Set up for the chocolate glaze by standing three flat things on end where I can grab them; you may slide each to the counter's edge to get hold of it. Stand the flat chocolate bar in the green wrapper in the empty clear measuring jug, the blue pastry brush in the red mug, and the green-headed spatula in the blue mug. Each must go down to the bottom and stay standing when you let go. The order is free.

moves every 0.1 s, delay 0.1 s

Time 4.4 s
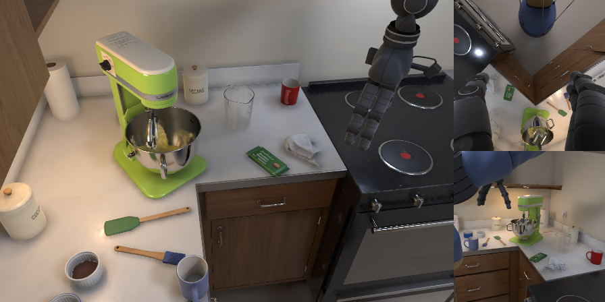C541 R581618419500600500441500419152t500408677i515590678m485590678e644520507

R500499498
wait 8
R499499497501500500500t500501500i500499500m500499500
R489499495503497500500t500509500i500491500m500491500e492487490
R477500493506494501500t500512500i500488500m500488500e483471476
R465503490507492501500t500511500i500489500m500489500e477460464
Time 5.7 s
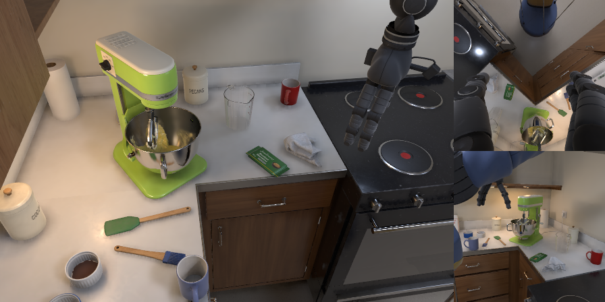C541 R579618419500600502442501418152t500411677i515587679m485587679e641518504

R458506488506491501500t500509499i500490499m500490499e476454455
R454511488505490501500t500507499i500489499m500489499e474458453
R453516489504489502500t500506500i500489500m500489500e467479462
R452520491503489502500t500506500i500488500m500488500e460502474
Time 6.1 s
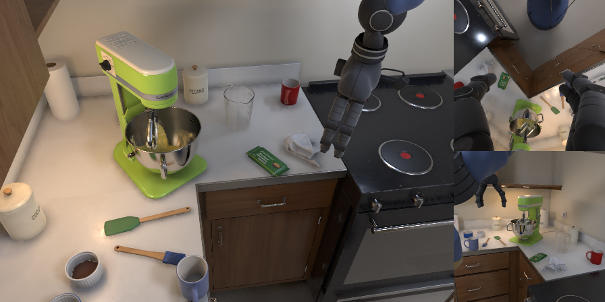C541 R562621415499599511454509412125t500424677i515572678m485572678e628499484

R452522492503489502500t500507500i500488500m500488500
R453524491502489502500t500508500i500488500m500488500
R454526489501489501500t500508500i500488500m500488500
R455526489501489501500t500509500i500488499m500488499e464520484
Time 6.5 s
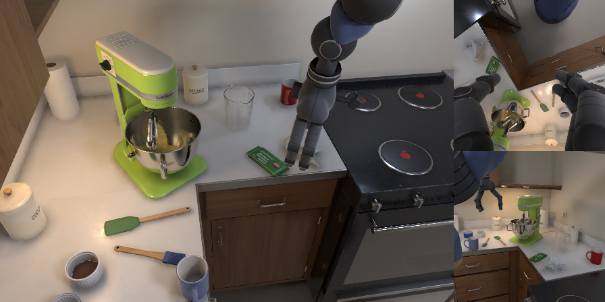C541 R540631412496599515469513406103t500432677i515558678m485558678e610501474

R455528490501490502500t500509500i500488494m500488494e466520484
R456529491500490502500t500509500i500488489m500488489e468523487
R456530492500490502500t500509500i500487484m500487484e468533493
R456531493499490502500t500510499i500489487m500489487e469537495
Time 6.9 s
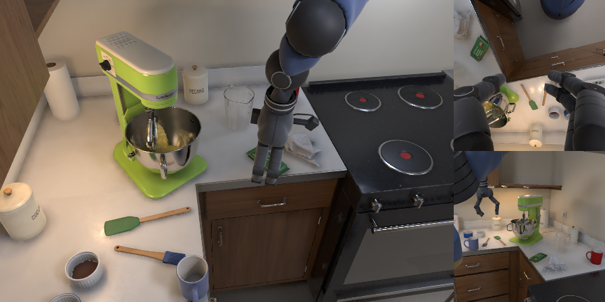C541 R520644409494599515484514402077t500443677i515542673m485542673e594510466

R457531494499491501500t500512493i500489493m500489493
R457531495499491501500t500512488i500497498m500497498
R457533494499490502500t500512484i500495500m500495500
R458533495499491502500t500512488
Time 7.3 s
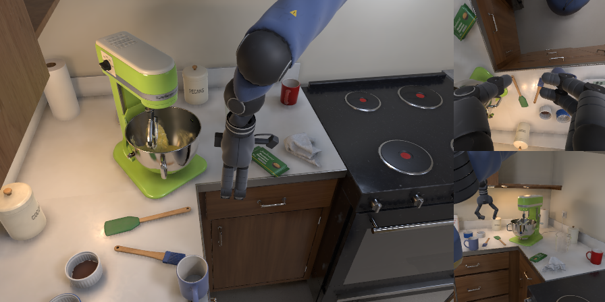C541 R501658407493599512498512401050t500457671i515530660m485530660e580523461

R459534497499491502500t500509493e476530485
R458535499499491502500t500507498
R459534500499492502500t500496504i500498499m500498499
R460535501499492501500t500500501i500494497m500494497
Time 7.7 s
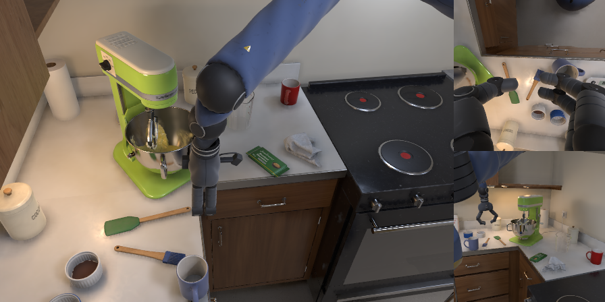C541 R482673406490599510512511401035t500469658i515527660m485527661e569536453

R460536502498492501500t500503500i500500499m500500499
R460536504498492502500t500505498i500501501m500501501
R461536507499492502500e483548489
R462536510499493502500t500501499e484556491
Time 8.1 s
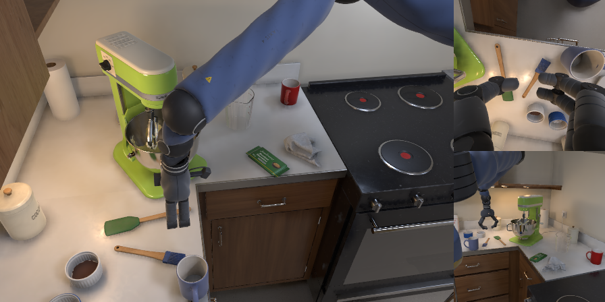C541 R464689408490599506523508403032t500471660i515525659m485525659e560551446

R463536514499494501500i500501500m500501500e486559489
R466536520500495501500e487560485
R470534525500497500500e488559481
R477529530501499500500e492549479
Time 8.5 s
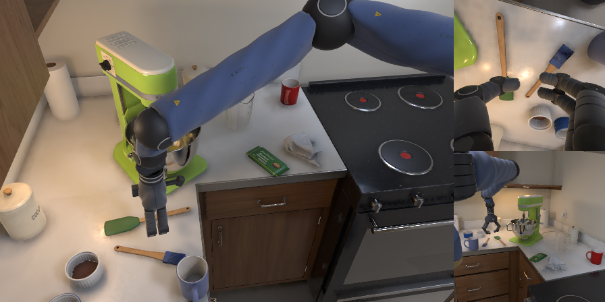C541 R447704415490599503533507406032t500472659i515526660m485526660e554575441

R486524532502501500500e493544482
R495516530503502499500e497533487
R503513524503503499500e499523490
R504507513
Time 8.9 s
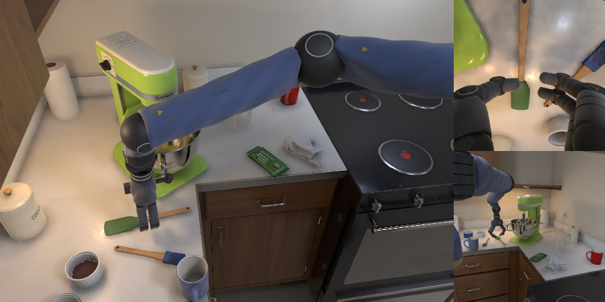C541 R440715428492600505533507406032t500472659i515527660m485527660e551591434

hold
hold
hold
hold
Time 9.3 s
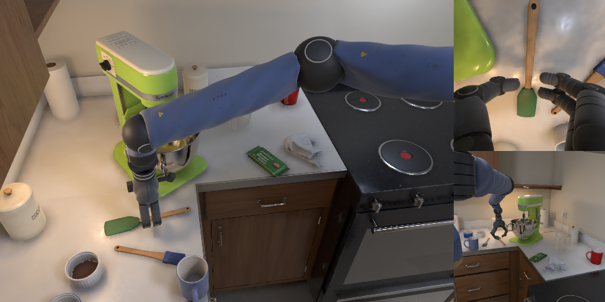C541 R441717431492600506531508405032t500472659i515527660m485527660e551593434

hold
R502498499
R503498499
R503498499
hold
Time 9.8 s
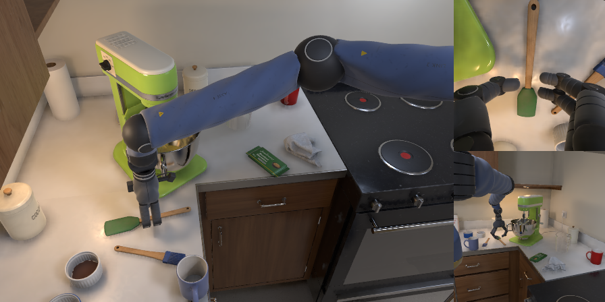C541 R441717431492599506531509405032t500472659i515527660m485527660e551593434

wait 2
R502501499
R503503499
R503505500
R503504500
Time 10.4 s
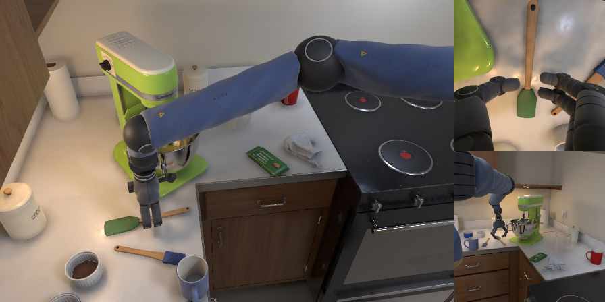C541 R441718431492599506531509405032t500472659i515527660m485527660e552593435

R503504500
R502504500
R502504500
R502504500
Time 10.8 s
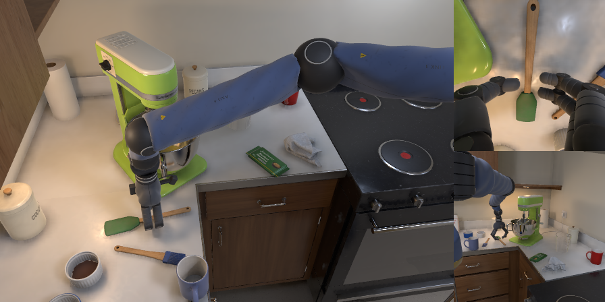C541 R442720432492599506531508405032t500472659i515527660m485527660e552595435

R502504500
R502504499
R501504499
R501504499
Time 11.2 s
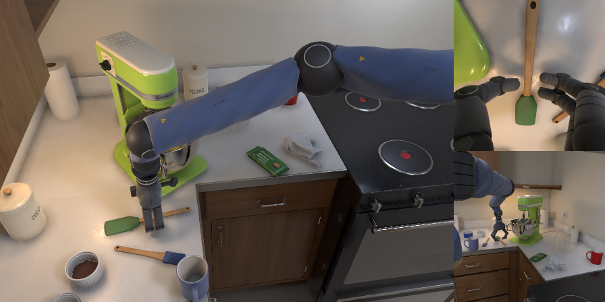C541 R442723432492599506531508405032t500472659i515527660m485527660e552597435

R502504499
R502505499
R502505499
R501504498
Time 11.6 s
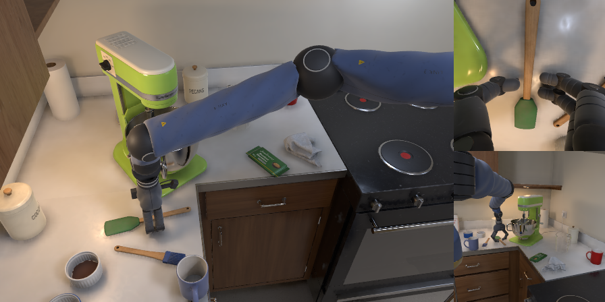C541 R442725432492599506531508405032t500472659i515527660m485527660e552599434

R501498499
hold
R501498500
hold
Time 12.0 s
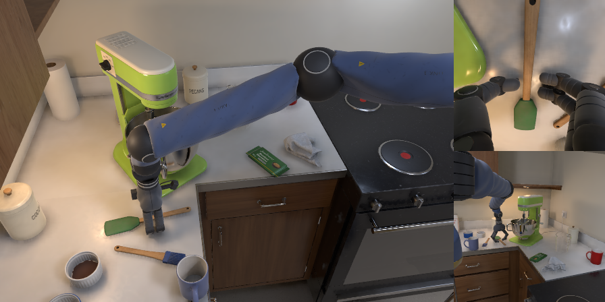C541 R442726432492600506531508405032t500472659i515526660m485526660e552599433

hold
hold
Rt500505500i500495500m500495500
R501498500
Rm500495500
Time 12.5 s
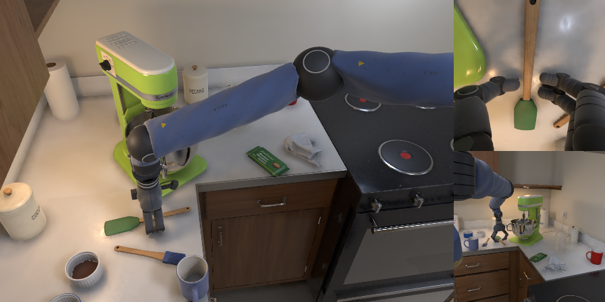C541 R442726432492599506531508405031t500473659i515526660m485526660e552599433

Rt500503500i500495500m500495500
Ri500495500m500495500
Rt500503500m500495500
Rt500503500i500495500m500495500
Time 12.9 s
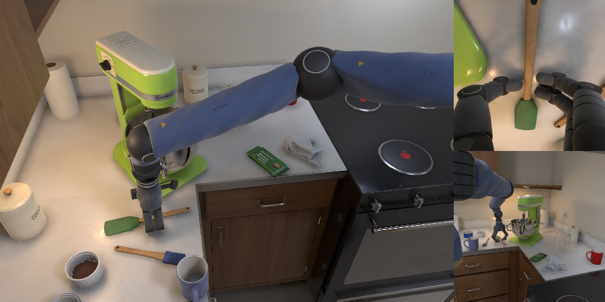C541 R442725432492599506531509405019t500478659i515519660m485519660e552599433

Rt500504500i500495500m500495500
R502498500t500504500i500495500m500495500
Rt500504500i500495500m500495500
Rt500499499i500501500m500495500
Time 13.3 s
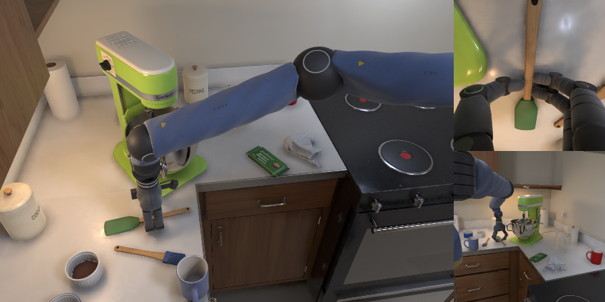C541 R442725432492599506531509405011t500481659i515515660m485514660e552599434

Rt500503497i500498498m500498498
R501499499i500498498
Rt500505498i500496499m500498498
Rm500496498
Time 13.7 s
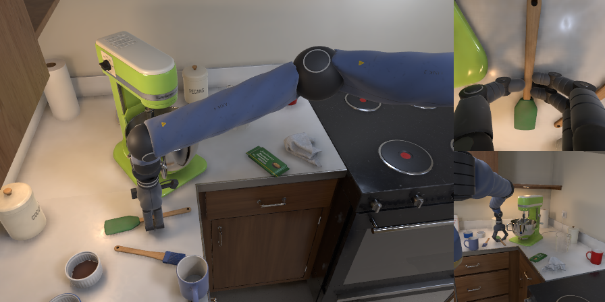C541 R442725432492599506531509405009t500481658i515513659m485513660e552599434

Rt500505498i500496499
Rt500506498m500495498
Rt500506497i500495498
R502498499
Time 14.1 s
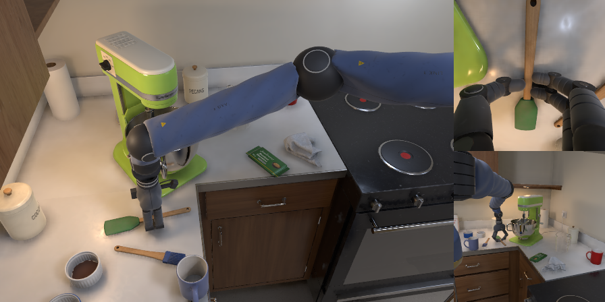C541 R442725432492599506531509405009t500482659i515513660m485513660e552599433

Rt500507496m500494497
Rt500508496i500494497m500493497
hold
hold
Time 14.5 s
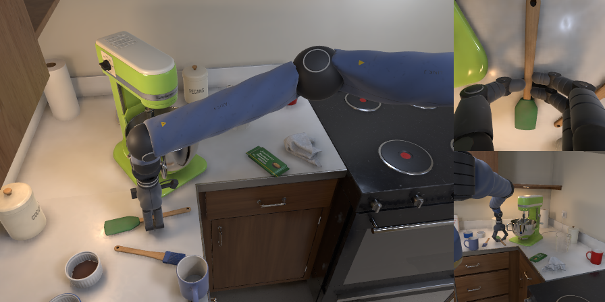C541 R442725432492599506531509405009t500482659i515513660m485513660e552599434

Rt500510495i500493497m500492496
R501497499i500492496
R501488498501501500500
R501477495500502500500t500511494i500491496m500491495
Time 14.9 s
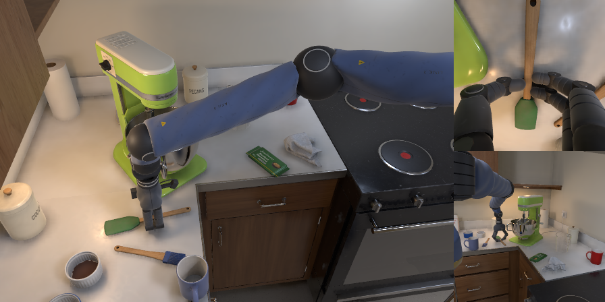C541 R442725432492599506531509405009t500482660i515513660m485512661e552598434

R498471485497504500500
R495471473494508500500t500512492i500491495m500490494
R494471462491512500500
R494471457489514500500t500513492i500490495
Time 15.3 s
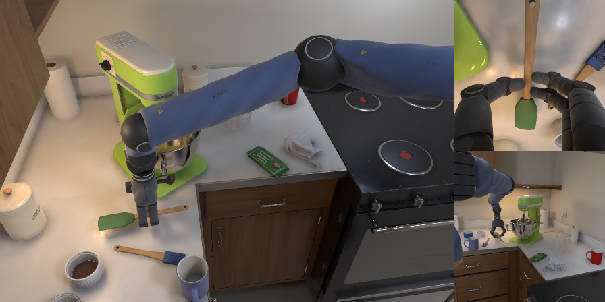C541 R440714426492600503524505403008t500482660i515513660m485512661e551592434

R495470456488514499500
R496471457488514498500t500514491m500489494
R498472460488514498500
R500473461488514498500t500515490i500489494m500488493
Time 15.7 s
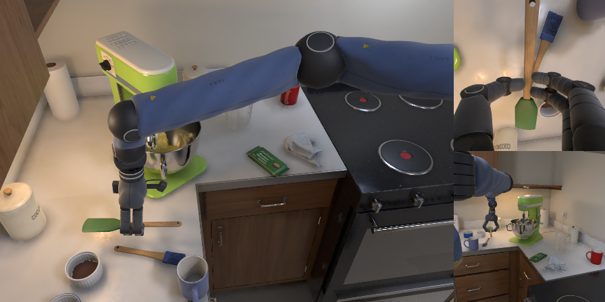C541 R438702407492599488503488401008t500482660i515513660m485512661e551590432

R502473464488514497500
R503474466488514496500t500516490i500488494
R505475468488514495500
R507476470488514494500
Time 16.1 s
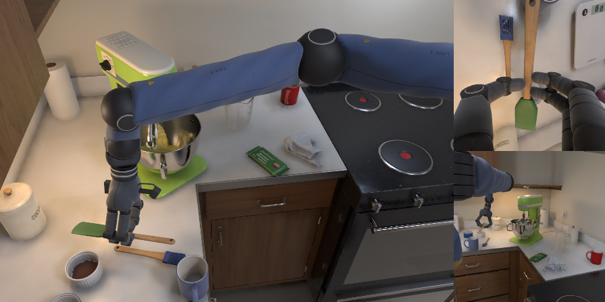C541 R437690391492596473481472406008t500482660i515513660m485512661e551589434

R509477473488513494500t500517489i500488493m500487492e502501507
R511479475488513494500e504499513
R513479478487513493500e505503516
R515479482487512492500
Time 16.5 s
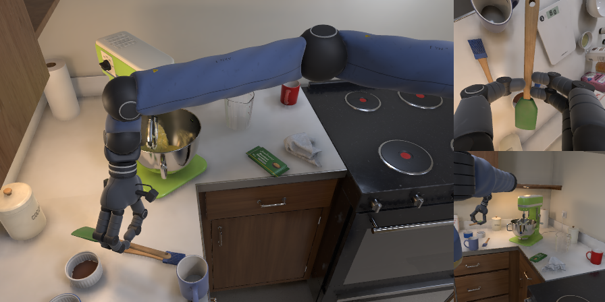C541 R440680378493591459459460418008t500482660i515512660m485512661e553589439

R518481484488512492500
R519482487488512491500
R521483490488511491500e512517523
R522484492488511490500e514511525
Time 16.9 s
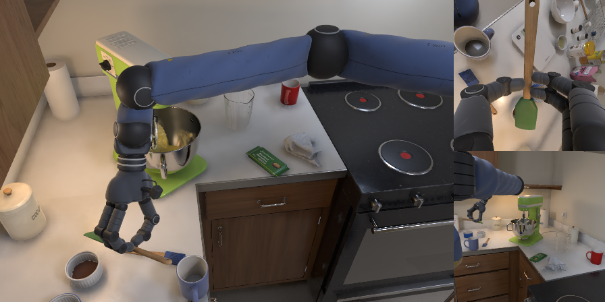C541 R447672371494583444439453436008t500482660i515512660m485512661e558594450

R525485495488511490500e516516528
R526486498488510490500e519524527
R527488501487510489500e520530526
R527490504487509488500
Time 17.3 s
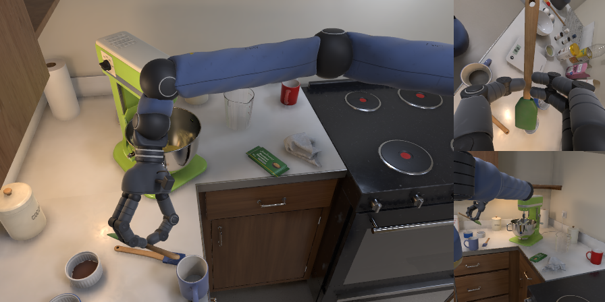C541 R457665368495573432423453456008t500482660i515512660m485512661e566602463

R528492506488509488500
R527492506488509488500
R526494506488509488500
R524496506488508488500
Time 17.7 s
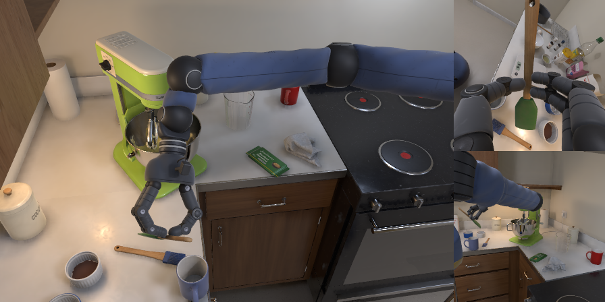C541 R469661371495561421411462476008t500482660i515512660m485512660e577616475

R521498505488508488500
R517499503488508487500
R513500500488507487500
R509501497489507488500
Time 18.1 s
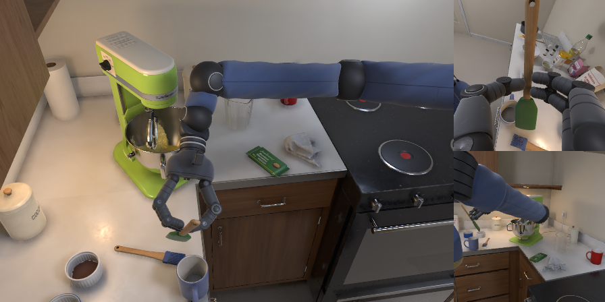C541 R478659373494547412403477494008t500482660i515512660m485512660e589632480

R504502493490507489500
R501504490490506490500
R498507489492504491500
R496509490494503493500
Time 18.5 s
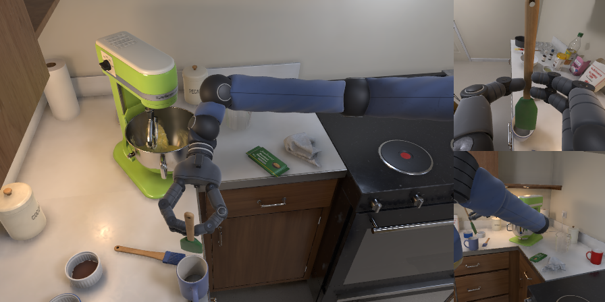C541 R480660371491534406400494507008t500482660i515512660m485512660e594645478

R497506492
R500502496
hold
R501499499
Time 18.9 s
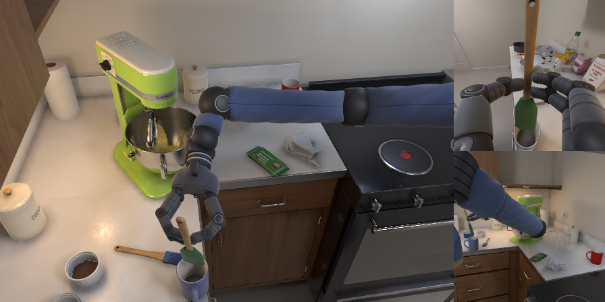C541 R479663369491529405400500510008t500482660i515512660m485512660e594649475

hold
hold
R499499498
R499499497
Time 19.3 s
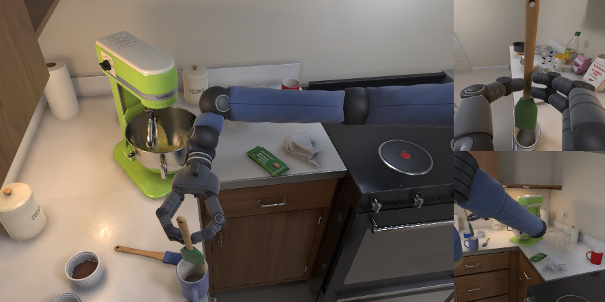C541 R479663369491529405400500510008t500482660i515512660m485512660e595649475

hold
hold
hold
R499507497t500518488i500488494m500488493
R498515496
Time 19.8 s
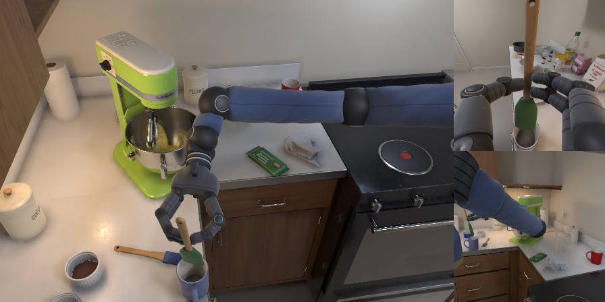C541 R479663368491529405400500510008t500482660i515512660m485512660e594649475

R498519497e500503497
R499521499e501503498
R500523500e501505497
R501525501e502505497
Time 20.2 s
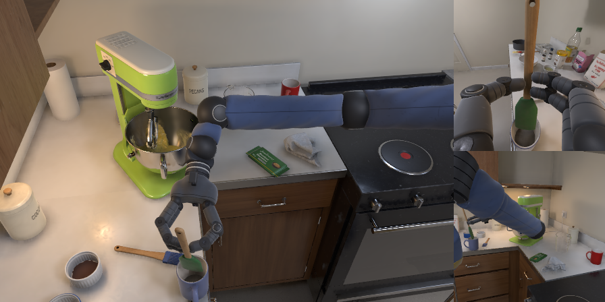C541 R478671368491529405400500510008t500482660i515513660m485512661e594651474

R501525502
R501522502
R501520502
R501517501
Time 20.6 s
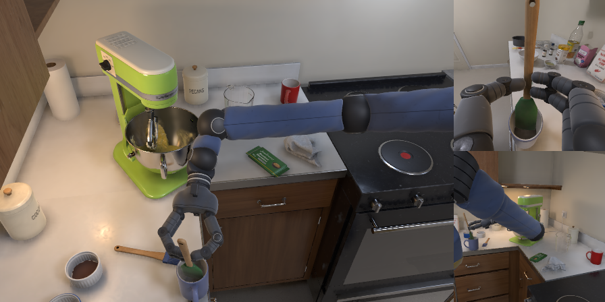C541 R478682369491529405400500510008t500482660i515513660m485512661e595654473

R500509500
hold
hold
hold
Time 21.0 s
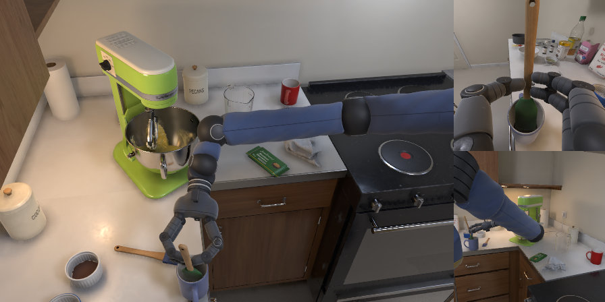C541 R478687370491529405400500510008t500482660i515513660m485512661e596655472

hold
hold
R501501499
R501504499
R500505499
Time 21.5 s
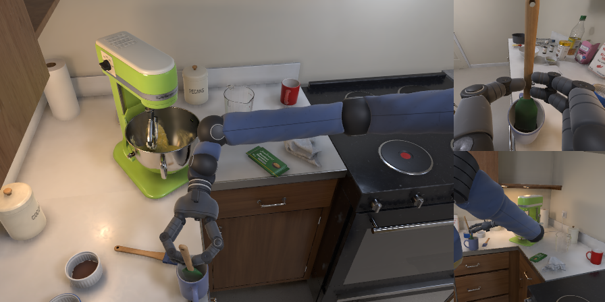C541 R478687370491529405400500510008t500482660i515513660m485512661e596655472

R500505498
R501505498
R501505498
R500504499
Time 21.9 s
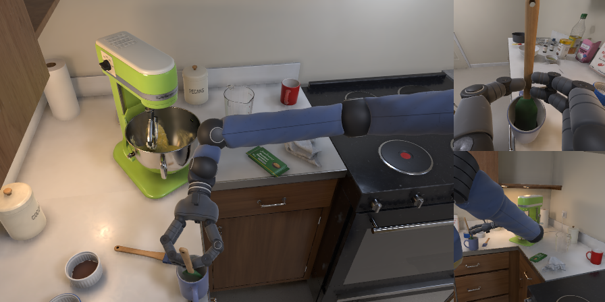C541 R478690370491529405400500510008t500482660i515513660m485512661e596656471

R500504499
R501499499
hold
hold
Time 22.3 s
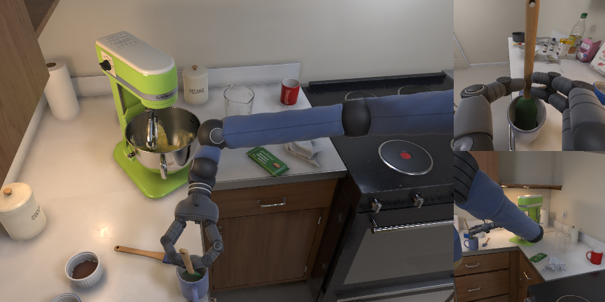C541 R478690370491529405400500510008t500482660i515513660m485512661e596656471

hold
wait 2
Rt500510493i500493497m500493497
Rt500501500i500499500m500499500
Rt500499500i500501500m500501500
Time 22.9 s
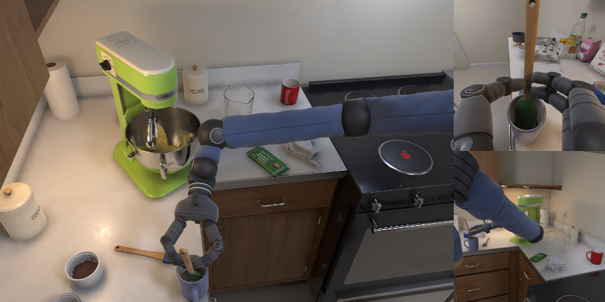C541 R478690370491529405400500510008t500482660i515513661m485512661e596656471

Rt500497500i500503500m500503500
Rt500495500i500505500m500505500
Rt500492500i500509500m500510500
Rt500491499i500512499m500512499
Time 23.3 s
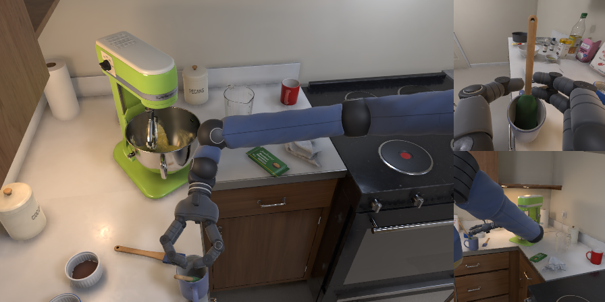C541 R478690370491529405400500510015t500478660i515516661m485516661e596656471

Rt500494499
Rt500498499i500506500
Rt500500499
hold
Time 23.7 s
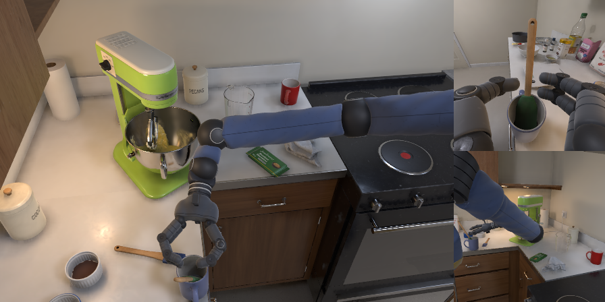C541 R478690370491529405400500510032t500472659i515526660m485526660e596656471

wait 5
R501497503
R502494515
R503491520502500502500
R504489513506498506500
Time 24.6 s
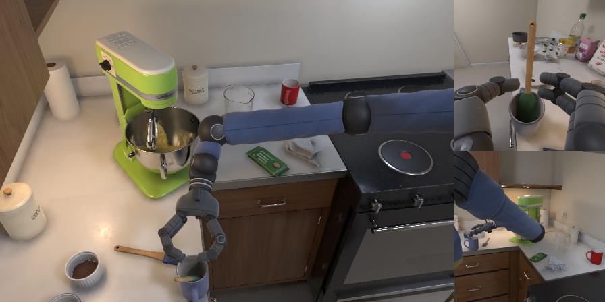C541 R479689375490530405401500510032t500472659i515527660m485526660e597655473

R505489503510496509500
R504491498513495511500
R503495496513494511500
R502494496513493511500
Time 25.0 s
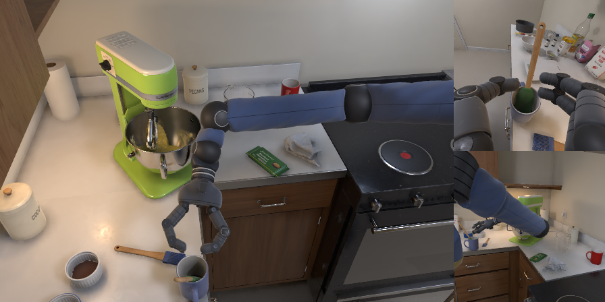C541 R480686377491543410401485503032t500472659i515527660m485526660e597648478

R501496497514492511500
R500496497514492510500
R499497498514492510500
R498498499513491510500
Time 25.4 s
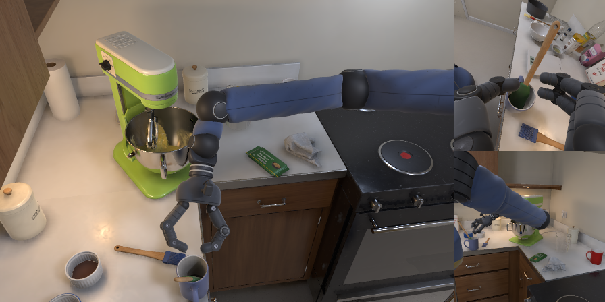C541 R480685377492559419406470487032t500472659i515527660m485526660e592637481

R497497500513491509500
R495499501514490509500e481466495
R493500502514489509500e479465492
R491500503513489508500e479468489
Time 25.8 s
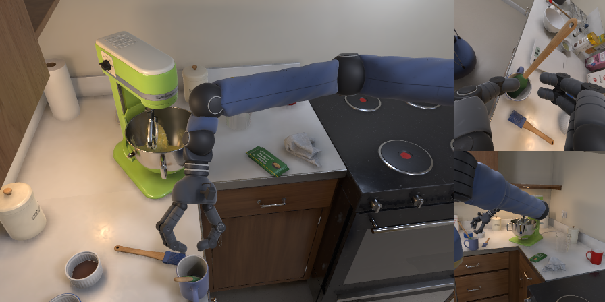C541 R479685378494572431414461467032t500472659i515527660m485526660e585625480

R489501505513489507500e478469486
R487502507513489507500e479469485
R485504509513489507500
R483506510514488507500
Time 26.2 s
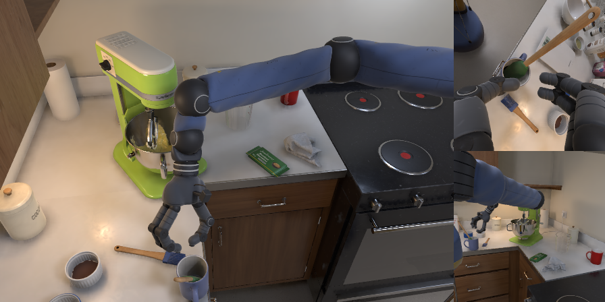C541 R473687381496583445426460446032t500472659i515527660m485526660e577612475

R481508511513488507500
R478509513513488506500
R476512515513488506500
R473514516513488507500
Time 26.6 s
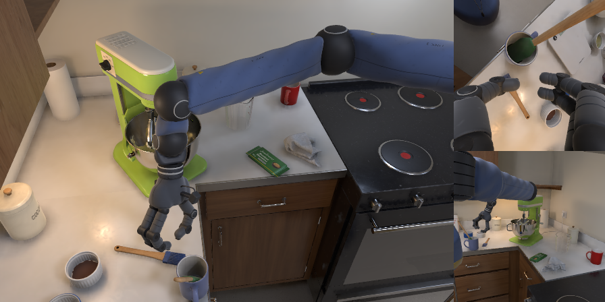C541 R464691388497592461442466426032t500472659i515527660m485526660e568601466

R471517516513488507500
R470520516514488507500
R470522514514488507500
R472524512513488507500
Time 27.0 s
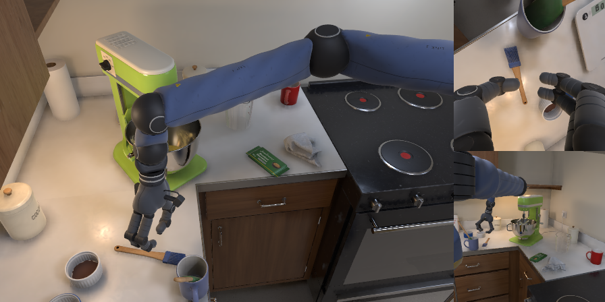C541 R451700397494597477460477411032t500472659i515527660m485526660e559595452

R475525509513489507500
R479526506512490507500
R484525502511491506500e492509471
R489525500509493505500e494510476
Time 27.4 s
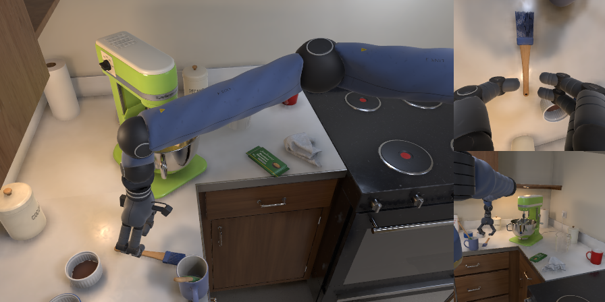C541 R440711401488599493478490403032t500472659i515527660m485526660e553596437

R494519498506496504500
R499509498
hold
hold
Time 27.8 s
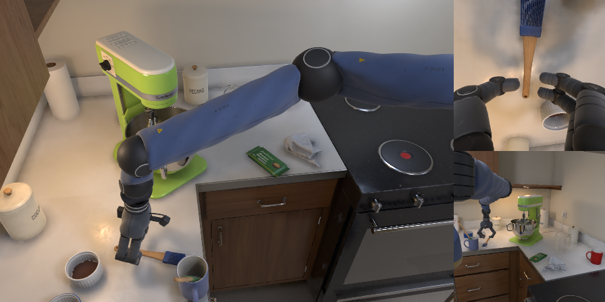C541 R437718401485599499483496402032t500472659i515527660m485526660e551598431

hold
hold
hold
R502499499
hold
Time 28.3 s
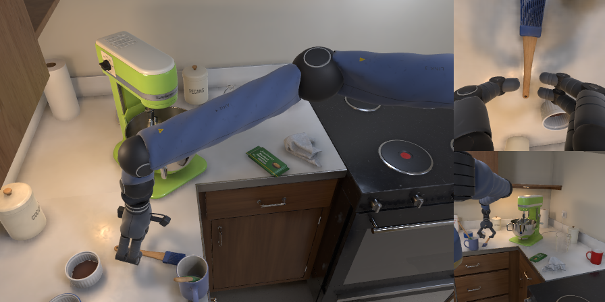C541 R438718401484599499483496402032t500472659i515527660m485526660e551598432

R502499500
hold
hold
R501507500499501497500
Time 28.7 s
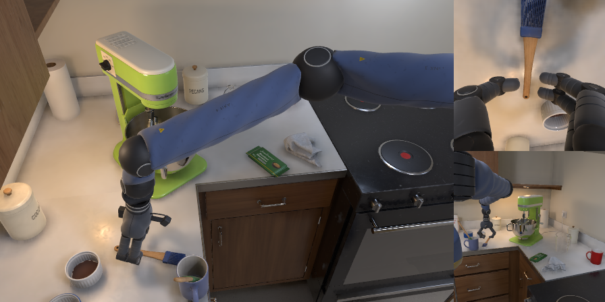C541 R438718402484599499483496402032t500472659i515527660m485526660e551598432

R501515501499501495500
R501517500
R501514500500501499500
R502508501
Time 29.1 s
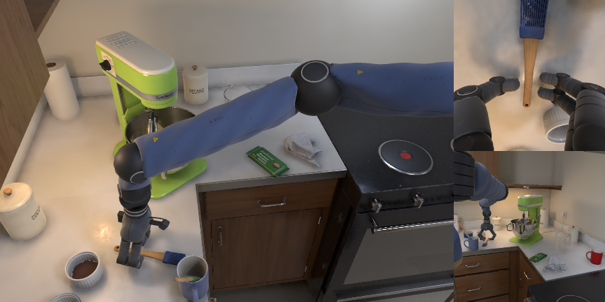C541 R438724402489599498482496402032t500472659i515527660m485526660e550603425

hold
hold
hold
hold
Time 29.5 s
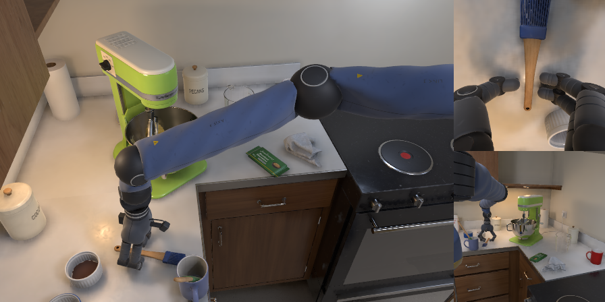C541 R438726402489599498481496402032t500472659i515527660m485526660e550605424

hold
hold
hold
R502498500
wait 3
Rt500506500i500495500m500495500
hold
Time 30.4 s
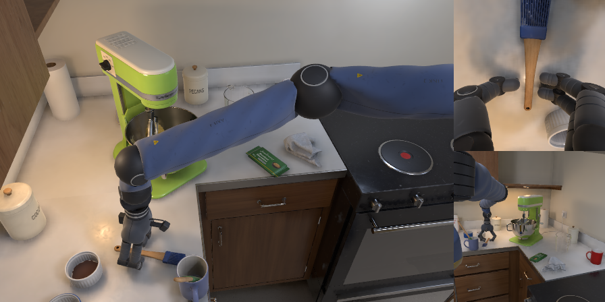C541 R438726402489599498481496402032t500472659i515527660m485526660e550605425

Ri500495500m500495500
Rt500503500i500495500m500495500
Rt500502500i500495500m500495500
Rt500502500i500495500m500495500
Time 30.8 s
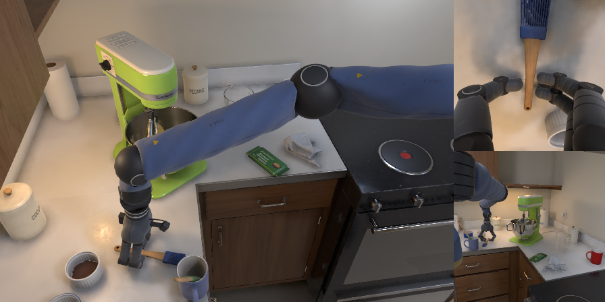C541 R438726402489599498481496402021t500478659i515521660m485521660e550605425

Rt500503500i500495500m500495500
Rt500504500i500495500m500495500
Rt500504500i500495500m500495500
Rt500504500i500498500m500495500
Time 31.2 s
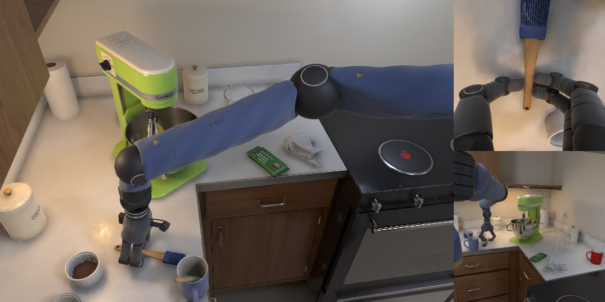C541 R438726402489599498481496402012t500481659i515516660m485515660e550605425

Rt500500499i500499499m500499500
Rt500505496i500495497m500496497
Rt500511493i500490495m500491495
Rt500515491i500487493m500488493
hold
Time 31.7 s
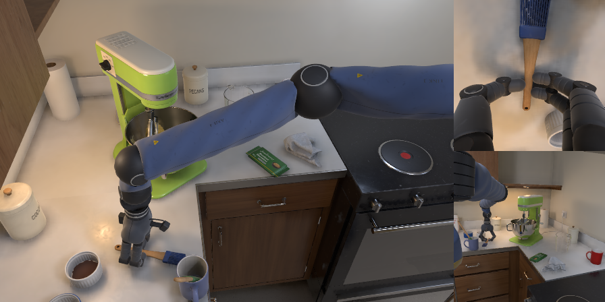C541 R438726402489599498481496402010t500482659i515514660m485514660e550605424

Rt500515491m500487493
hold
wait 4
R501498500
hold
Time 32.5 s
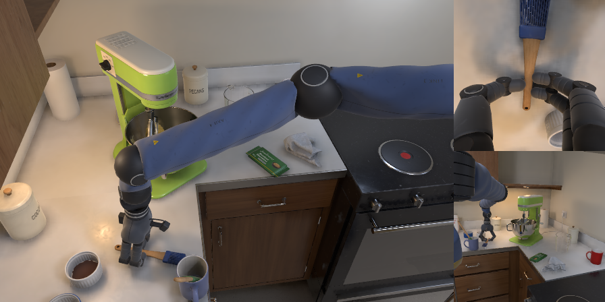C541 R438726402489599498481496402009t500482659i515514660m485514660e550605424

hold
hold
R503487500
R505477502
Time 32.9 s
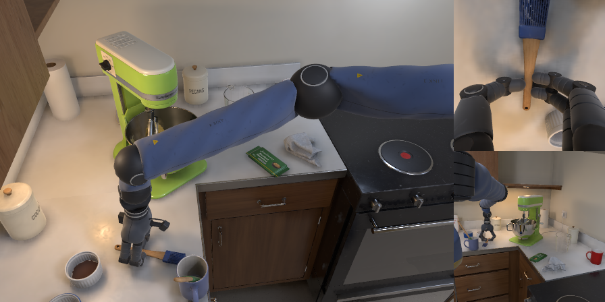C541 R438725402489599498481496402009t500482659i515513660m485513660e549605424

R514478509499499501500
R525484515498499502500e515483549
R532487522497499503500e524483561
R535488524497499504500e529489563
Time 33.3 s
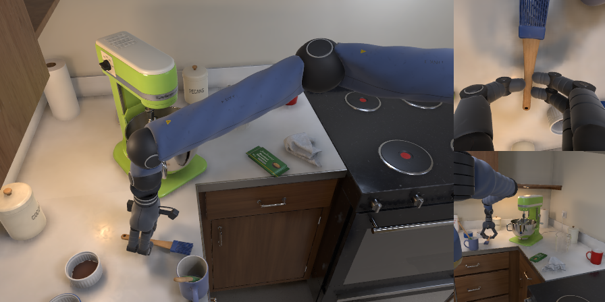C541 R445717407486599497482495402009t500482659i515513660m485513660e554597440

R538489526497499505500e534495565
R540488528496499505500e538495564
R541489530496499506500e542494562
R541490531497499506500
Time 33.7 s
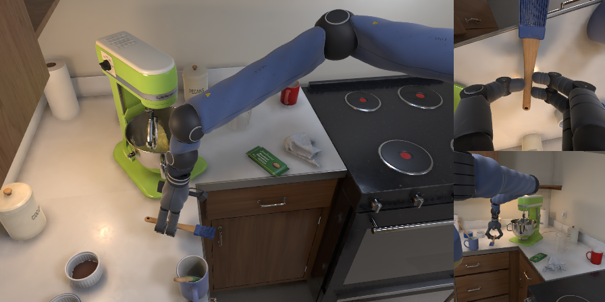C541 R461712419478597493484489402009t500482659i515513660m485513660e569592469

R541490533497499506500
R541489534497500507500
R540489535498500507500e555500549
R539489536498499508500e557498545
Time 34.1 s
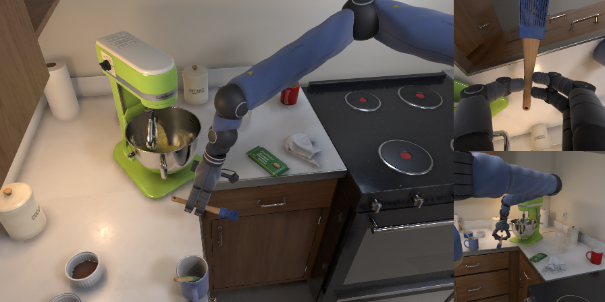C541 R479708434467594490486484402009t500482659i515513660m485513660e591590494

R537488536498499508500i500489495m500486492e560500542
R537487537499500508500e561500538
R535487538499500509500e563501534
R534488538499500509500e566505531
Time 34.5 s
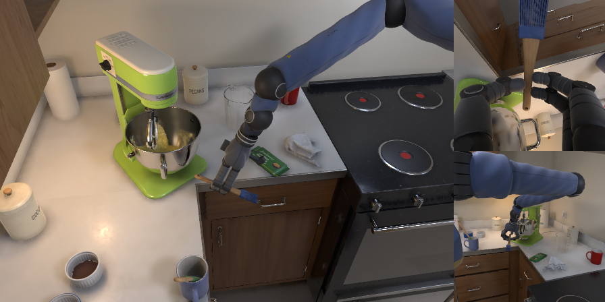C541 R495703450456589488489482402009t500482659i515513660m485513660e617588512

R532486540499500509500e567505527
R531487541500501509500e567503524
R530487541501501510500e566503519
R527484542501501510500e565503515
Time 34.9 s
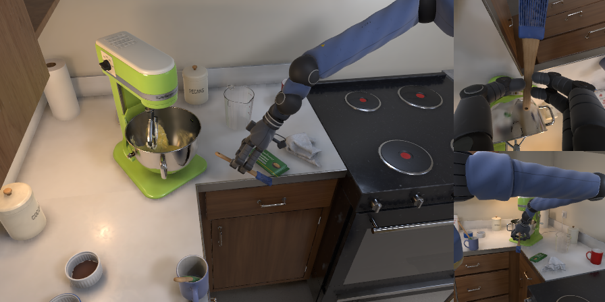C541 R509697469444582489490480402009t500482659i515513660m485513660e646589524

R526484542501501510500e564506511
R525485543501501510500e563506508
R524485544501501510500e560504505
R522484545502501511500e557504502
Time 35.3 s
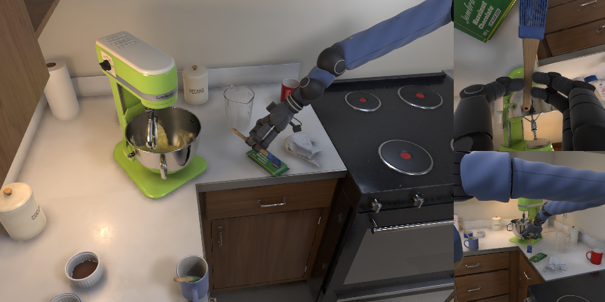C541 R520691489432573491492481402009t500482659i515513660m485513660e673590529

R520484544503501511500e551507499
R519483545503502510500e548504498
R519484546502502510500e542504496
R517483546502501510500e540502496
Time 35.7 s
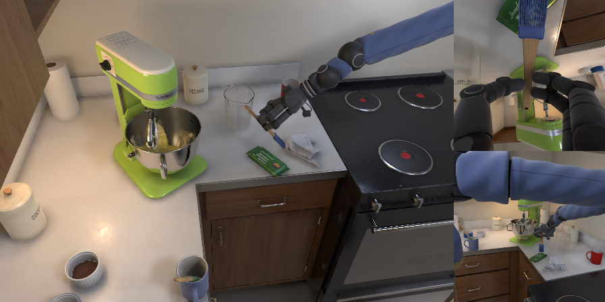C541 R529684509422562495493483402009t500482659i515513660m485513660e696591528

R517483547503502509500
R516483547503502509500
R515482547503502509500
R514484546504502508500e521502495
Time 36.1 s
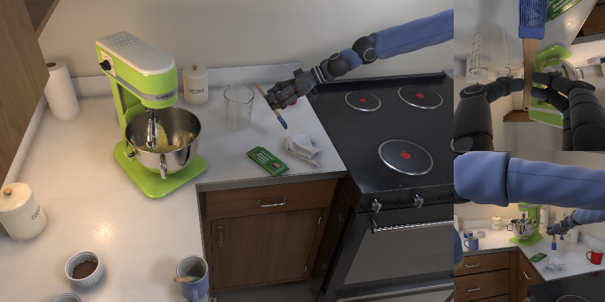C541 R537677531414551499493486401009t500482659i515513660m485513660e712592526

R514484547504502508500e516501496
R514485547503502508500e513500497
R515486547503502507500
R515483548504501507500
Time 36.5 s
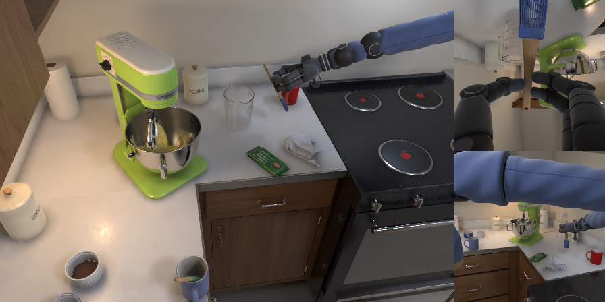C541 R543670552409541504491490401009t500482659i515513660m485513660e720592524

R515485548504501507500
R516487548503502506500
R516488548503502505500e499503500
R517489547504501505500e496501501
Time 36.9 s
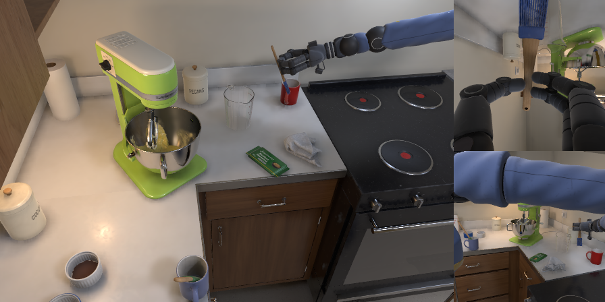C541 R550664574406532507491494401009t500482659i515513660m485513660e724593523

R517492545504501505500
R517496543503502504500
R515499537502501503500
R512506526502501502500
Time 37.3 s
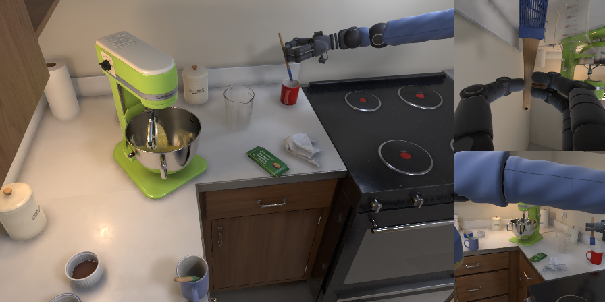C541 R557662594404526509490499401009t500482659i515513660m485513660e723594523

R509510517
R505506507
R501500500
hold
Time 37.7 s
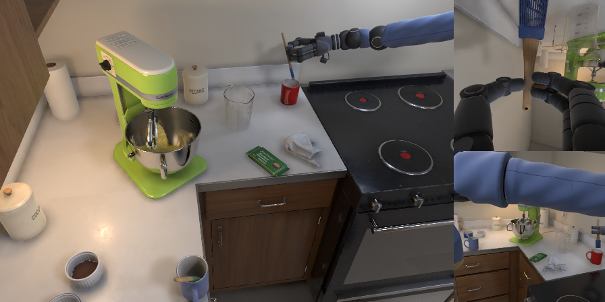C541 R560666601404525510490500401009t500482659i515513660m485513660e721597524

hold
hold
R500498499
R499497498
R498497497
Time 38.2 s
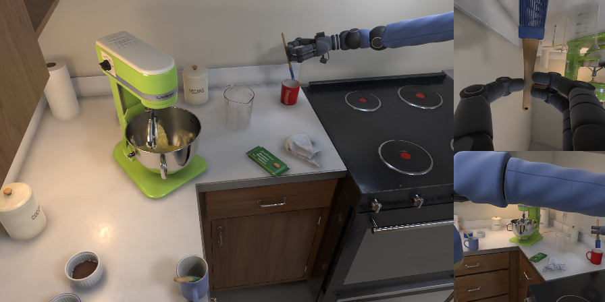C541 R560666601404525510489500401009t500482659i515513660m485513660e721597524

hold
hold
hold
R499505498
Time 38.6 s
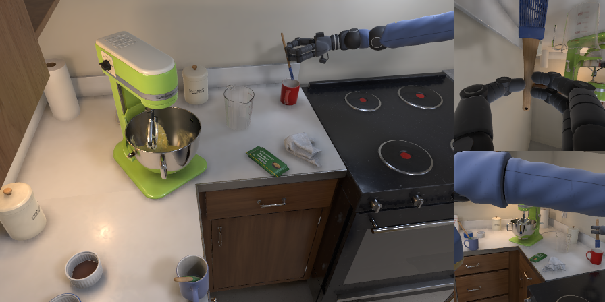C541 R560666601404525510489500401009t500482659i515513660m485513660e721597524

R498514498
R498519498
R499521498e486511502
R503523498e486511502
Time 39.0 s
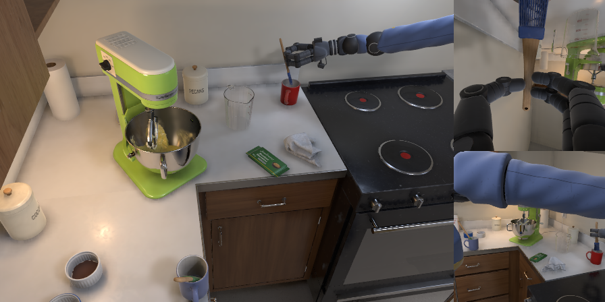C541 R559672601404525510489500401009t500482659i515513660m485513660e718599524

R505523497
R506522497
R506521498
R506519498
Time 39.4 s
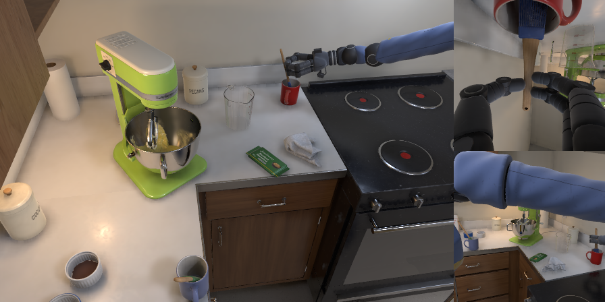C541 R561683600404525510489500401009t500482659i515513660m485513660e716603524

R505516498
R503508498
hold
hold
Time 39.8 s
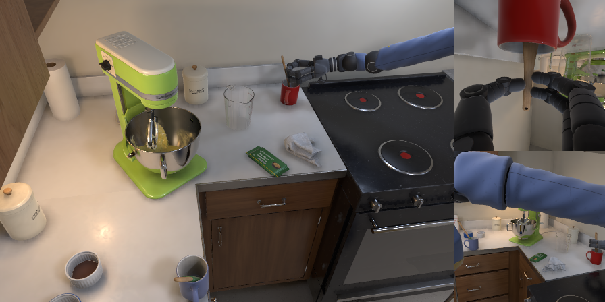C541 R562690600404524510489500401009t500482659i515513660m485513660e714607524

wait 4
R500499498t500516490i500490496
R500501498
R501502498
R501503498
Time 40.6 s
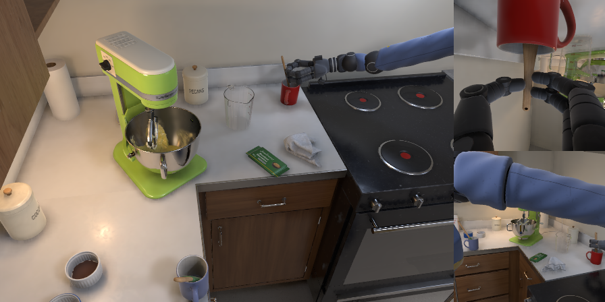C541 R562690600404525510489500401009t500482659i515513661m485513660e714607524

R500504498
R500504498
R501503499
R501503499
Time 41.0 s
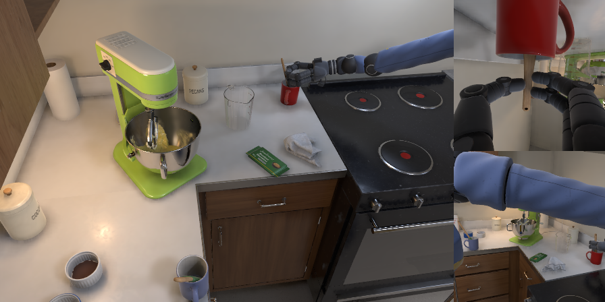C541 R562693600404525510489500401009t500482659i515513661m485513660e713608524

R501497498
hold
hold
R500498499
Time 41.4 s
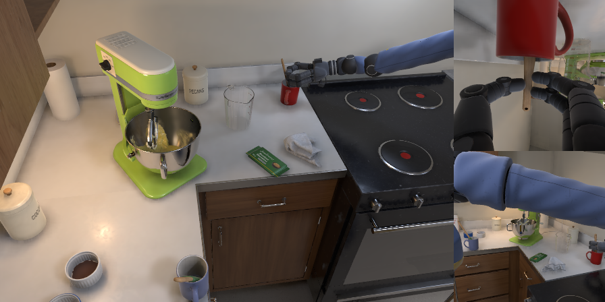C541 R563693600404525510489500401009t500482659i515513661m485513660e713609524

hold
hold
Rt500512492i500491495m500491494
Rt500506501i500499504m500495501
Rt500484516i500526518m500522518
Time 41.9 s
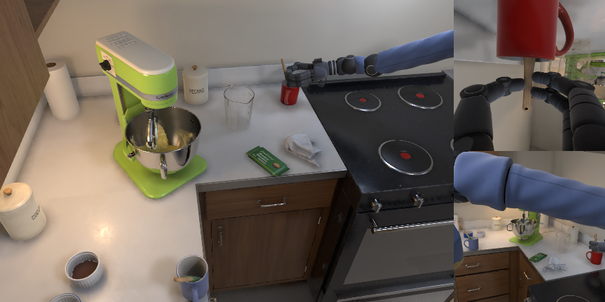C541 R562693600404525510489500401009t500482659i515513661m485513660e713609524

Rt500450522i500551523m500556522
Rt500432515i500570512m500568515
Rt500446503i500549502m500554502
Rt500472496i500527495m500531495
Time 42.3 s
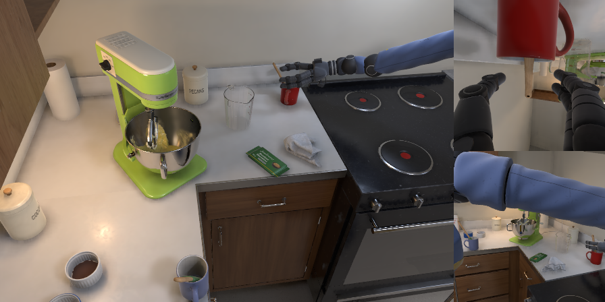C541 R562693600404525510489500401118t500429682i515570683m485569683e713609524

Rt500487496i500513496
hold
Rt500496499
R502497499t500503499i500497499m500497499
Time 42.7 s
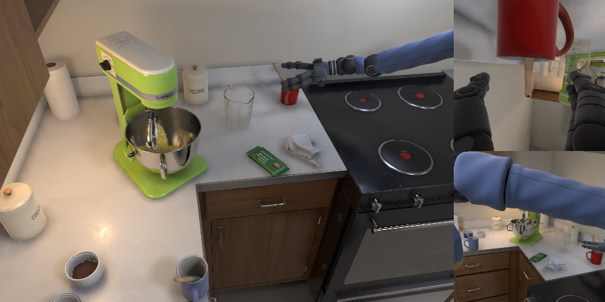C541 R562693600404525510489500401152t500409677i515589679m485590679e713609524

R512495498t500512500i500489500m500489500
R522490495i500489500m500489500
R524482485498502497500t500510500i500489500m500489500
R519477474495504494500t500507499i500490499m500490499
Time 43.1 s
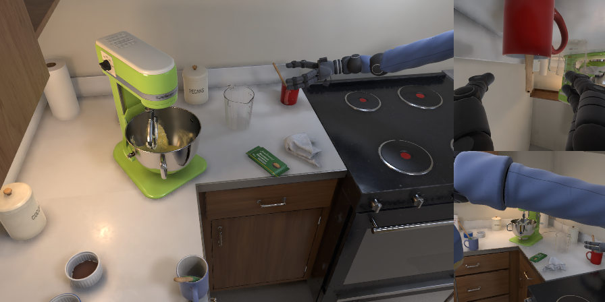C541 R569691599404525511488499401136t500420677i515578679m485579679e718607523

R507479463493507491500t500506499i500490499m500490499
R494486455492508488500t500506500i500489500m500490500
R485493452492509486500t500507500i500488500m500488500
R483499453492509486500t500507500i500495500m500495500e497489502
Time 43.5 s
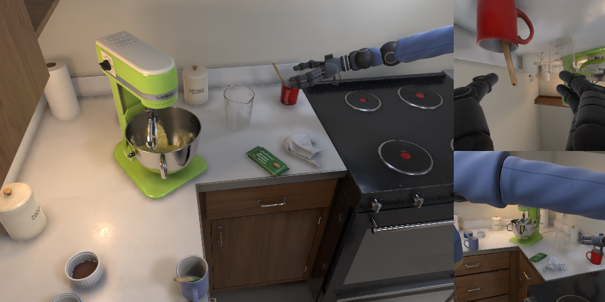C541 R570684583410540518476491403116t500428677i515566678m485567678e732597520

R481505453492509486500t500508500i500495500m500495500e485490506
R479509454492509486500t500508500m500497500
R479512454492509485500t500499500i500496500m500496500
R479515454492509485500t500507501i500489500m500489500
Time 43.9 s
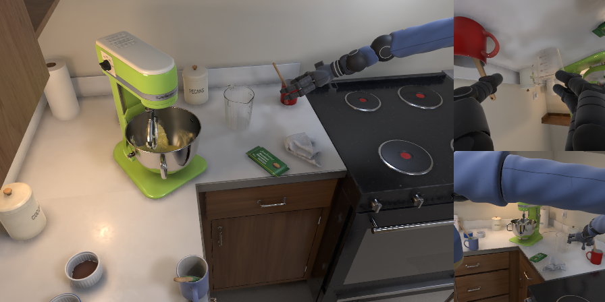C541 R562688563423559525460486409101t500437677i515560678m485560678e729593522

R479518454493509485500t500503500i500499500m500499500
R478520455492508484500t500509500i500495500m500495500e443498512
R479521457492508484500t500501499i500505500m500504500e438496511
R479520458492507484500
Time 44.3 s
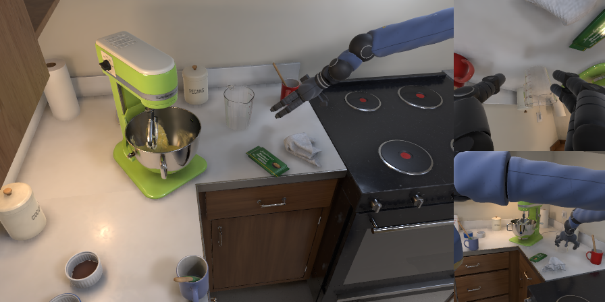C541 R553697544441577526446486417090t500442677i515554678m485555678e710593526

R480519458491507483500m500504500
R481517460491507483500
R482514462490506484500e429498497
R483513462490506484500
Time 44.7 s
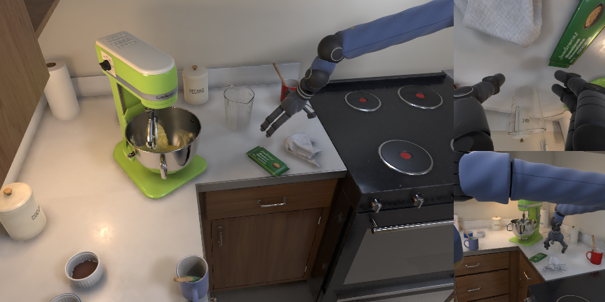C541 R545706527462591520435490424095t500441676i515558678m485558678e682592529

R483510463490506483500
R483507465491506484500
R485506467491506485500
R487506471492505487500e446503485
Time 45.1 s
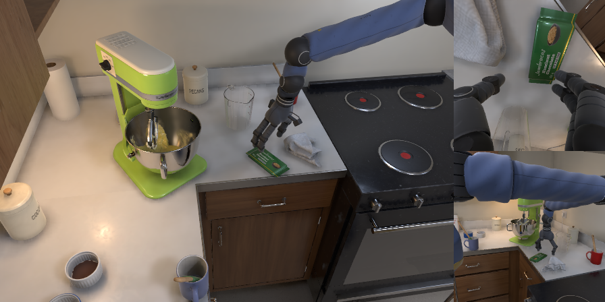C541 R539711512485598509427495432096t500440676i515558678m485558678e655592526

R490507477494504489500e456504486
R492508482495503492500e466507488
R497507489497502495500e482507493
R499500496
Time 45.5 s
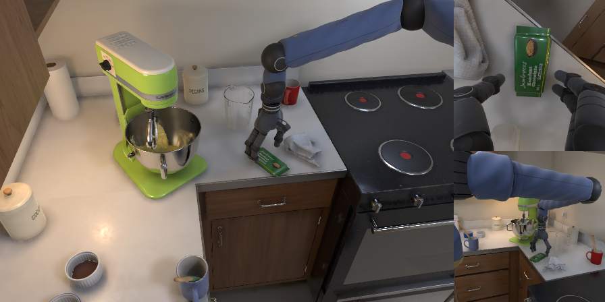C541 R535715503499600500423500436096t500440676i515558678m485558678e637594521

hold
hold
hold
hold
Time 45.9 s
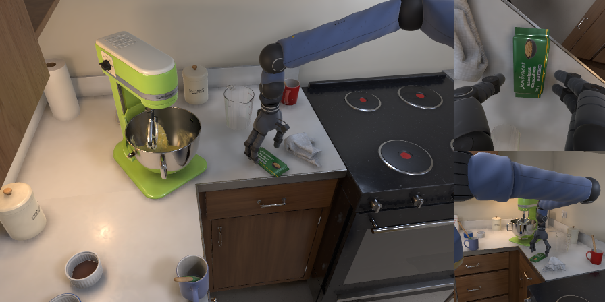C541 R535715503500600500423500436096t500440676i515558678m485558678e636593520

R500499499
R501500499
R501500499
hold
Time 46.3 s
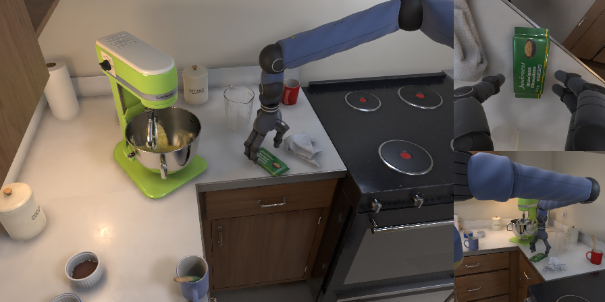C541 R535715503500600500423500436096t500440676i515558678m485558678e636594520

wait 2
R500499499
R499501500
R499503500
R499504500
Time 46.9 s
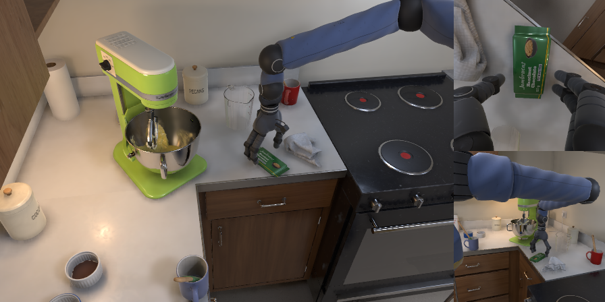C541 R535716503500600500423500436096t500440676i515558678m485558678e635594520

R499504501
R499503501
R499503500
R499504498
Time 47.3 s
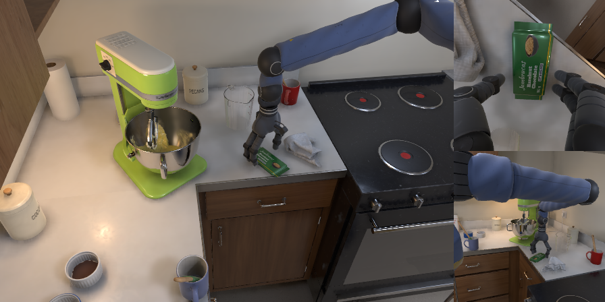C541 R534719504500600500423500436096t500440676i515558678m485558678e635595520

R500504498
R500504498
R500504499
R500504499
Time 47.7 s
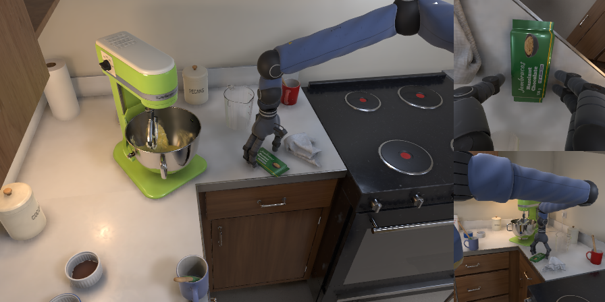C541 R534721504500600500423500436096t500440676i515558678m485558678e634597519

R501504498
R501498499
R501498499
hold
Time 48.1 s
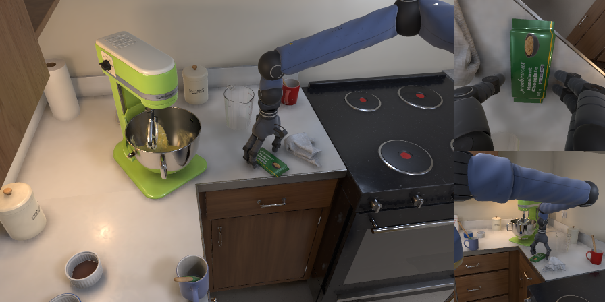C541 R534721504499600500423499436096t500440676i515558678m485558678e635598519

hold
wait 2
Rt500507500i500494500m500494500
Rt500513500i500488500m500488500
Ri500488500m500488500
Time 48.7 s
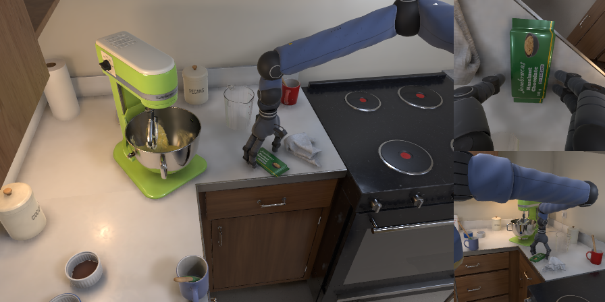C541 R534722504500600500423500436094t500441676i515558678m485558678e634598519

Rt500500501i500499500m500499500
Rt500504500i500497500m500497500
Rt500509499i500494499m500493499
Rt500515498i500489499m500489499
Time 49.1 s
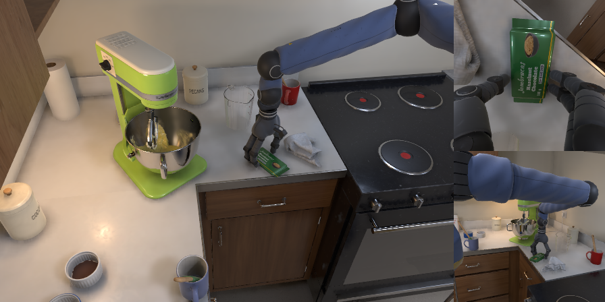C541 R534722504500600500423500436078t500450677i515549678m485550678e634598519

hold
Rt500510499
Rt500507499i500493500m500494500
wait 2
Rt500505500i500495500m500496500
hold
R499499497
R493499491
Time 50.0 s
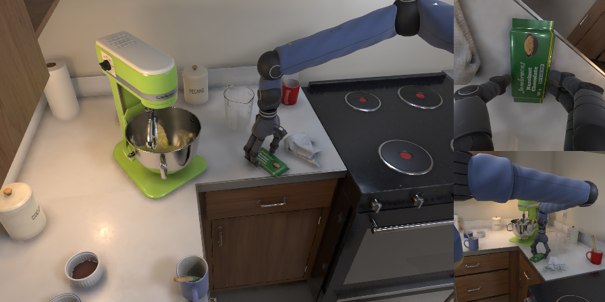C541 R534721504500600500423500436070t500454677i515546678m485547678e634597519

R486498485501499500500
R482499481
R480499480
R478499478500499500500
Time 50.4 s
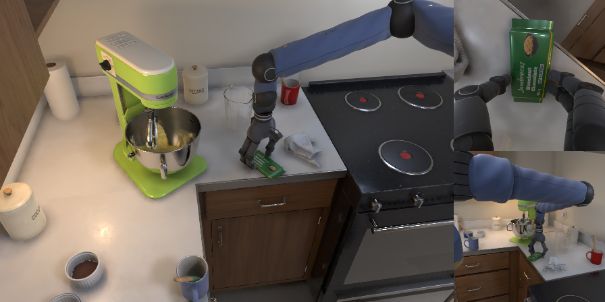C541 R529721499500600501423501436070t500454677i515546678m485546678e628598517

R477499477e475501487
R479499478500499500500
R482499481500498500500
R485499485
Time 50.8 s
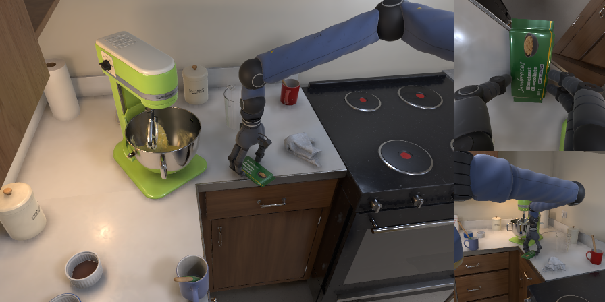C541 R519721490500600500424501435070t500454677i515546678m485546678e618599512

R489499488
R495499493
hold
hold
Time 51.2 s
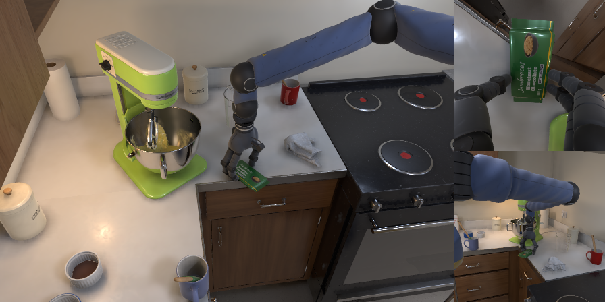C541 R514721486501600500425501434070t500454677i515546678m485546678e613599509

Rt500504500i500498500m500498500
Rt500501500i500499500m500499500
Rt500499500i500501500m500501500
Rt500498500i500503500m500503500
Rt500496500i500504500m500504500
Rt500494500i500506500m500506500
Rt500489500i500512500m500508500
R500499498t500492500i500513500m500507500
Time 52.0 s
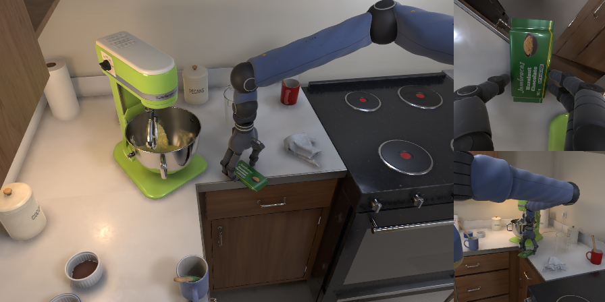C541 R514721486500600500425500434077t500450677i515548678m485550678e613599509

Ri500511500
Ri500507499
Ri500499500
Ri500496500
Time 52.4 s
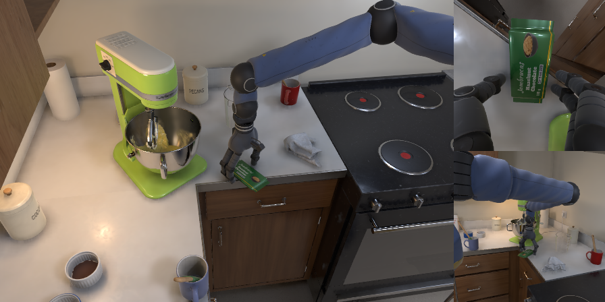C541 R514721486500600500425500434094t500442677i515561678m485556678e613599509

Ri500495500
R501497499
R500495499
R500492499
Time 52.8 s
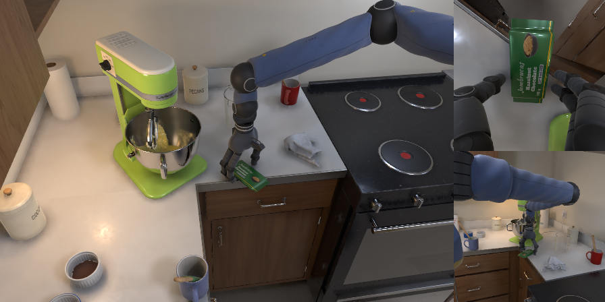C541 R514721486500600500425500434093t500442677i515557678m485556678e613599509

R500488498500499500500
R500485498e498485500
R500485498e496478499
R500490499e495486498
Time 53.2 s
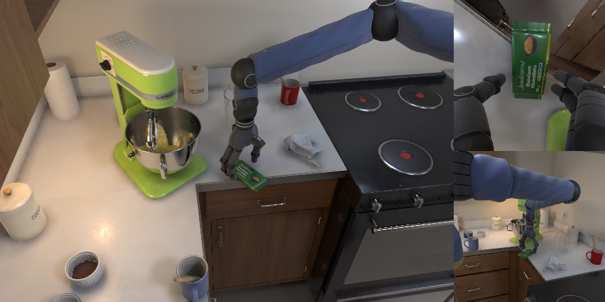C541 R514717486500600500426500433092t500442677i515557678m485556678e613595509

hold
hold
R501499499
R502497496501500501500t500504500i500494500m500494500
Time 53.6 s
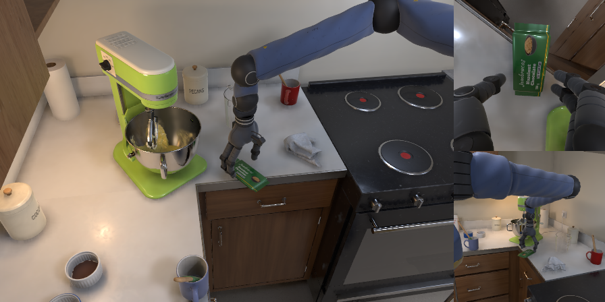C541 R514715486500600500426500433092t500442677i515557678m485556678e612591509

R505493485502499502500t500510500i500488500m500488500
R506491474504498503500t500510500i500488500m500488500
R503491467507495505500t500511500i500488500m500488500
R499494464509492506500t500511500i500488500m500488500
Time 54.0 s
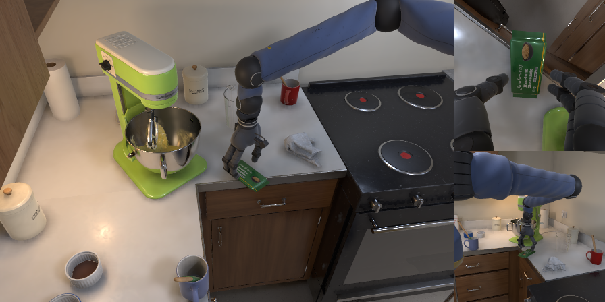C541 R515713481497600503427500432076t500449677i515548678m485547678e614590510

R497497466510489507500t500512500i500488500m500488500
R498500471510488507500t500512500i500489500m500490500e491496495
R500501476510487507500t500506500i500495500m500495500
R502501481509486507500i500499500m500499500
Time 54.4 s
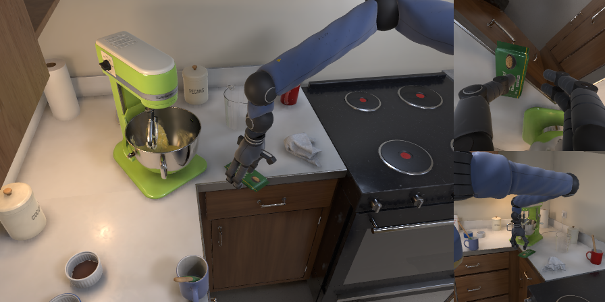C541 R514712467486598517438504422049t500463677i515535678m485534678e610588508

R504503485509485506500t500505498i500497499m500496499
R505504487509485505500t500502499i500499500m500499500
R506505489510486505500t500506498i500496499m500496499
R506505491510486505500t500508498i500494499m500494498
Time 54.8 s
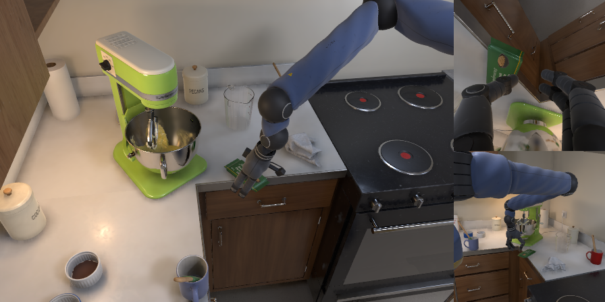C541 R515714461473593526456512411041t500468676i515531677m485530678e609588507

R508505493511486504500t500510498i500493499m500492498e500501501
R508504495511487504500t500497502i500501501m500502501e500501499
R509504496512487504500e501504501
R510505497512487504500e503505501
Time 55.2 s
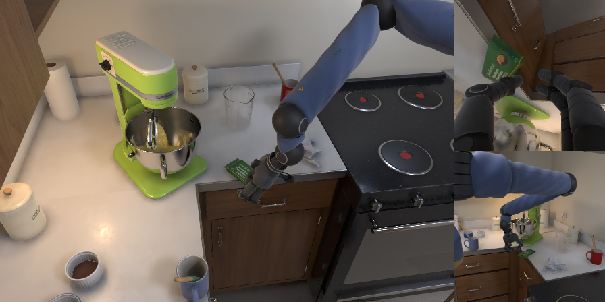C541 R517716458461586533474524407028t500475675i515526677m485525676e608588506

R509504497513487504500e500503501
R510505497513488503500t500499500
R510504498513489503500i500501500
R510504498514489503500
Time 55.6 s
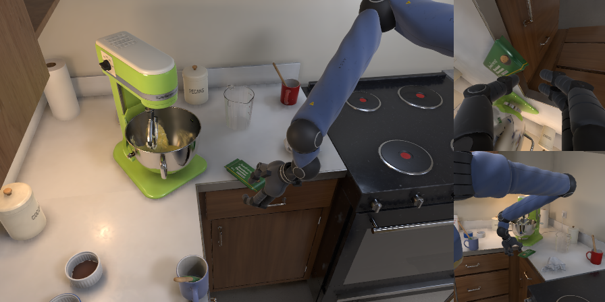C541 R521718458450576540490541409039t500468677i515530678m485530678e607590506

R510504498515489503500e503515502
R510504499515490503500e506518503
R511504500515491503500e498509498
R510503500516491503500e486498490
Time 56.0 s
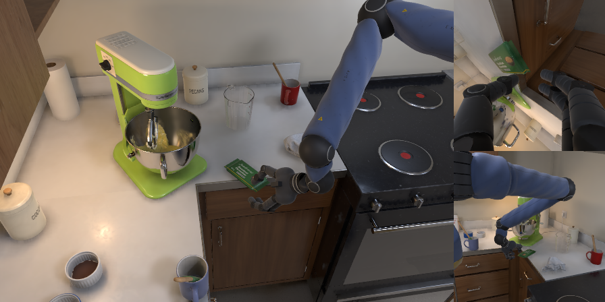C541 R525720458440565546503560420040t500468677i515531678m485530678e607595506

R509503499517491503500
R509503499517493503500
R509502499517494503500
R510503500517494502500
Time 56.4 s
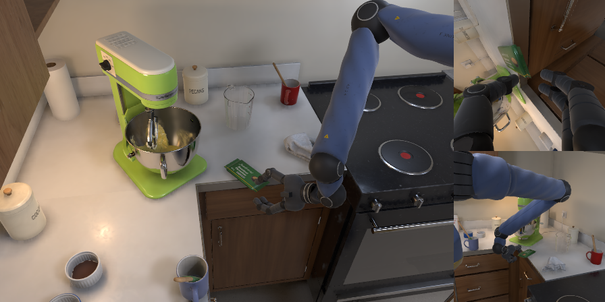C541 R529722459431550552509578438040t500468677i515531678m485530678e602599502

R509503500517494502500e497528492
R508503500518495503500e502532494
R506502500518496503500
R506502501518497503500
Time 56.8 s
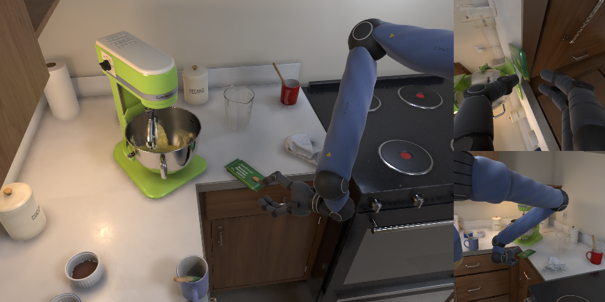C541 R532723460425534556512591460040t500468677i515531678m485530678e603611500

R505503502518498503500
R502502503517499503500
R494501507513499503500
R487501511509499502500
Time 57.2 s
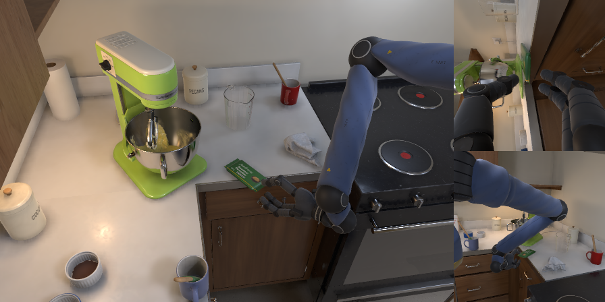C541 R534724461422516561510599486040t500468677i515531678m485530678e605623499

R484502512
R486501510
R492499505
hold
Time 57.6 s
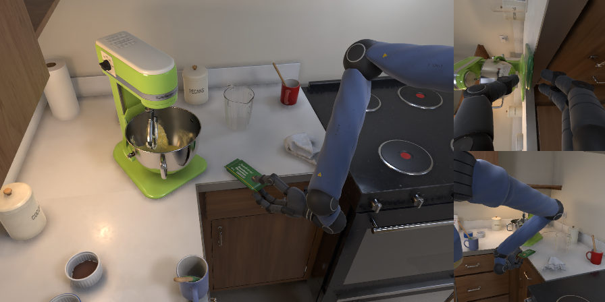C541 R528725467421510561508600494040t500468677i515531678m485530678e600622495

hold
R501499499
Rt500506500i500495500m500495500
hold
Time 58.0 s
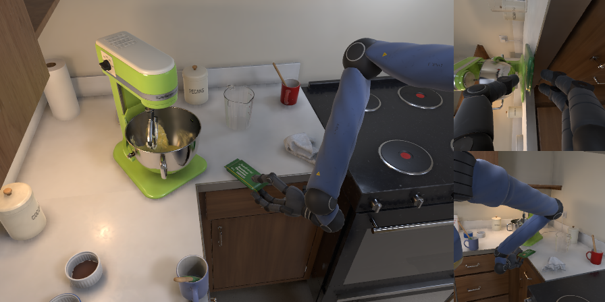C541 R527725467421510561508599493040t500468677i515531678m485530678e600621495

Ri500495500m500495500
Rt500506500i500495500m500495500
Rt500506500i500495500m500495500
Rt500506500i500495500m500495500
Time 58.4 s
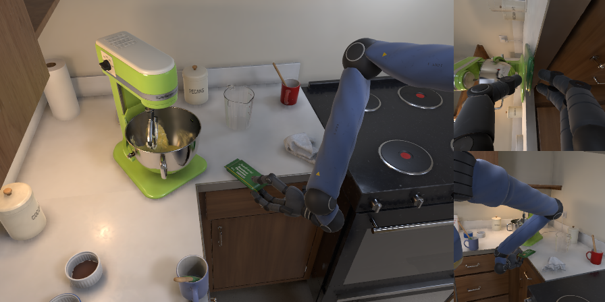C541 R527725467421510561508599493028t500475677i515525678m485525678e600621495

Rt500506500i500495500m500495500
Rt500506500i500495500m500495500
Rt500506500i500495500m500495500
Rt500506500i500495500m500495500
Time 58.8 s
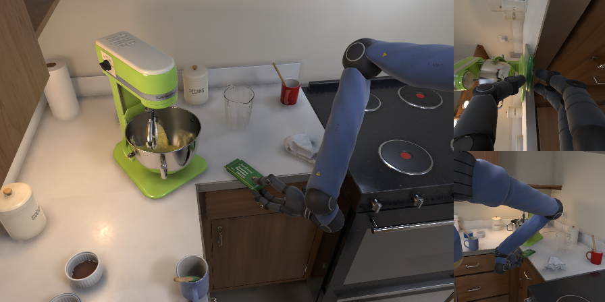C541 R527725467421510561508599493015t500482677i515519678m485519678e600621495

Rt500501500i500495500m500495500
Ri500499500m500494500
Rt500508497i500495498m500495498
Rt500518492i500489495m500490495
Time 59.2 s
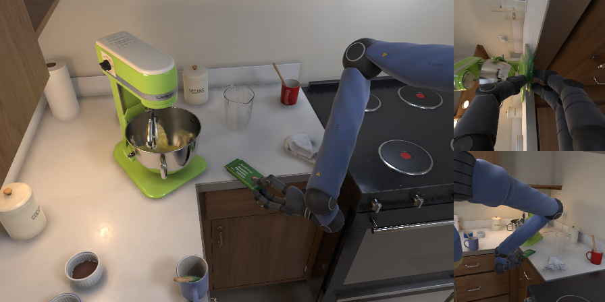C541 R527725467421510561508599493009t500484678i515516679m485515679e600621495

Rt500526487i500483492m500484492
Rt500525487i500482492m500483492
hold
Rm500482492
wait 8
R500487498
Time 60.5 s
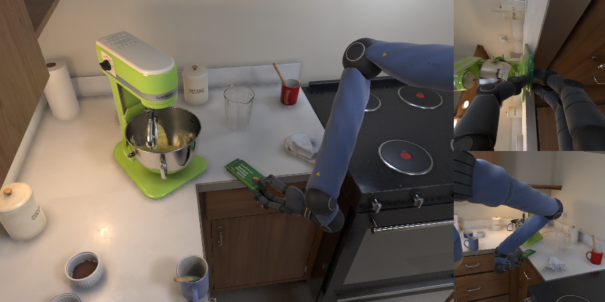C541 R527725467421510561508599493005t500487676i515515678m485514678e600621495

R500476497500500499500
R500471494499498496500
R499468490497495492500
R496467486496494487500
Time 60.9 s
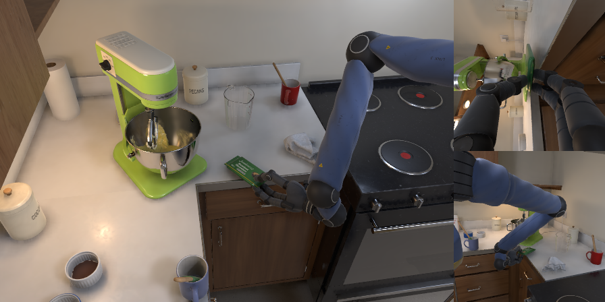C541 R527717466421513560511599492005t500487676i515515678m485514678e602616499

R493468485497495484500
R491468488498496483500
R491469493499497483500
R490471498500498484500e479428484
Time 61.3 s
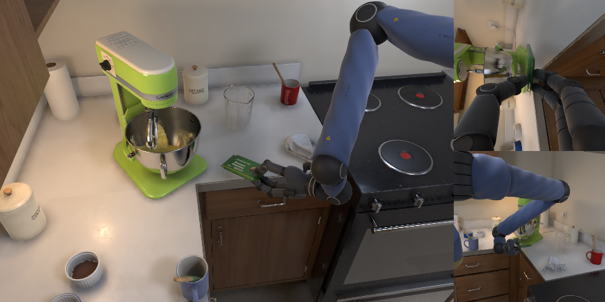C541 R525704461422534552533594489005t500487676i515515678m485514678e601595501

R489472501501498484500e485426486
R489472504502499484500e505443497
R488470508502499483500e521464511
R486467514502499482500e526472515
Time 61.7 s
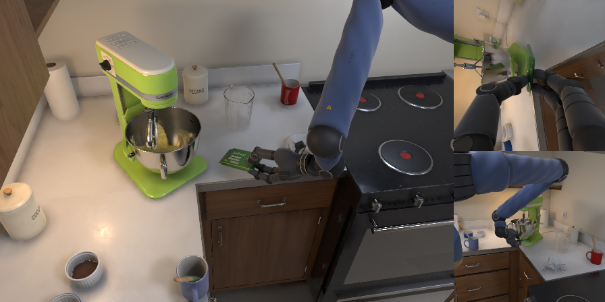C541 R520693463430551551555583491005t500487676i515515678m485514678e598569498

R485466520502499482500
R484467522502499482500
R483467524502499482500
R484467529502499481500
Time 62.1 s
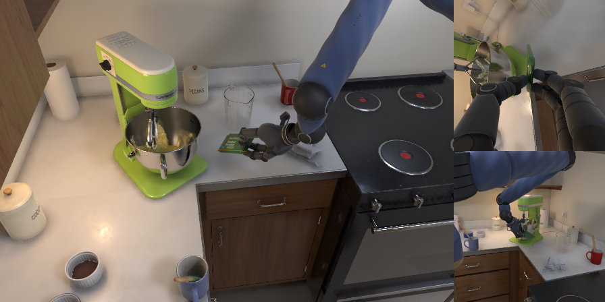C541 R514680471445566551575566495005t500487676i515515678m485514678e606555501

R485466534502499481500
R486467537501499483500e508477497
R486468540500499483500e504478494
R488469542499499484500e501477491
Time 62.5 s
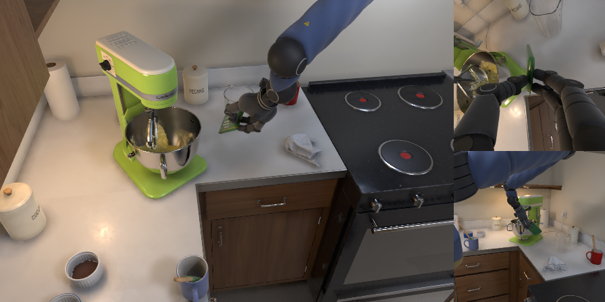C541 R508667486464578552590543497005t500487676i515515678m485514678e610542500

R489470542498499485500e499482492
R491470543497499486500e499489494
R493473544496499487500
R495474546494498488500
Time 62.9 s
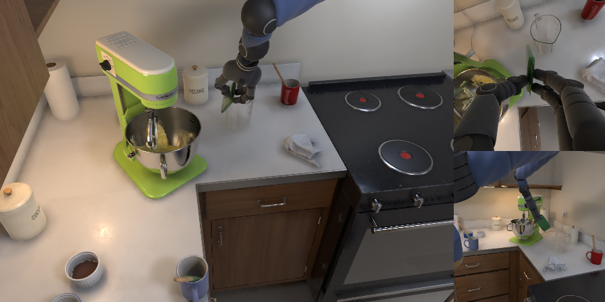C541 R504655506483586548598520498005t500487676i515515678m485514678e610534497

R498475547492498489500
R501477548490498491500
R503479548487498493500
R505483546485497494500
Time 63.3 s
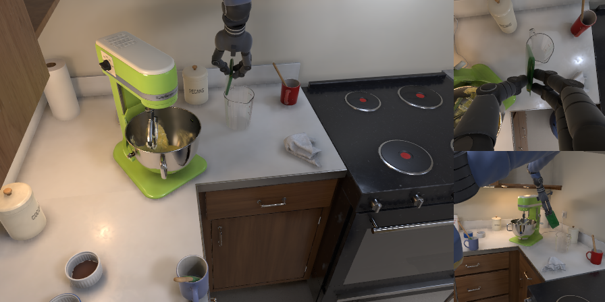C541 R503645527497594535600503499005t500487676i515515678m485514678e610533496

R508487542485497496500
R510492536484498498500
R513497531483498499500e476525494
R513502525484498500500e470524488
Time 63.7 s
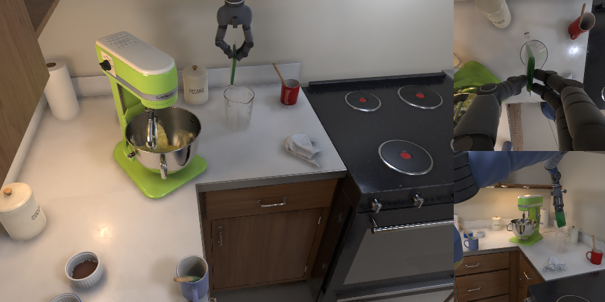C541 R507640545502599511600497503005t500487676i515515678m485514678e607539497

R512506518485499501500e468525485
R510509512488500502500e471527487
R508514507492500502500e479526492
R507515503495500501500e487521496
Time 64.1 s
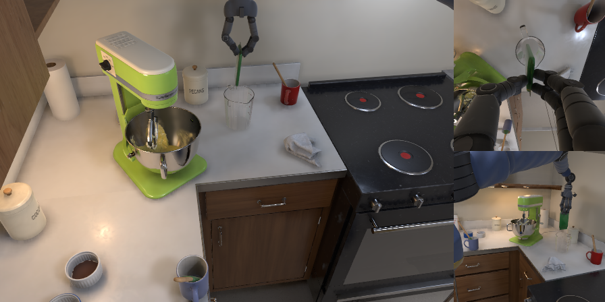C541 R511643555501599487600500506005t500487676i515515678m485514678e598547493

R505508499
hold
hold
hold
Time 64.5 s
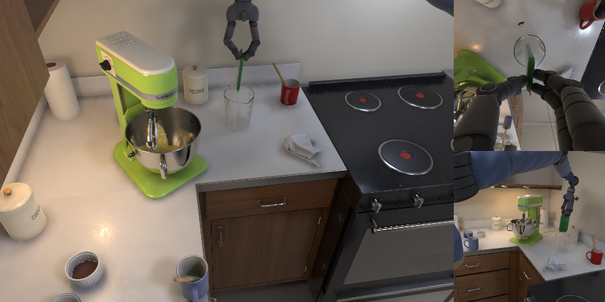C541 R512647556500598482600501506005t500487676i515515678m485514678e598549494

R502499497500500500500
R502500498
R503510498
R504521498
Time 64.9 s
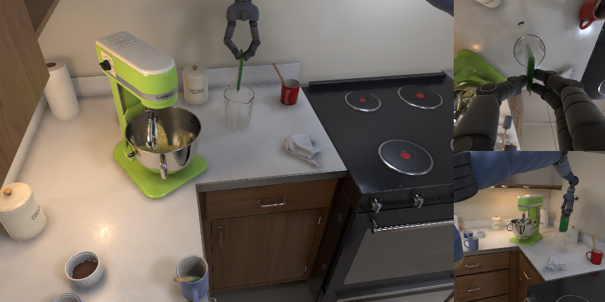C541 R512647556500598482600501506005t500487676i515515678m485514678e597550493

R504529498
R503533499
R503538498
R502539497
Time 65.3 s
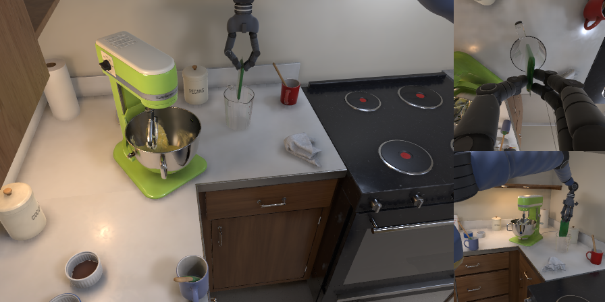C541 R513660556500598482600501506005t500487676i515515678m485514678e598556496

R502538497
R502535497
R501529497
R502524497
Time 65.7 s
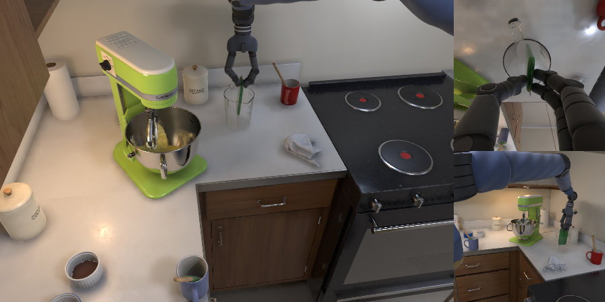C541 R513677556500598482600501506005t500487676i515515678m485514678e599566499

R501513497
hold
hold
hold
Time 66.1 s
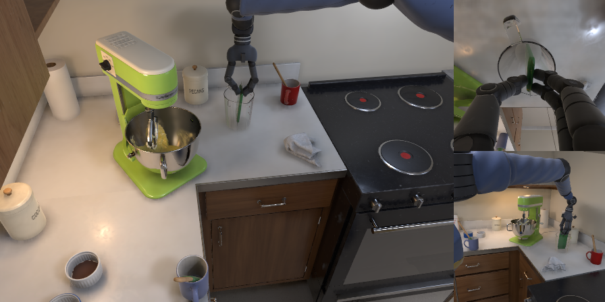C541 R513684556500598482600501506005t500487676i515515678m485514678e599571499

R502499498
R502501498
R502503498
R502504498
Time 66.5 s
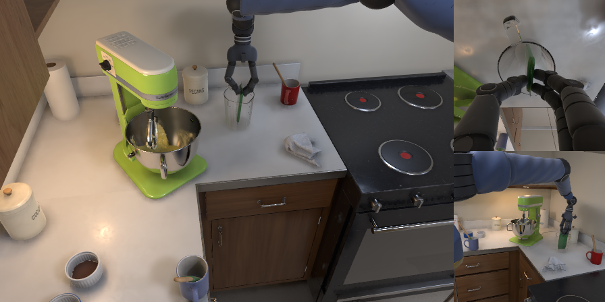C541 R513685556500598482600501506005t500487676i515515678m485514678e599571499

R501504497
R501503497
R502503498
R502503498
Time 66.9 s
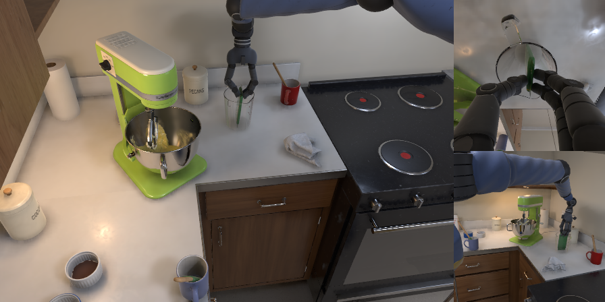C541 R513687556500598482600501506005t500487676i515515678m485514678e598573499

R502504497
R501497497
hold
R501498498
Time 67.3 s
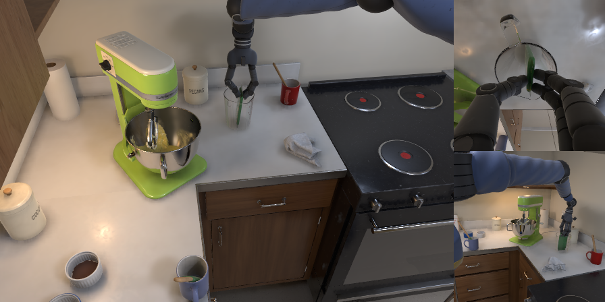C541 R513687556500598482600501506005t500487676i515515677m485514678e598573499

hold
hold
hold
Rt500512495i500491497m500491497
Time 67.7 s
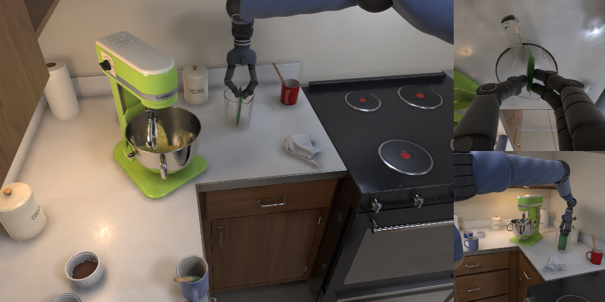C541 R513688557500598482600501506005t500487676i515515677m485514678e598573499

R502499497t500499500i500499500m500499500
Rt500499500i500501500m500501500
Rt500498500i500503500m500503500
Rt500497499i500504499m500504499
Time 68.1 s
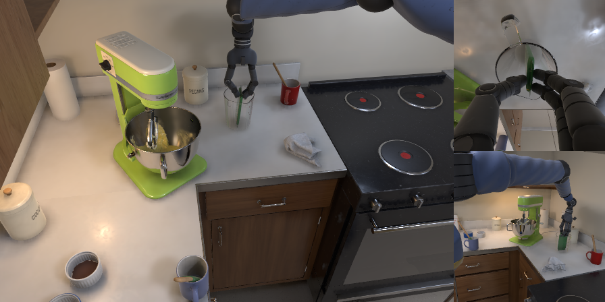C541 R513688556500598482600501506008t500484677i515516678m485515678e599573499

Rt500491500i500508500m500508500
Rt500488500i500510500m500510500
Ri500507500
Rt500495500
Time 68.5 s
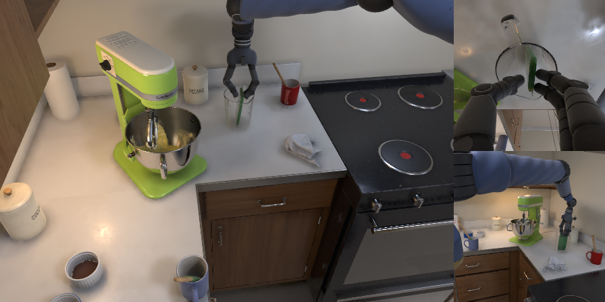C541 R513688556500598482600501506023t500477677i515523678m485522678e599573499

Ri500501500
hold
hold
R502494498
R502487498
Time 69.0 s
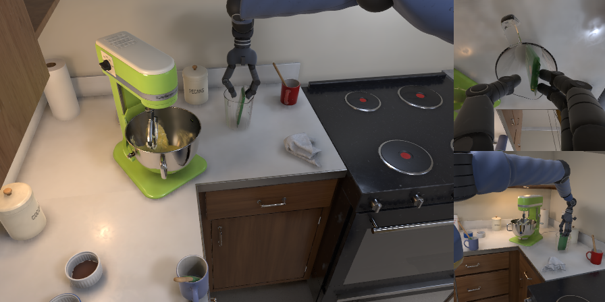C541 R513687556500598482600501506032t500472677i515527678m485527678e599573499

R502479497
R502472496
R502465496
R501459495
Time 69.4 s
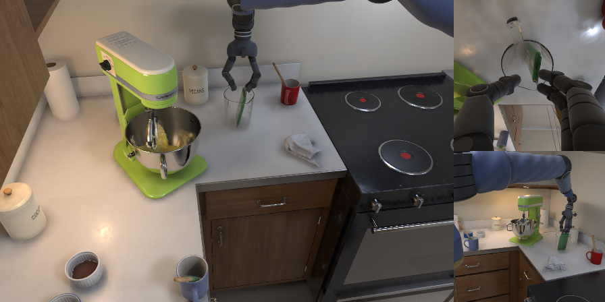C541 R513678556500598483600501506032t500472677i515527678m485527678e600567500

R501458493
R501460493
R502465494
R502471494
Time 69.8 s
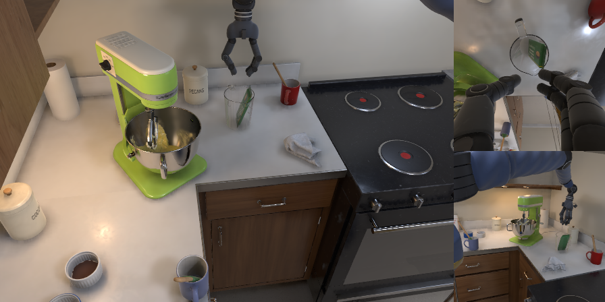C541 R513660555499599483600502506032t500472677i515527678m485527678e601555498

R502481495
R501491496
hold
hold
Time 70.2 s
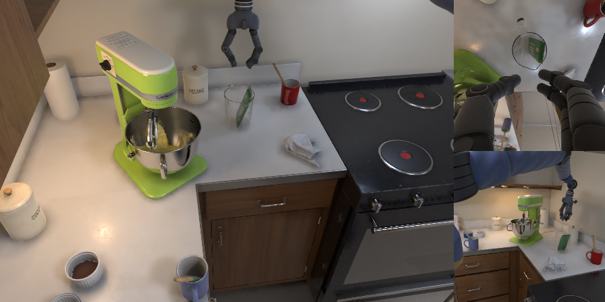C541 R513653554500598483600501506032t500472677i515527678m485527678e601550497

hold
hold
hold
R503498495
hold
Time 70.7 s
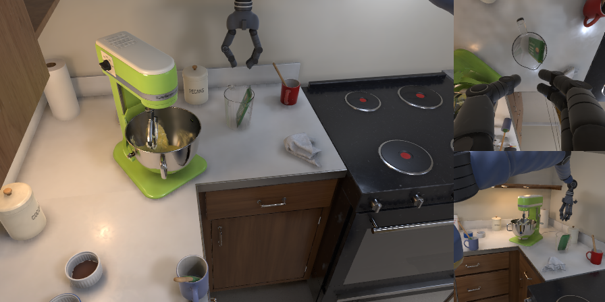C541 R513654554500598482600501506032t500472677i515527678m485527678e601550497

hold
hold
hold
hold
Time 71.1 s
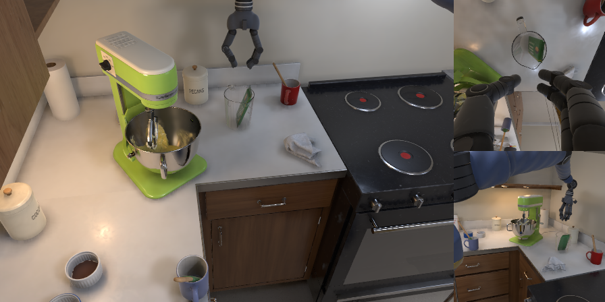C541 R513653553500598482600501506032t500472677i515527678m485527678e602550497

hold
hold
hold
hold
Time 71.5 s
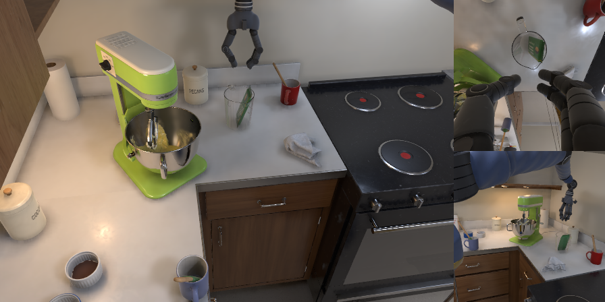C541 R513653553500598482600501506032t500472677i515527678m485527678e602550497

hold
hold
hold
hold
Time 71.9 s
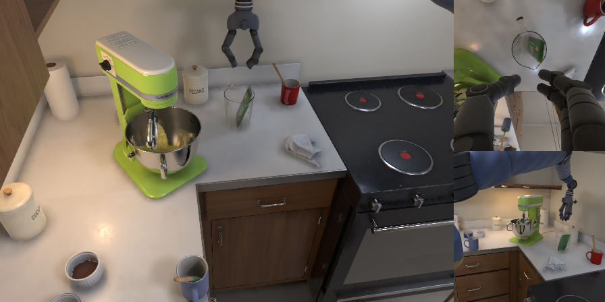C541 R513653553500598482600501506032t500472677i515527678m485527678e602550497

done
